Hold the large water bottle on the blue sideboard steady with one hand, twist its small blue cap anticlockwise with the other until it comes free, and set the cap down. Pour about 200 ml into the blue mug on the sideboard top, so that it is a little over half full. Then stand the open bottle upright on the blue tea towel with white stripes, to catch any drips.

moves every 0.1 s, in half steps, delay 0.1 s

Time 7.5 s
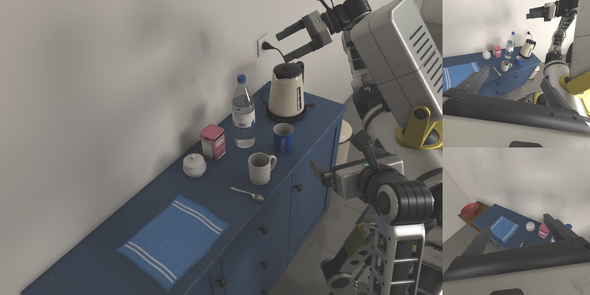C541 R532632502410542495492496600110e601657554 L550637395483541590598494521110e558682318

hold
R496496501500500503500
R487488504499498507500
R477474506499492513500
R473460507503486520500e424536503
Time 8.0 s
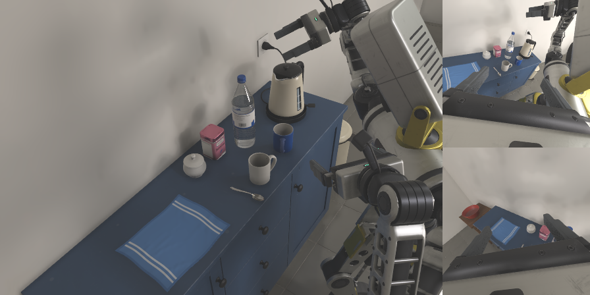C541 R530629502408538492490496599110e597659555 L550637395483541590598494521110e558682318

R476456507506484523500e371554491
R479462510503484523500e343552477
R483466511500486520500e381544467
R483476523499488521500
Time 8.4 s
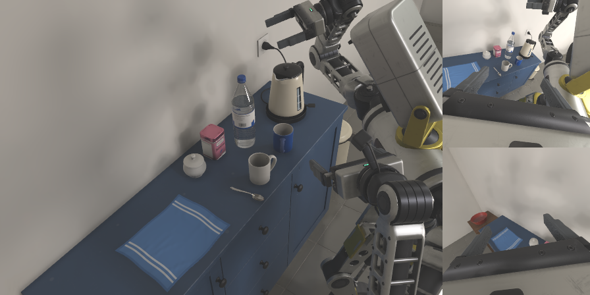C541 R525621504405524482480492598110e575667553 L550637395483541590598494521110e558682318

R486482540494490525500e440566469
R483504559489492526500e456590465
R483530576485498521500e472608461
R491558581482502513500e498612462
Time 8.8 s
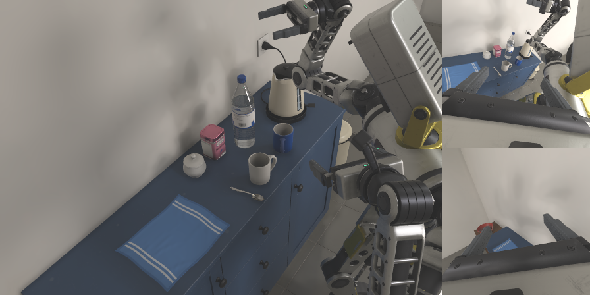C541 R522620514403506475474493596110e561682545 L550637395483541590598494521110e558682318

R500578574482504504500e524608467
R509588565484506499500e541600470
R512594557486506494500e555590470
R513598549487504490500e558582464
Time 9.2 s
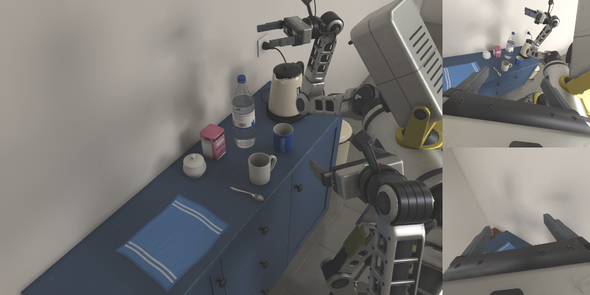C541 R522637530403500477477505597110e564706537 L550637395483541590598494521110e558682318

R517602545489504489500e559574460
R517604542491504489500e568570460
R520604539493502487500e565562457
R520606537496502487500e569552456
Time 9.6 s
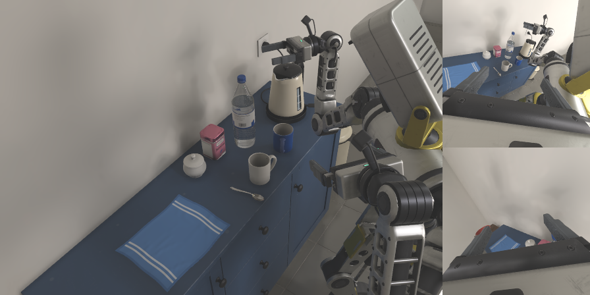C541 R526659539402505480481514597110e577723529 L550638395483541590598494521110e558682318

R521606535499502487500e566544453
R521606535501502487500
R519608532501502487500
R516610530504504487500e559526454
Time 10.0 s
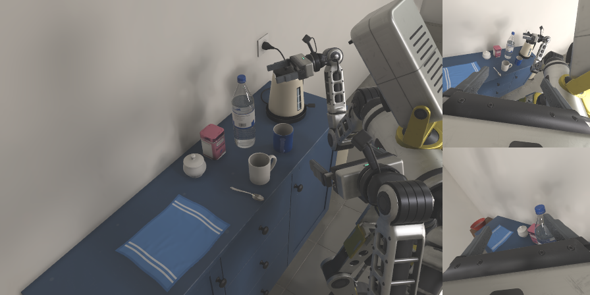C541 R531682547403514481483517597110e590733518 L550637395483541590598494521110e558682318

R516610530507504487500e562520457
R516608530508504489500e541516459
R513608530510506490500e524514459
R507606530513506490500e518512462
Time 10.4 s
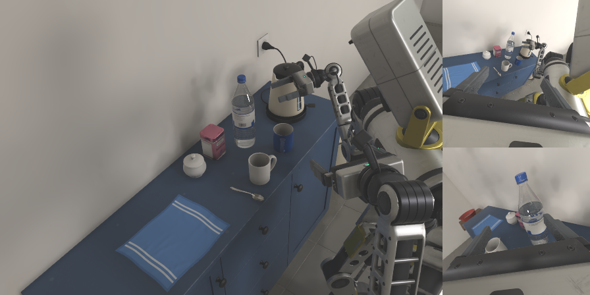C541 R534709555404524486488512599110e602739506 L550638395483541590598494521110e558682318

R504600530516506490500e510510467
R499578527516506493500
R492548520514504497500
R492522514511502500500
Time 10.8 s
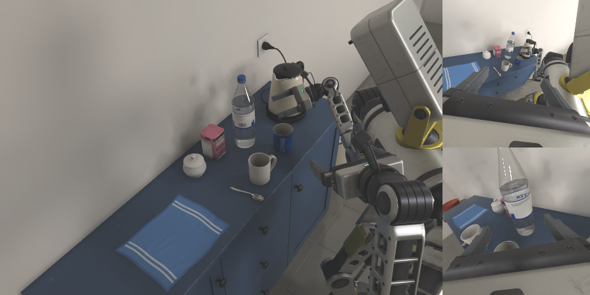C541 R534726560405529492492502600110e603740501 L550638395483541590598494521110e558682318

hold
R499500501500502500500
hold
hold
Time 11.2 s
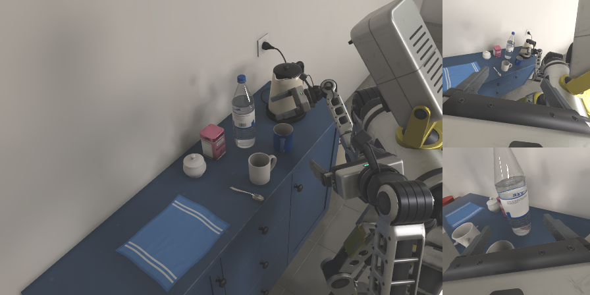C541 R534727561405529494493500600110e603740501 L550637395483541590598494521110e558682318

R492500497
R479500499
R455498497
R429498498
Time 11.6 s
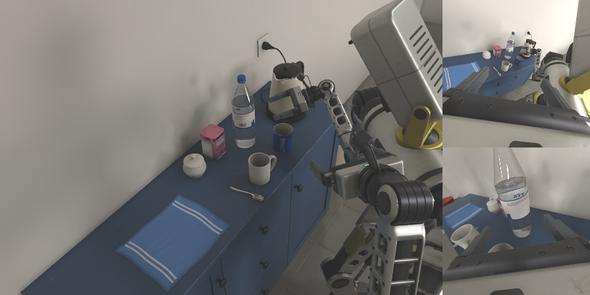C541 R530727561405529494494500600110e602740501 L550637395483541590598494521110e558682318

R414502496e451498507
R409508495e445498505
R415514495e452498503
R426518495e462496502
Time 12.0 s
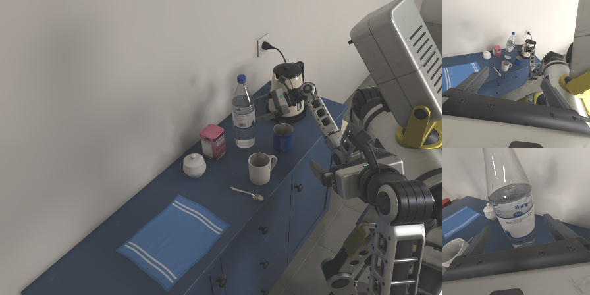C541 R510728560405529494493500600110e590740503 L550638395483541590598494521110e558682318

R442516496e469496500
R455514497e475496500
R469510497e483498500
R482506499e489498500
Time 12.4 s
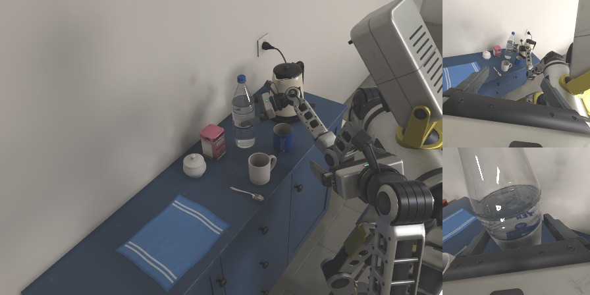C541 R499731559405529494493500600110e584739503 L550637395483541590598494521110e558682318

R492504500
hold
R500500500
hold
R500500500500500500464
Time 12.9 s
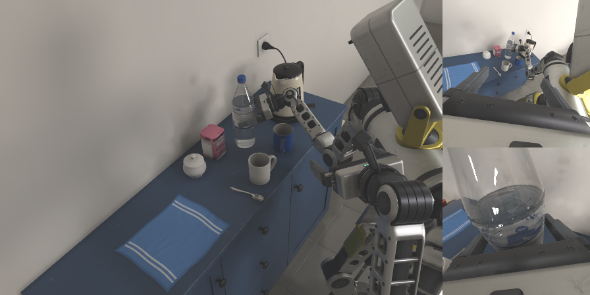C541 R498732559405529494493500600110e584739503 L550637395483541590598494521110e558682318

hold
hold
hold
hold
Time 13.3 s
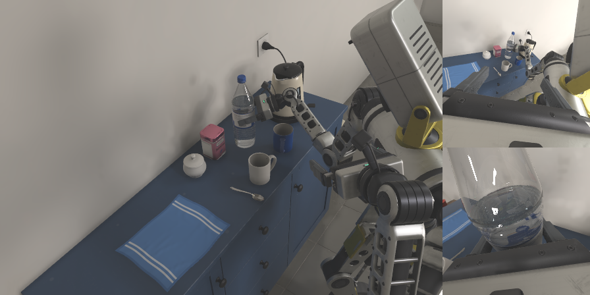C541 R498732559405529494494500600082e584739503 L550637395483541590598494521110e558682318

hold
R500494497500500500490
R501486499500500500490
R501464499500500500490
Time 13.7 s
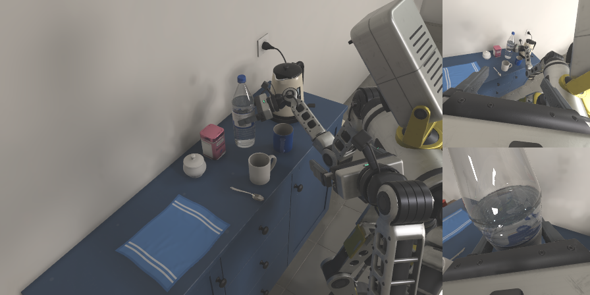C541 R498732559405530494494500600080e584739503 L550638395483541590598494521110e558682318

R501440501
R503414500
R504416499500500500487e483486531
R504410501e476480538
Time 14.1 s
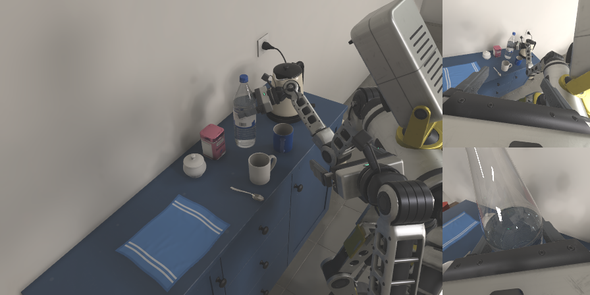C541 R498721559405529494494500600082e583738507 L550637395483541590598494521110e558682318

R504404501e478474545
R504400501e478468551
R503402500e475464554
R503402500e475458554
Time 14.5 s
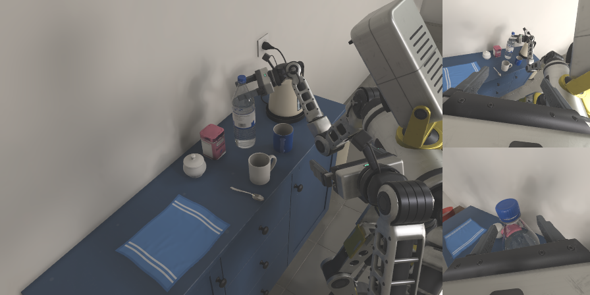C541 R499697559405529494494500600083e577730519 L550637395483541590598494521110e558682318

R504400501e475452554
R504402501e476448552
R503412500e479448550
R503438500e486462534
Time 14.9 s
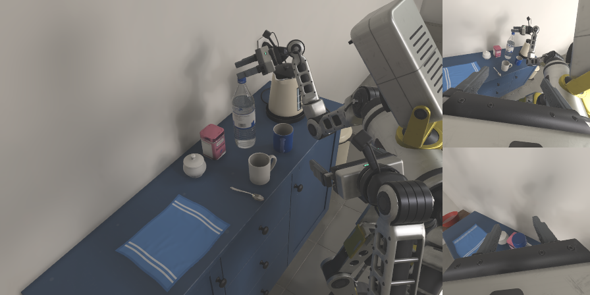C541 R500678559405529494494500600067e573722528 L550637395483541590598494521110e558682318

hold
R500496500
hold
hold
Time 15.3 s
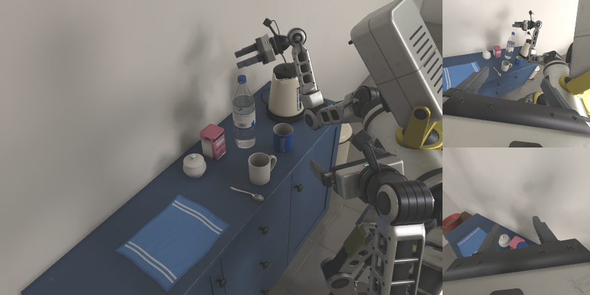C541 R500670559405529494494500600067e571717532 L550637395483541590598494521110e558682318

R500514500500500500540
R500532500500500500540
R499560499500500500540
R500584497500500500510
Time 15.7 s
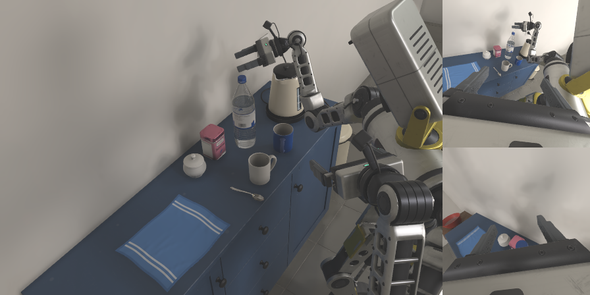C541 R500674559405529494494500600100e572719530 L550637395483541590598494521110e558682318

R500596497e522552443
R499600499e521548442
R499602499e525542443
R500602500e527536448
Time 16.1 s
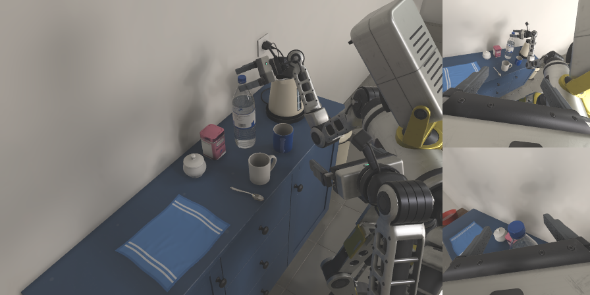C541 R500696558405529494494500600110e578732516 L550638395483541590598494521110e558682318

R499602499e524530450
R497600500e521526453
R496590499e515518462
R496580499e513512470
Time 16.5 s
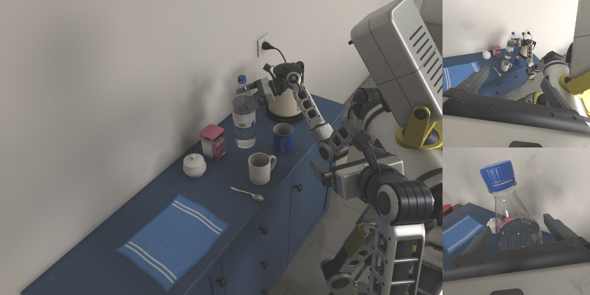C541 R500715558405529494493500600110e582737508 L550638395483541590598494521110e558682318

R494562500e507508479
R496546501e503506486
R497530500
R499518499
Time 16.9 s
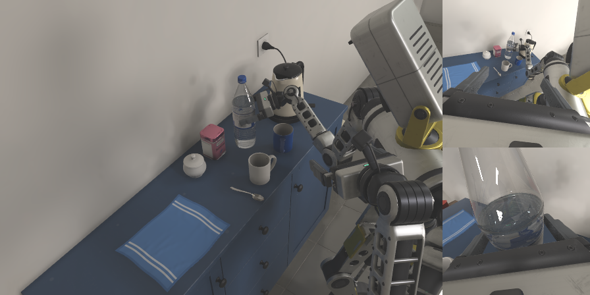C541 R499729558405529494493500600110e584739503 L550638395483541590598494521110e558682318

hold
R500502500
hold
hold
R500500500500498500464
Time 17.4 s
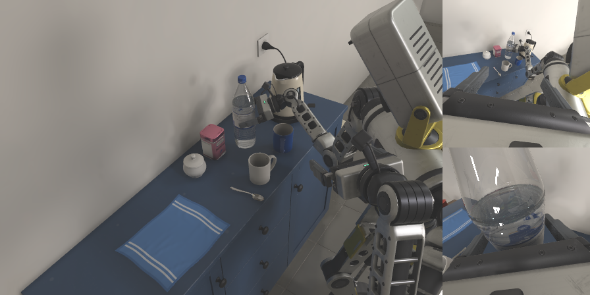C541 R498732558405529494494500600110e584740502 L550637395483541590598494521110e558682318

hold
R500500500500500500500
hold
hold
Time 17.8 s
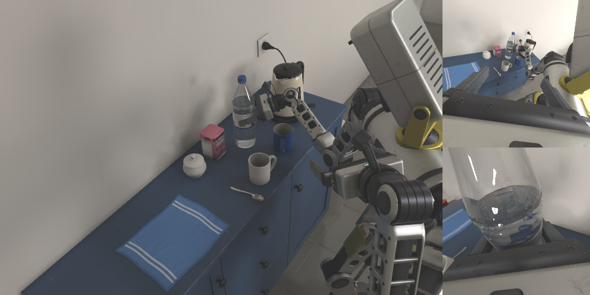C541 R498732558405529493493500600081e584739502 L550637395483541590598494521110e558682318

hold
R501494499500500500490
R501486499500500500490
R501464499500500500490
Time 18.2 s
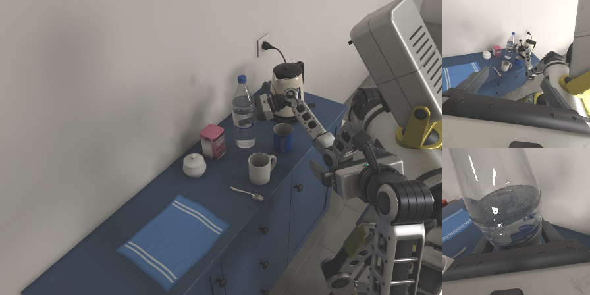C541 R498732558405529493493500600079e584740502 L550638395483541590598494521110e558682318

R503440500
R504414501e486488526
R506400500e480484531
R504390501e478478540
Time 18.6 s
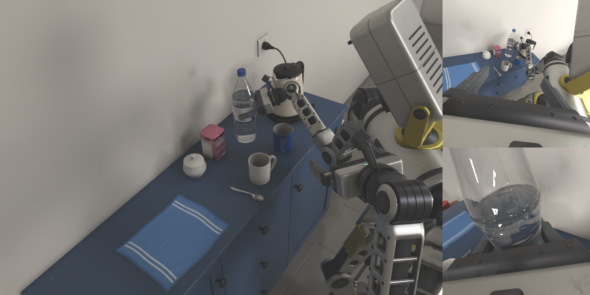C541 R499722558405530493493501600078e583738506 L550637395483541590598494521110e558682318

R506390500e478474545
R506392500
R504394499
R504394499
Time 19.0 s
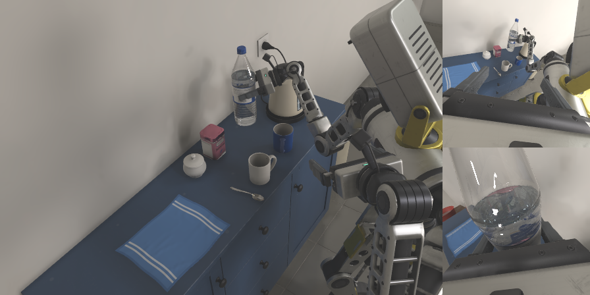C541 R500700558405530493493501600078e578732516 L550637395483541590598494521110e558682318

R506394500e471454552
R506396500
R506406500
R506428500
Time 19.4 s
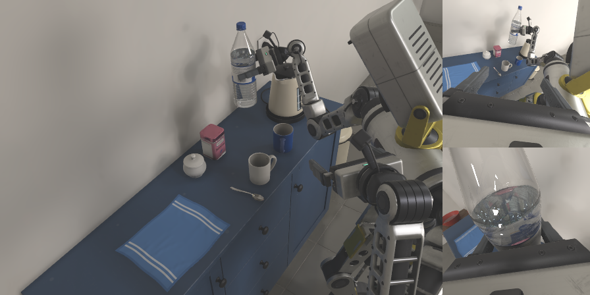C541 R500679558405530493493501600078e573722528 L550638395483541590598494521110e558682318

R503452500
R503474500
hold
hold
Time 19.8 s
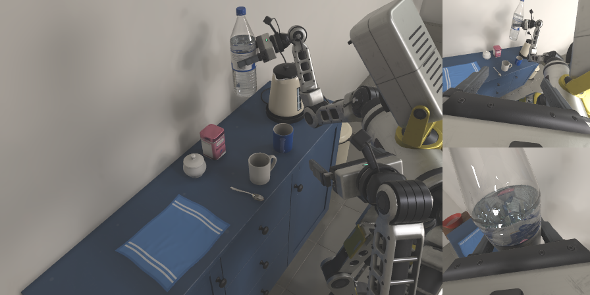C541 R501668559405530493493500600078e571716534 L550638395483541590598494521110e558682318

hold
R501494499
hold
hold
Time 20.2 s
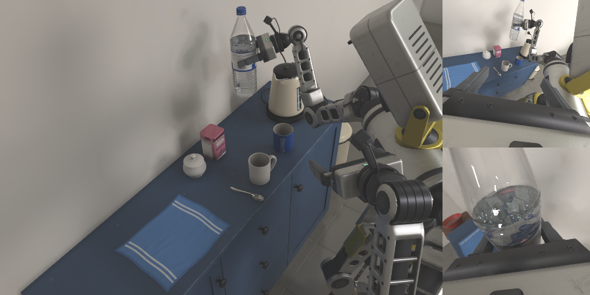C541 R501668559405530493493500600078e571716534 L550637395483541590598494521110e558682318

R503492497
hold
hold
hold
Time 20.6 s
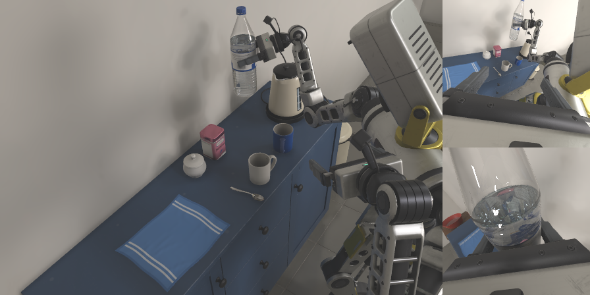C541 R501668559405530493493500600078e571716534 L550637395483541590598494521110e558682318

R503494486501496501500 L501504501500504503460
R503494469501492501500 L500510506499510507460
R501496445500488500500e491510486 L497520511497520511460
R501494422500482500500e489512483 L496526516496526516500
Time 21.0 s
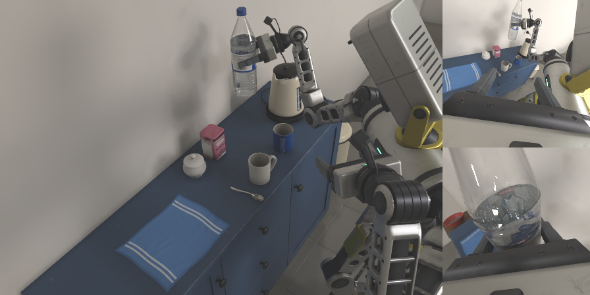C541 R501668556405529491490500600078e571716533 L550639396485541590598497518070e558683319

R501494402499474501500e487514482 L496530518494530520500
R505494392499472501500e503512492 L497528517493532521500
R505494387501472501500e516510499 L497528517494532520500
R506494385501470501500 L496528516494532520500
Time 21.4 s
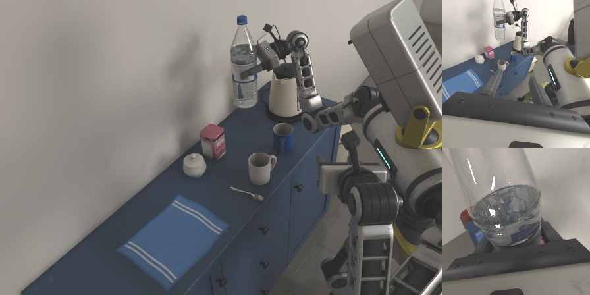C541 R501668536408529475474501596078e570719530 L549645400499544590599510496056e553688326

R508494387500470500500 L497526514494532520500
R509494388500472500500 L497524514494532520500
R509498388500474500500 L499524513494532520500e492498511
R509504388499474501500 L499524513493532521500e494492503
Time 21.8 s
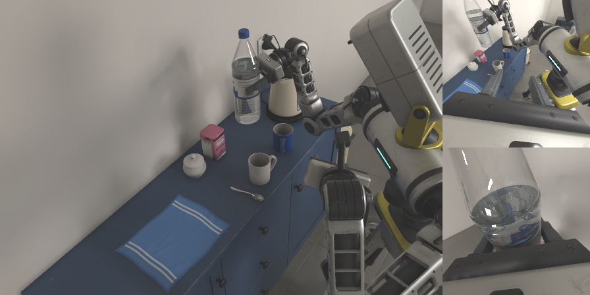C541 R502668509416530454452500588078e569721527 L548651404516549586591525468056e549691333

R507512391499472501500 L499524510494532523500e496486499
R504522394500472500500 L497522511496532521500e499482493
R498532400500474500500 L496522510494532520500e497480494
R495542402499476501500e503532452 L497522508494532520500e493478501
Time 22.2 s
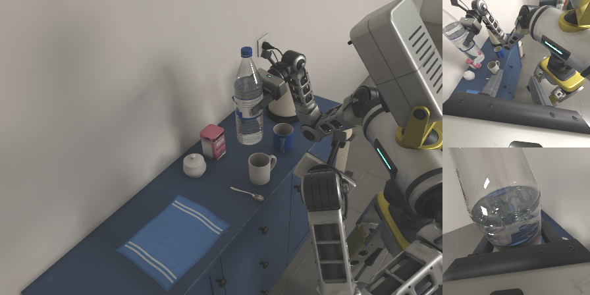C541 R503672488426530440437500578078e567724523 L547656406526555579578536449056e549689332

R494554410500478500500e511538449 L499522510494532520500e493474499
R495560414500478500500e521538453 L497522508494532520500e494468494
R502564418500480500500e532536456 L497520508494530520500e494464494
R508570424500484500500e544536456 L497520508496532521500e490470504
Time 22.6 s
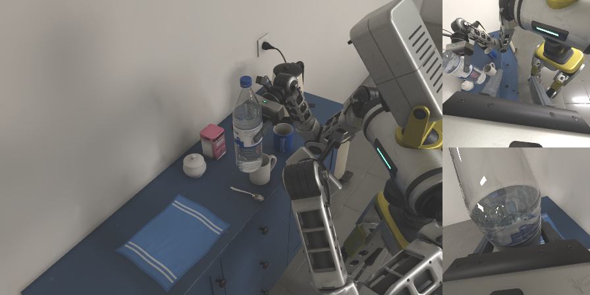C541 R502684468437529428424500565078e570731512 L546661408536563569557543430056e547683332

R518574428500486500500e554534457 L496520507494532523500e490470507
R524576431500486500500e559530460 L494522509493532521500e492464506
R531574432500486500500e562524463 L494520509494532520500e494460503
R538572433499486499500e566520467 L496520510494532520500e494460503
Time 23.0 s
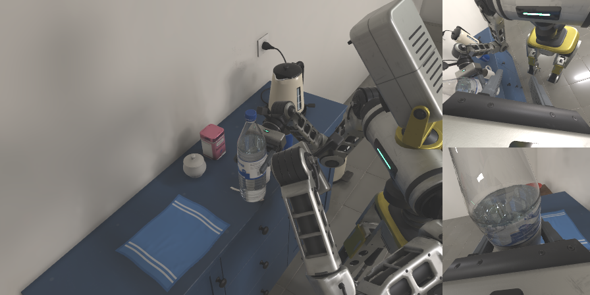C541 R506702449447529420417499555078e585740501 L545666411541573555528547416056e545674333

R546572436499486499500e571514471 L494520509494532520500e496458504
R551572440500486500500e573508474 L494520509496532521500e494466511
R555570442501486499500e573502477 L494520509496532521500e493468513
R556572443501486499500e569498481 L494522509493532521500e496462513
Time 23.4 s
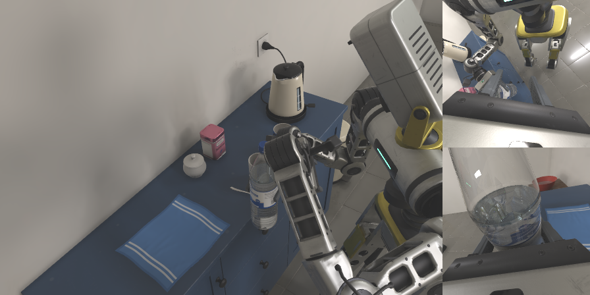C541 R514716437454529416412499548078e597742497 L543670412541580543504546411056e544668335

R555574445499486499500e562496486 L492522509493532521500e494464514
R549576447499486499500e551496488 L492522511494532520500e496468516
R542568452500486500500e535494490 L492522511494532520500e496468518
R534560460500486500500e523496491 L490522510496530521500e497468517
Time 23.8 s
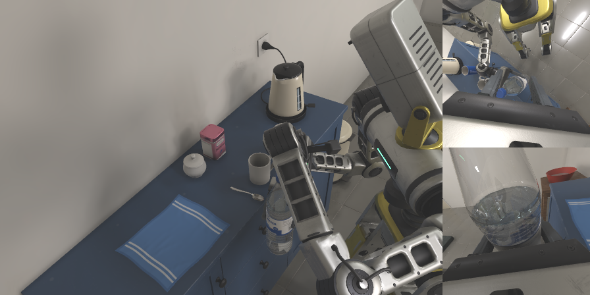C541 R526735424464529411407500537078e612741492 L541675415537589528472539413056e543658339

R524542473500490500500e513498496 L490522510496530521500e497470517
R515524484 L490522510494532520500e494478523
R508506494500498500500 L490524513493532521500e496474524
R504498499 L489524514493532521500e497474523
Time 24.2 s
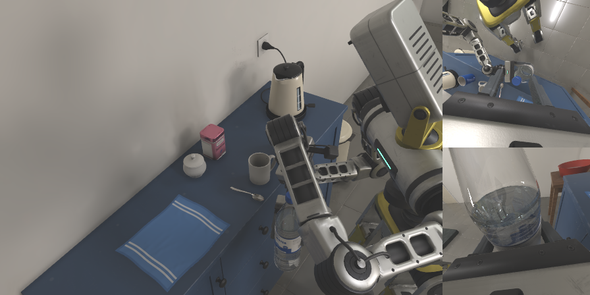C541 R530744419469529409405499532078e614740492 L539680417529594518449531420056e542654342

L489524514494532520500e494486523
L486526514494532520500
L486528517496532521500
L486528517494532520500
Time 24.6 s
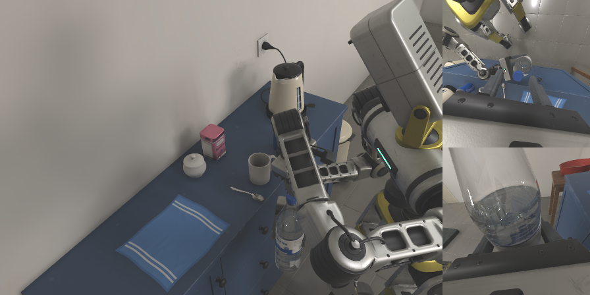C541 R530744419470529409405500532078e614740492 L536686420516599507425516436056e540651349

L487528518494530520500
L486526517496528518500
L490520513497522514500
L494514509497514508500
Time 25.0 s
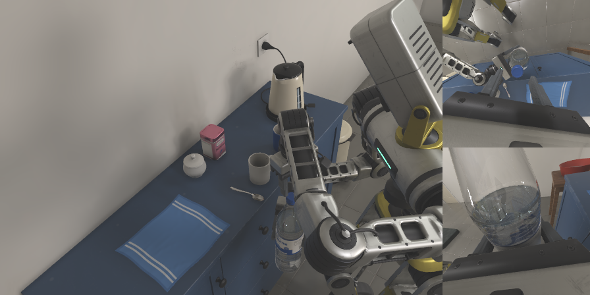C541 R530744419470529409405500532078e614740492 L533691424504600501412504452056e539652353

L497506506499506504500
hold
hold
hold
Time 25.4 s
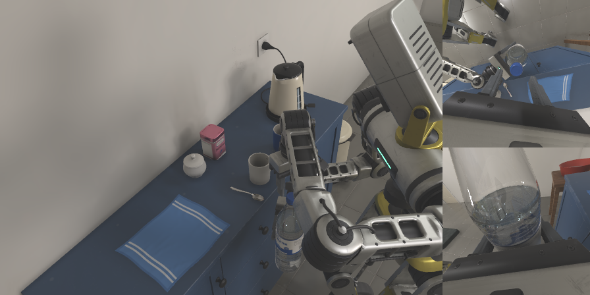C541 R530744419470529409405500532078e614740492 L532693425500600500409500458056e539652354

hold
hold
hold
hold
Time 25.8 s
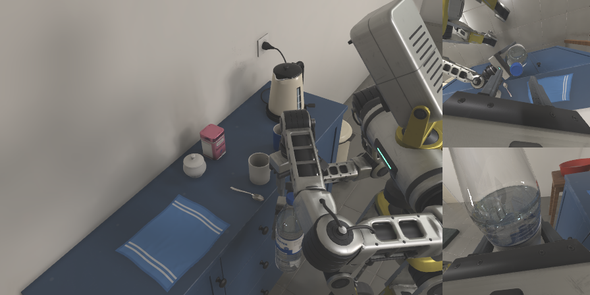C541 R530744419470529409405500532078e614740492 L532693425500600500409500458056e539652354

L501510499
L501522499
L501534499
L499538499
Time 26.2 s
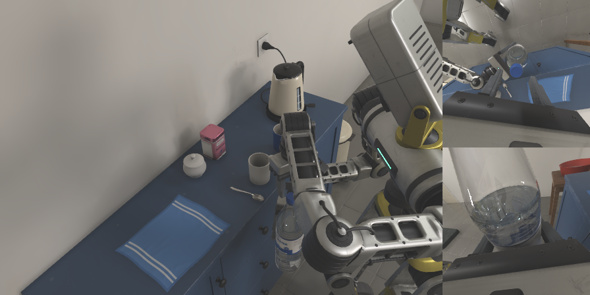C541 R530744419470529409405500532078e614740492 L532696425500600500409500458056e538653354

L499530499
L501518499
L503508500
hold
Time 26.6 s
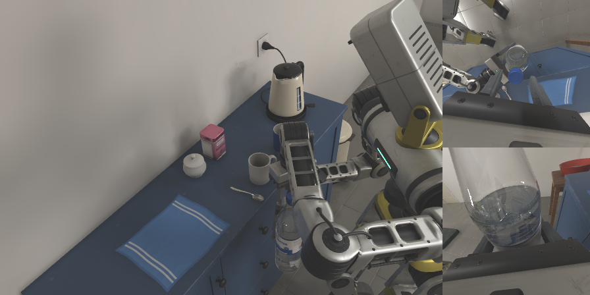C541 R530744419470529409405500532078e614740492 L532702424500600500409500458056e538657353

hold
hold
hold
L500500500500500500460
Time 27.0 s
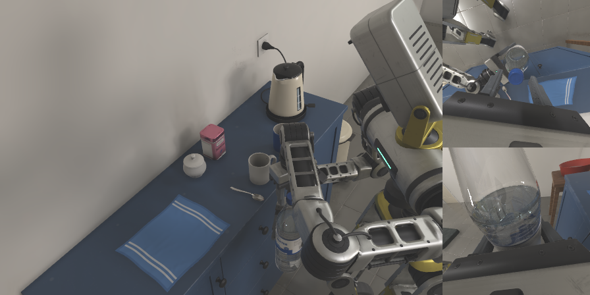C541 R530744419470529409405500532078e614740492 L532702424500600500409500458056e538657353

L500500500500500500460
L500500500500500500464
hold
hold
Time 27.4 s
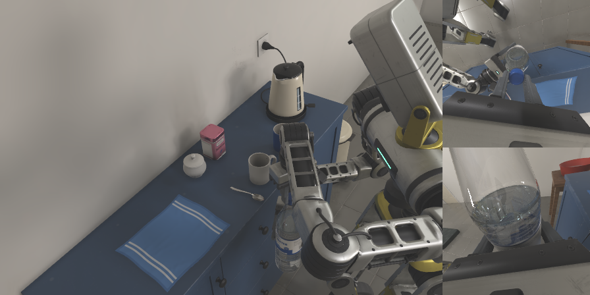C541 R530744419470529409405500532078e614740492 L532702424500600500409500458030e538657353

hold
L503500500499472501500
L503498500499442501500
L500498500500418500500e504482499
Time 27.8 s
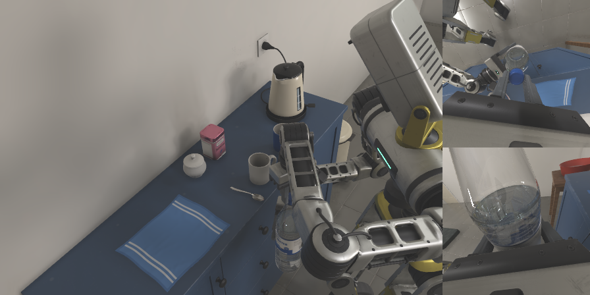C541 R530744418470529409405500531078e614740492 L532702424500600500413500451030e538657353

R500496503 L500498500500404500500
R500496503500502500500 L500498500500396500500
L501498501500396500500
L501498499500396500500
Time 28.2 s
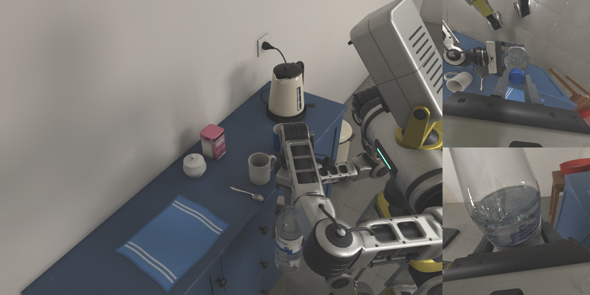C541 R530744419470529409405500532078e614741492 L532702425500600500463500407030e539653353

R500496500 L501498499500398500500
L503498500500398500500
L501498501500396500500e506476503
L501498501500396500500
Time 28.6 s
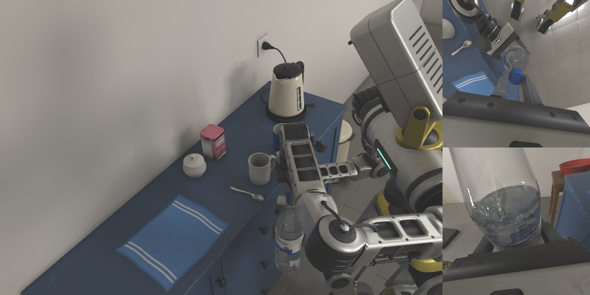C541 R530744419470529409405500532078e614741492 L532702424500600500538500407030e540650353

L501498501500396500500
L503498500500396500500
L501498501500398500500e508474503
L501498501500398500500
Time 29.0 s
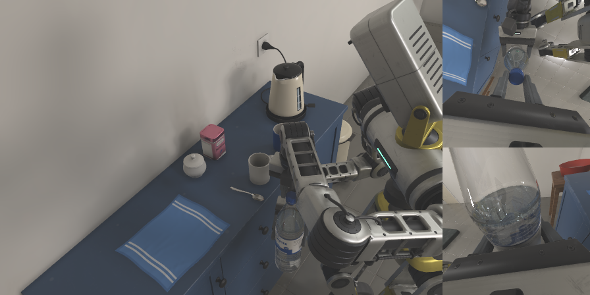C541 R530744419470529409405500532078e614740492 L532702424500600500592500460030e541646353

L501498501500396500500
L500498500500396500500
L501498499500398500500
L500496500500398500500e511472503
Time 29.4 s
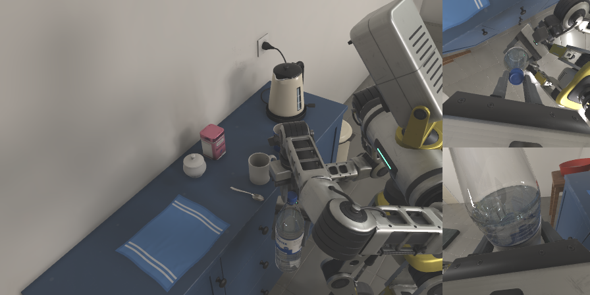C541 R530744419470529409405501532078e614740492 L532702424500600500590500544030e543639354

L501496501500396500500
L501498501500396500500
L500498500501396501500
L500498500501396501500
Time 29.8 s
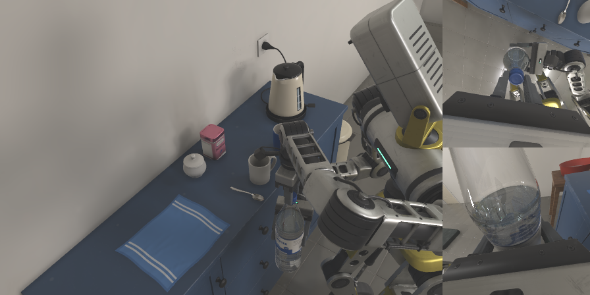C541 R530744419470529409405501532078e614740492 L532702425500600500543500590030e545635355

L500496500500398500500e518466510
L500496500500398500500
L501496501500396500500
L501496501499396501500
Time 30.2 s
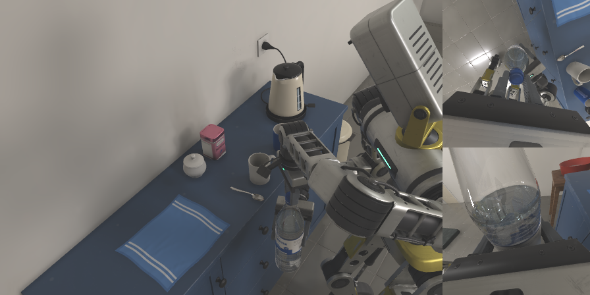C541 R530744419470530409405501532078e614740492 L532701424501600500468500595030e549628356

L500498500499398501500
L501500499500408500500
L501498499500424500500
L501492499500454500500
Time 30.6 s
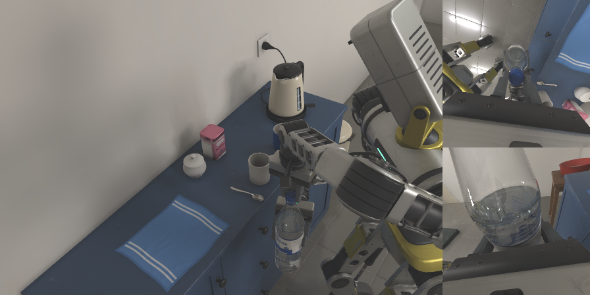C541 R530744419470529409405500532078e614740492 L532701425500600500412500548030e553622360

L501486501
L501488499
hold
hold
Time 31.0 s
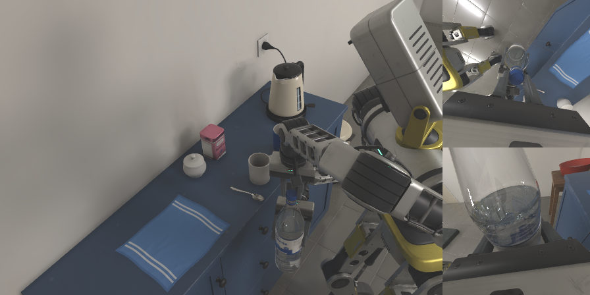C541 R530744419470529409405500532078e614740492 L532699424500600500404500529030e554620360

hold
L501486501
L499470501500502500500
L493458507499510504500
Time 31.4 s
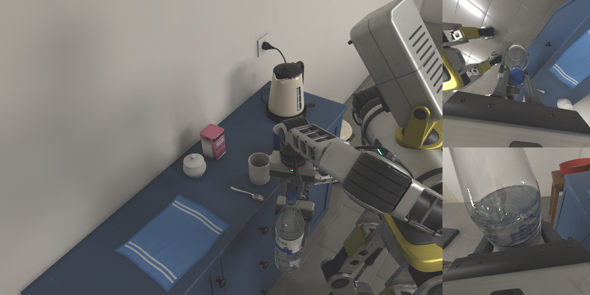C541 R530744419470529409405500532078e614740492 L532697425500600500404500529030e555619360

R501494501 L485460516499522507500
R499488510500502500500 L479476521497530508500
R496480521500504500500 L475494523497534508500
R492468542500508500500 L475502526497536508500
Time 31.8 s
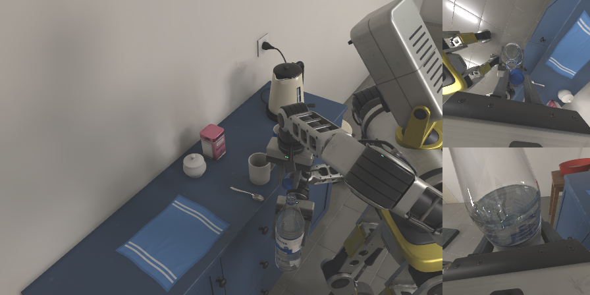C541 R530744419469529410405500532078e614740492 L529690427496600499409497542030e555618362

R489456562499512501500 L475504526496534510500
R486448579499514501500 L475508526497534511500
R485444589499516499500e509490534 L475510526497536511500
R484448596497514494500e504490535 L473512524499536510500
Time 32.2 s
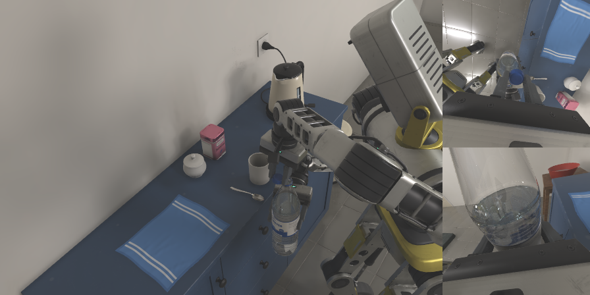C541 R528736432462529412408500540078e616739498 L523691433489599499424492565030e553621367

R484454599493514490500e499488541 L473512524499534510500
R492460602490514484500e504484544 L475516526497534511500
R506462602487512482500 L475520526497536511500
R522466600486512480500 L475522526496536510500
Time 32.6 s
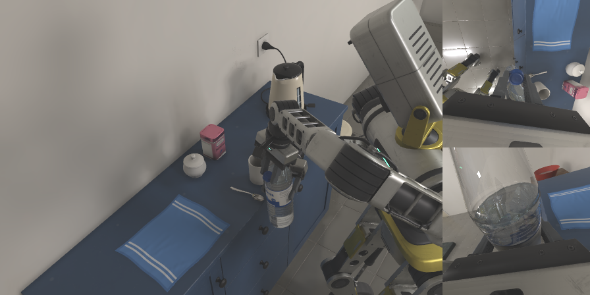C541 R525727453456529415413510549078e617736507 L517694438481598501445489583030e550624371

R536472597484514479500 L475526526497534508500
R554480587484514476500 L476530527499534510500
R567486580483514475500 L475532526499536510500
R573494575479514473500 L476538524497536511500
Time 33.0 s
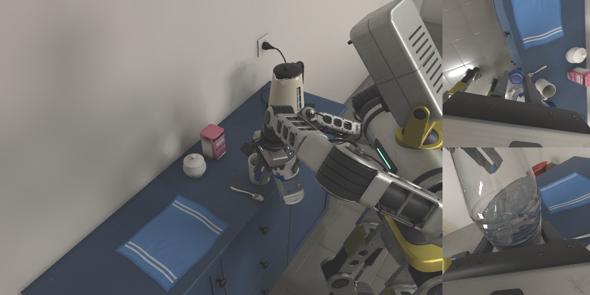C541 R534721476452528417423531555078e631727512 L511701445474596505473488595030e546631376

R572502572476516473500 L475544526497534511500
R568506570477516475500 L476550527499534510500
R563508570477516475500 L475554526499534510500
R557510570476518476500 L475562526497534511500
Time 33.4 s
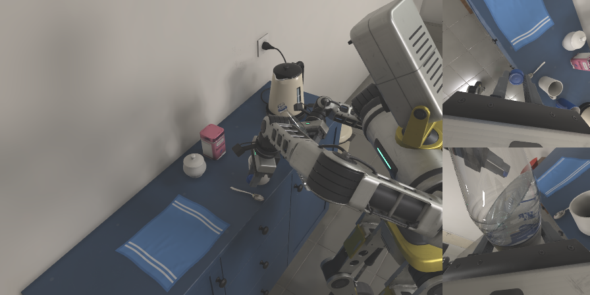C541 R548722489448525418435551557078e642721507 L506710450470595510496489599030e543636379

R554512568474520478500 L476568527497536511500
R546520562474520478500e521490476 L476578527499536510500
R537528554474520478500e504510470 L476586524497534508500
R527546538472514478500e494516480 L476594524497532508500e483580517
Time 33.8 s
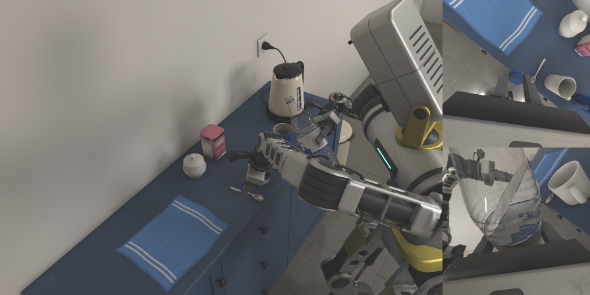C541 R559725504441520422453570554078e649716503 L500725456466593517524491597030e539646383

R520562525470506476500 L479596524499532510500e483600511
R511568511472502478500 L480598523499530510500e490606504
R504562504476500482500 L480596520499528510500e500600508
R503544500482500487500 L483584517499524507500e507594510
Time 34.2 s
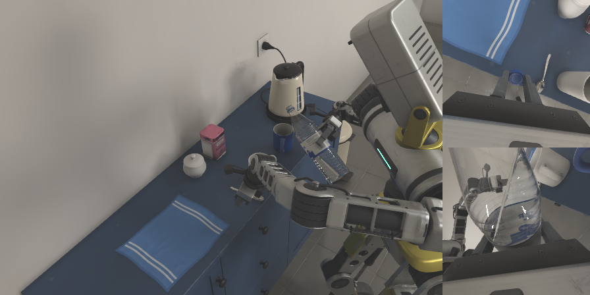C541 R563738510438515423469586541078e647719501 L495746461465591523547496588030e536667386

R503524500489500492500 L487568516500520506500e510578513
R501508499494500494500 L490550510499514504500e511548517
L492534506499510504500
L496518504500506503500
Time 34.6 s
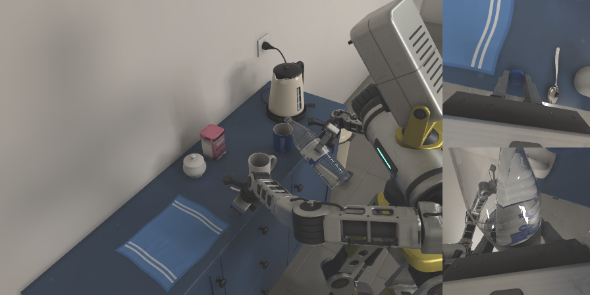C541 R563745510439512421474591534078e645721502 L492761464465590527560499580030e538683389

L499510501
hold
R501496501496500499500 L500500500500500500500
hold
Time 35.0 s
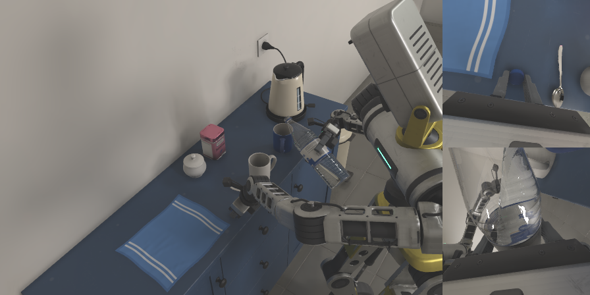C541 R563745510439512421475591534078e645721502 L492764465464589528562500578030e539685390

hold
R501496499497500497500 L500500500500500500522
R500496500494500494500
R501496499490500493500
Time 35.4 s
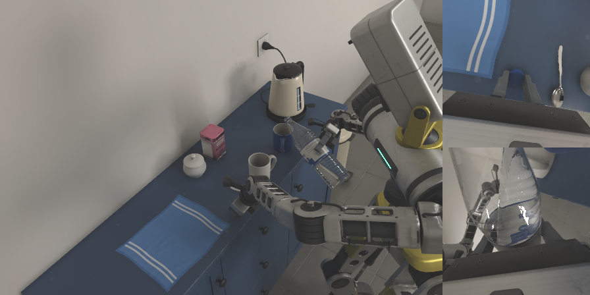C541 R563745510440512421476591532078e645721503 L492764465465589528562500578047e539685390

R501494499487500493500
R504490499487500490500 L500500497
R504486499486500489500 L500498497
R503484497483500489500 L504492496
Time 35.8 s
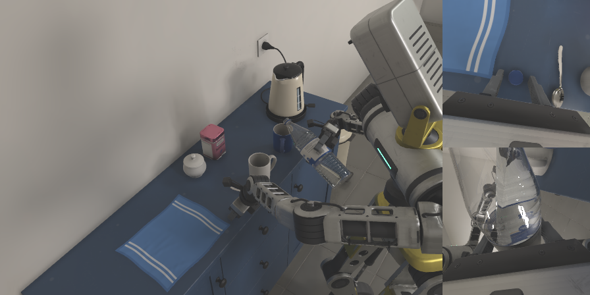C541 R563745510440510421480594526078e645720503 L492764465465589528562500578052e539685390

R501482496483500489500 L507480493
R503480497486500489500 L515460487
R503474497487500490500 L521440482
R501476499489500492500 L521420473501498501500
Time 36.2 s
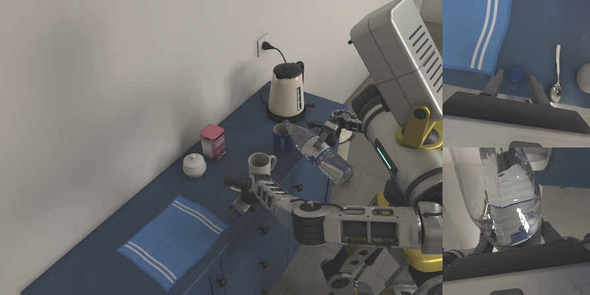C541 R564742509441506420488598516079e646719504 L493760464465589528562500578052e538681387

R501478499489500494500 L522408466503496503500
R501484499493500496500 L525404457504494504500
R501488499494500497500 L529410448504494507500
L535426433504492507500
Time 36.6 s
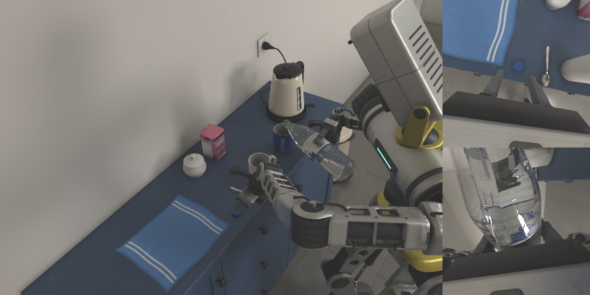C541 R564738509441504419493599510079e647718505 L498741457462588529560500580052e535667375

R499494499497500497500 L541442422506490508500e512446416
R499494499 L546456413506490508500e518458414
L550466409506490508500e524470411
R501494499497500500500 L548474409506488508500e528480409
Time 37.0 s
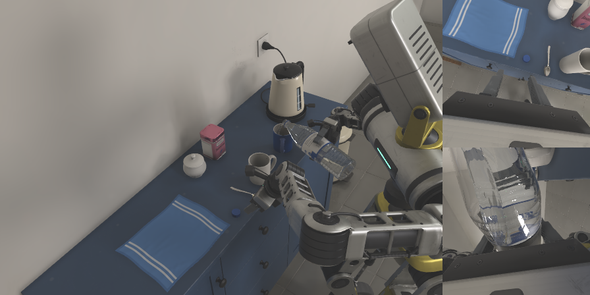C541 R564738509441503419494599509079e647717505 L508726438453583530554501584052e539654352

L545480415507490507500e532490416
R500494500 L534486435506492506500e528492435
R500494500497500497500 L521492459e518498462
L510498482499498501500e507500484
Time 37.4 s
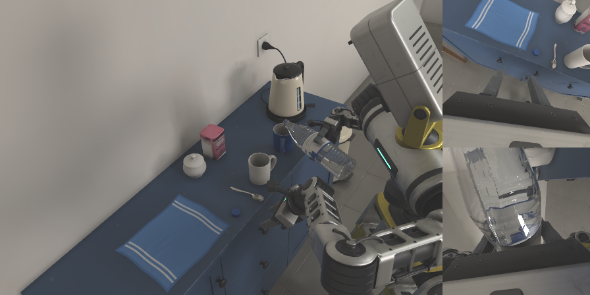C541 R564737509441503419494599508078e647717505 L517722422447579530549499587052e545652338

hold
R500494500
hold
R501494499
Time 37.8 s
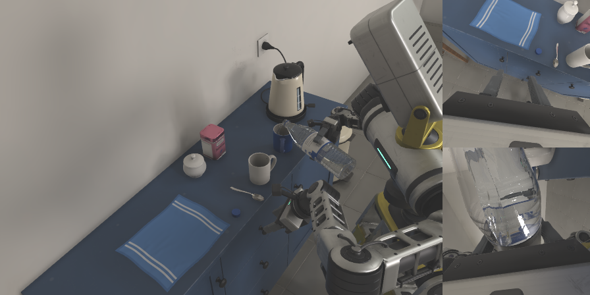C541 R564737509441503419494600508078e647717505 L518722421446579529548500588052e545652338

R501494499496500499500
hold
hold
hold
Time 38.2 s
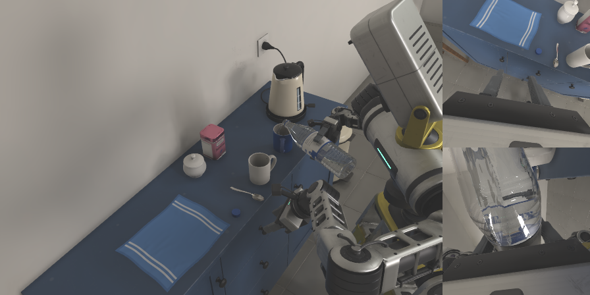C541 R564737509441502419495600507078e647717505 L518722421446579529548500588052e545652338

R500494500
hold
hold
R501494499497500497500
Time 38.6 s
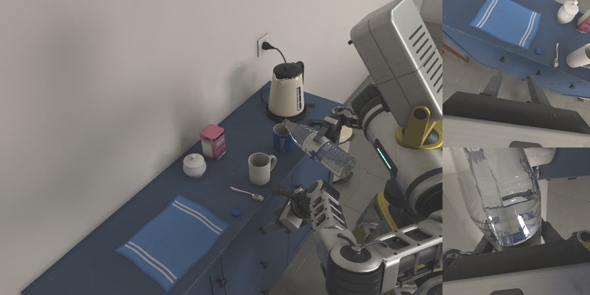C541 R564737509441502419495600506078e647717505 L518722421446579529548500588052e545652338

hold
hold
R499494499
hold
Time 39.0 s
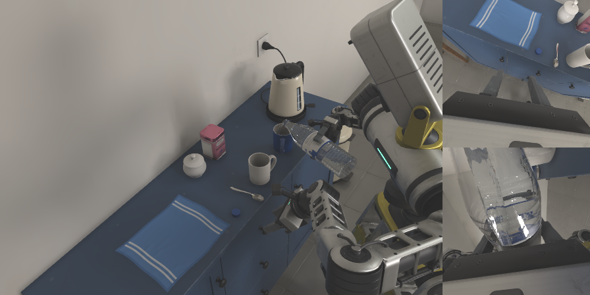C541 R564736509441502419496600506078e648717505 L518722421446579529548500588052e545652338

hold
hold
R500494500
R500494500496500499500
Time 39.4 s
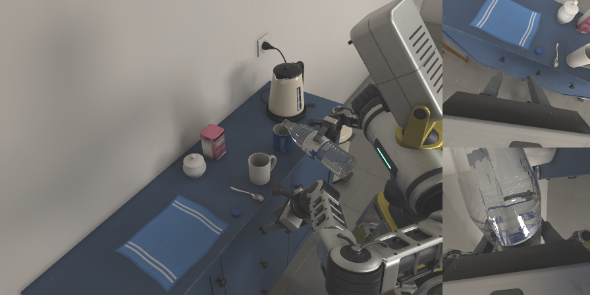C541 R564736509441502419496600506078e648717505 L518722421446579529548500588052e545652338

hold
R501496499
hold
R501494499499500499500
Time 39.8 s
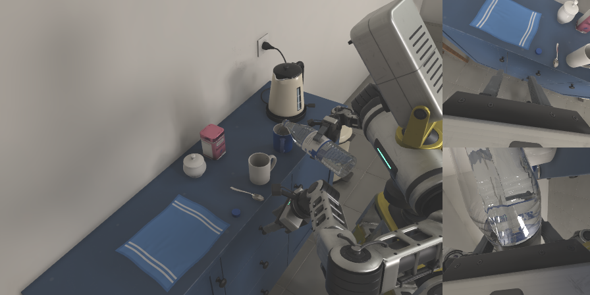C541 R564736509441501419496600505078e648717506 L518722421446579529548500588052e545652338

R500496500
R500504500503500503500
R500514500509500506500
R500524500513500510500
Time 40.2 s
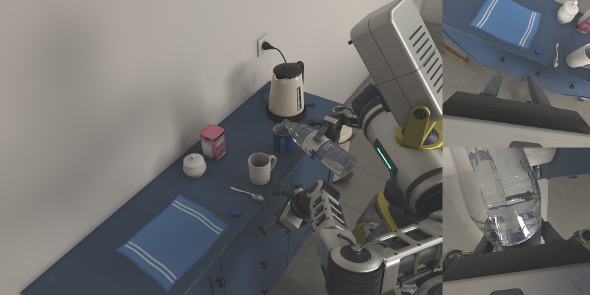C541 R564736509441502419495600506078e647717505 L518722421446579529548500588052e545652338

R499530501516500513500
R497528503518500515500
R496522504520500514500
R497514506517500511500
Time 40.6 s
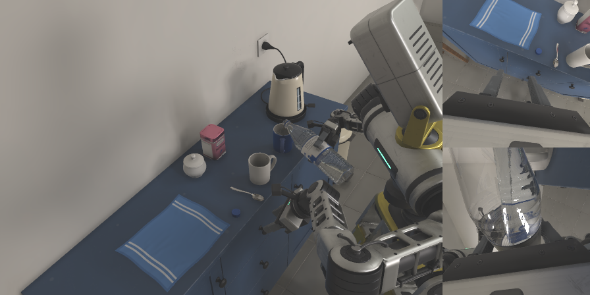C541 R564743509441506420485597519078e645719504 L518722421446579529548500588052e545652338

R497508506514500511500
R499500504509500508500
R497496503504500504500
R499494501
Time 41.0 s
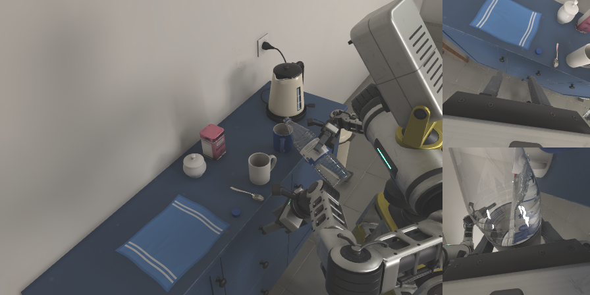C541 R563745511440511421476592531078e644721504 L518722421446579529548500588052e545652338

hold
R501494499499500499500
hold
R500496500
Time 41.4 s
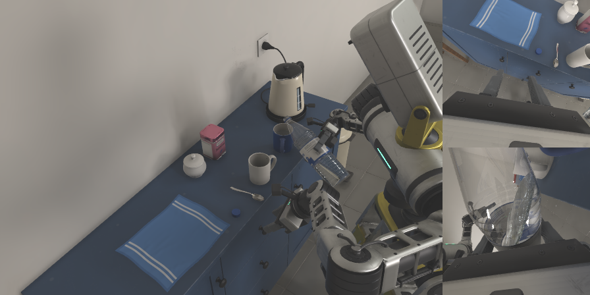C541 R563745511440512421475591533078e645721503 L518722421446579529548500588052e545652338

hold
hold
hold
hold
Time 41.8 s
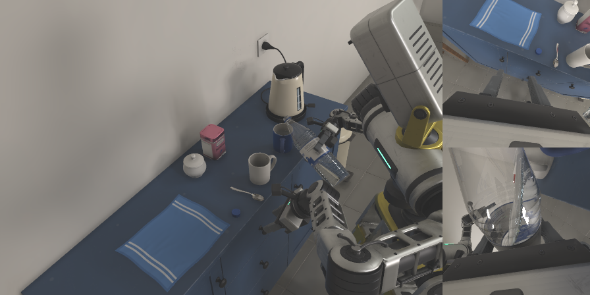C541 R563745511440512421475591533078e644721504 L518722421446579529548500588052e545652338

hold
hold
hold
hold
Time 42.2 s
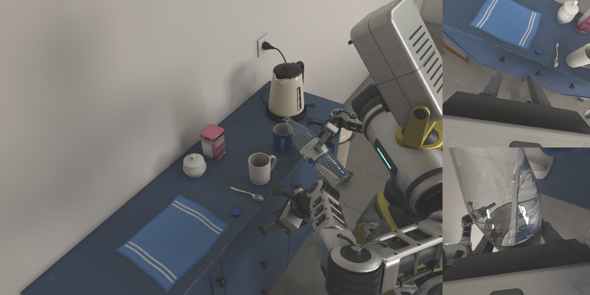C541 R563745511440512421475591533078e644721504 L518722421446579529548500588052e545652338

hold
R501486499501500501500
R501470499506500506500
R500446500514500511500
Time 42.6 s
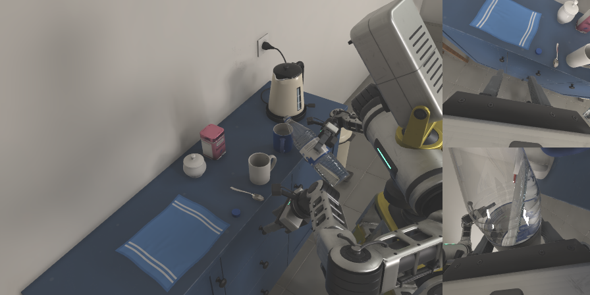C541 R563743511440513421474590535078e645720503 L518722421446579529548500588052e545652338

R500426500520500517500
R501410501524500518500e517486491
R499402501527500521500e513488496
R493400501527500524500e510488504
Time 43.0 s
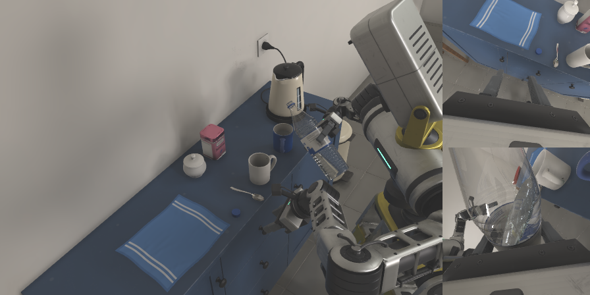C541 R563730511438518424464580548078e648718502 L518722421446579529548500588052e545652338

R487404501527500524500 L501500499
R476412502528500522500
R458426503528500522500
R431446502527500524500
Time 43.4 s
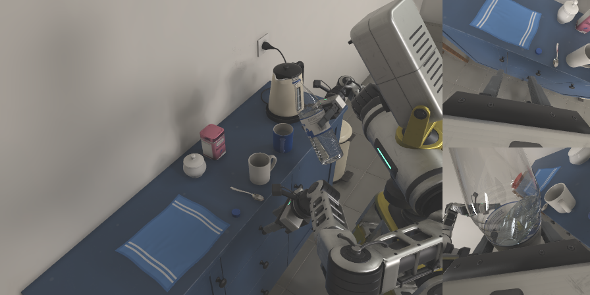C541 R559708511434525429451557566078e647716507 L518722421446579529548500588052e545652338

R409462500527500524500
R397474493527500521500
R391482488526500520500
R390488481524500518500
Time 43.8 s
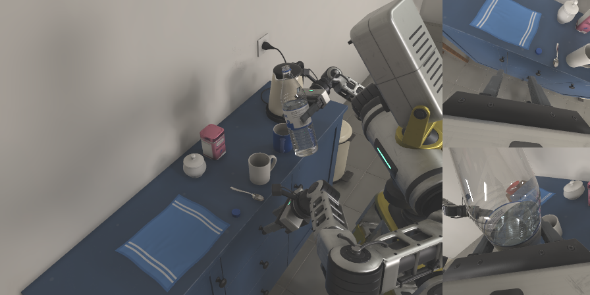C541 R539701510430527434442532575078e633720521 L518722421446579529548500588052e545652338

R391490477524500518500
R394490468523500517500
R397490460520502514500
R399490454514502511500
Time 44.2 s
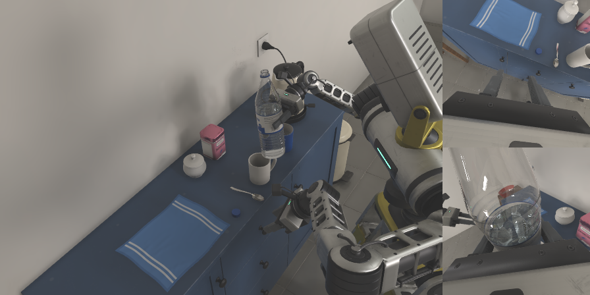C541 R518700505427528438439512578078e620720530 L518722421446579529548500588052e545652338

R402490448511500508500
R405490443
R409492438
R413492437
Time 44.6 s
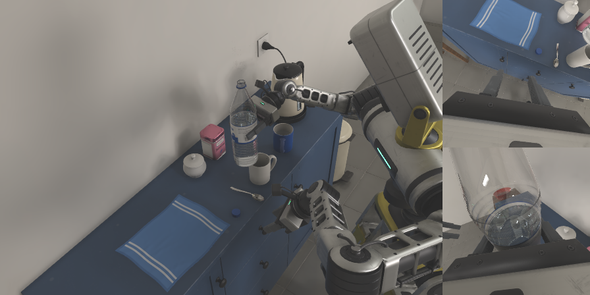C541 R494699491425529440438502579078e596712542 L518722421446579529548500588052e545652338

R418492435e398470509
R420492435e397494485
R420492433e398514461
R420492430e399524443
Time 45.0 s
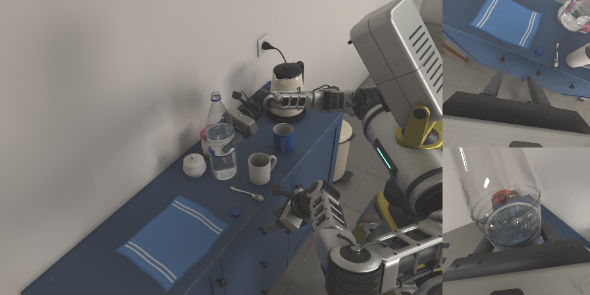C541 R478698479425529441439502579078e579708542 L518722421446579529548500588052e545652338

R419492425
R419492423
R418492421500500503500
R418496421
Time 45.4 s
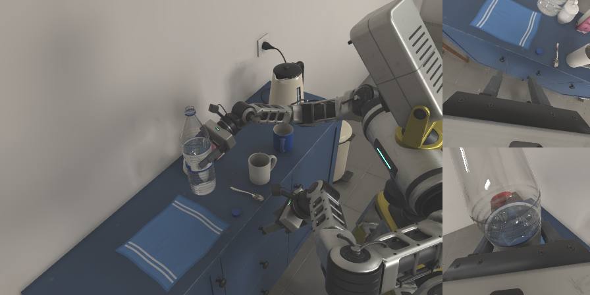C541 R460698463425529441439502579078e558713528 L518722421446579529548500588052e545652338

R419502423
R428526431500498500500
R440556441
R460582461
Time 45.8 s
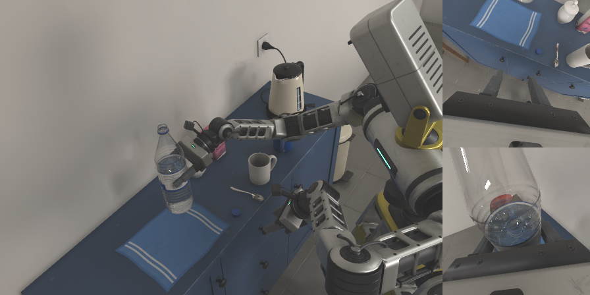C541 R443701447425529440438502578078e543713511 L518722421446579529548500588052e545652338

R479594476
R493592490
R500578494
R500554497
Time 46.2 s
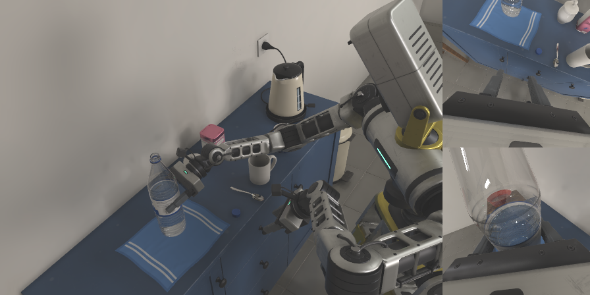C541 R437724441425529440438502578078e544718502 L518722421446579529548500588052e545652338

R503534497
R501516499
R501506499
hold
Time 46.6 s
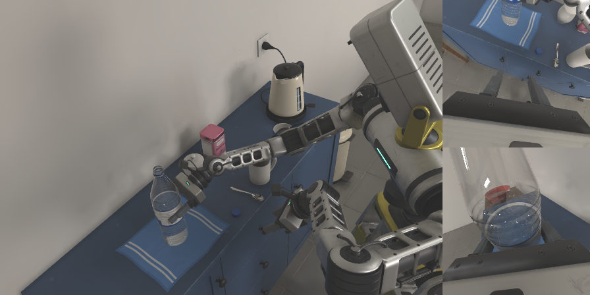C541 R437731441425529440438502578078e544719501 L518722421446579529548500588052e545652338

R503496500501500501500
hold
R501496501
R500500500501500501532
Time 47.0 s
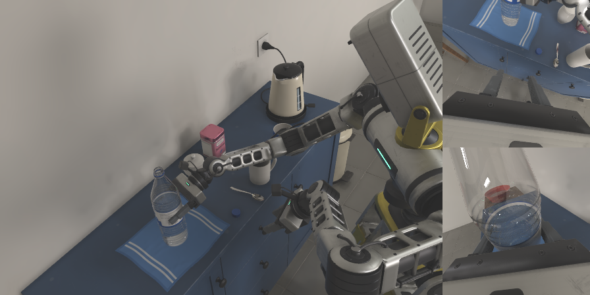C541 R437732441425529440438501578078e544719501 L518722421446579529548500588052e545652338

hold
hold
hold
R501506501
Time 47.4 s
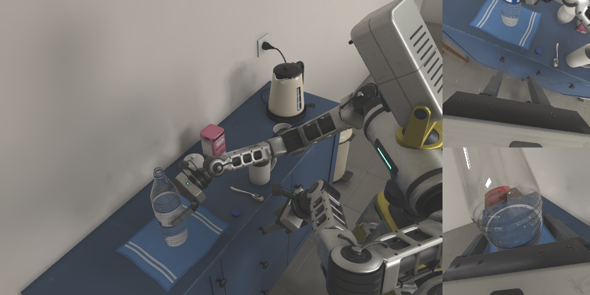C541 R436731441425528440438500578110e544719501 L518722421446579529548500588052e545652338

hold
hold
hold
hold
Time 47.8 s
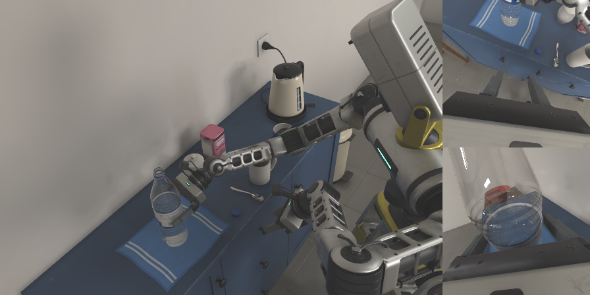C541 R437731441425529440438500578110e544719501 L518722421446579529548500588052e545652338

R500502500
hold
R500502500
hold
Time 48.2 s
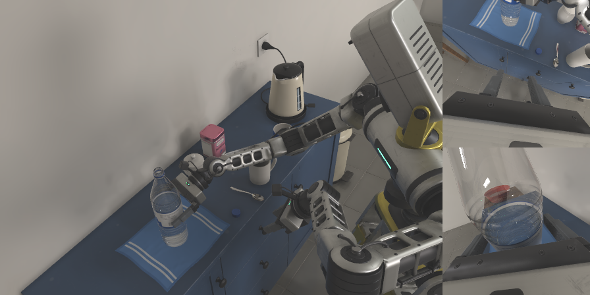C541 R437732441425529441438500578110e544719501 L518722421446579529548500588052e545652338

hold
R507498504
R516494513
R528488522
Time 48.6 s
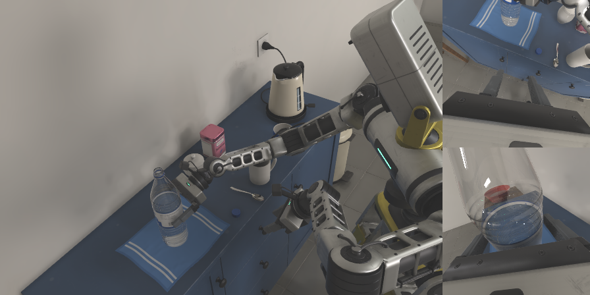C541 R438731441425529441438500578110e546720503 L518722421446579529548500588052e545652338

R541484532
R555478544501500499500
R567472552504500496500
R567468552510500487500
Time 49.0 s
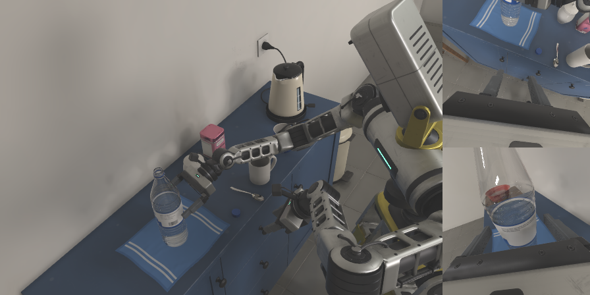C541 R446728448425529441438500579110e552721511 L518722421446579529548500588052e545652338

R561464546515500479500
R553464541518500476500
R544470535518500476500
R531478525514500480500
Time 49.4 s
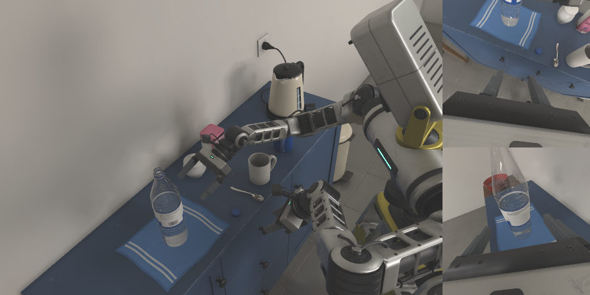C541 R459721458429545445438500579110e558717523 L518722421446579529548500588052e545652338

R518486515510498487500
R509494506
R503498503501500499500
R500500500
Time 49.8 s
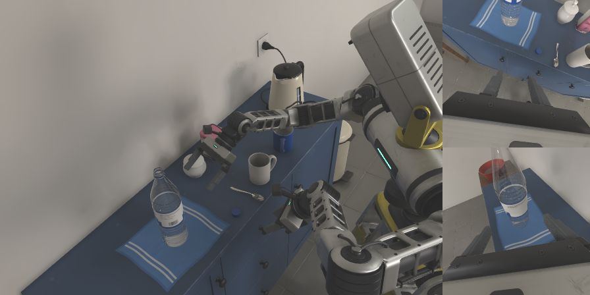C541 R464718462435556448438500578110e557712527 L518722421446579529548500588052e545652338

hold
hold
hold
R499500499
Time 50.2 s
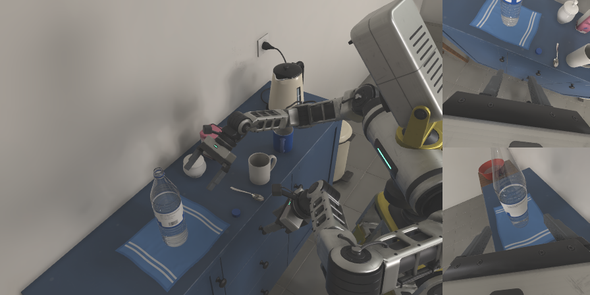C541 R464718462435556449438500579110e557712527 L518722421446579529548500588052e545652338

R499498499
hold
hold
hold
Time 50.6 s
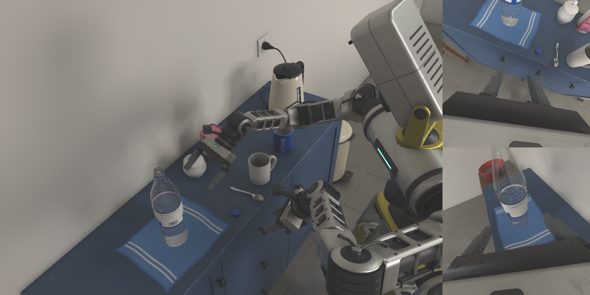C541 R464717462435556449438500579110e556712527 L518722421446579529548500588052e545652338

hold
hold
hold
hold
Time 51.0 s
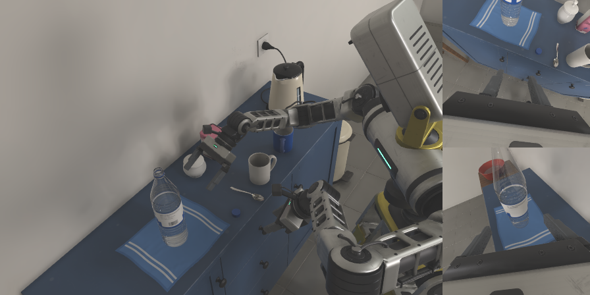C541 R464717462435556449438500579110e556712527 L518722421446579529548500588052e545652338

hold
hold
hold
hold
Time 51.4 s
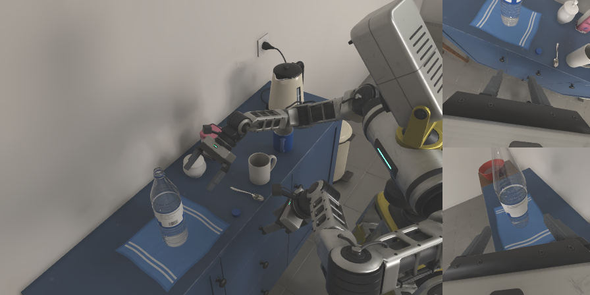C541 R464717462435556449438500579110e556712527 L518722421446579529548500588052e545652338

hold
hold
hold
hold
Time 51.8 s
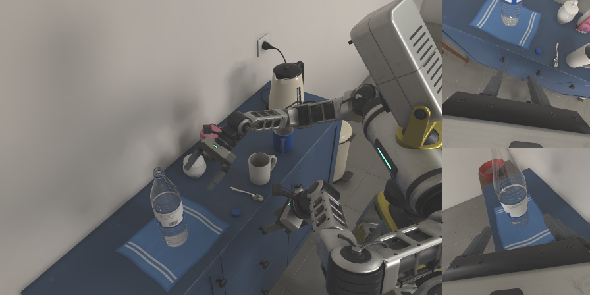C541 R464717462435556449438500579110e556712527 L518722421446579529548500588052e545652338

done
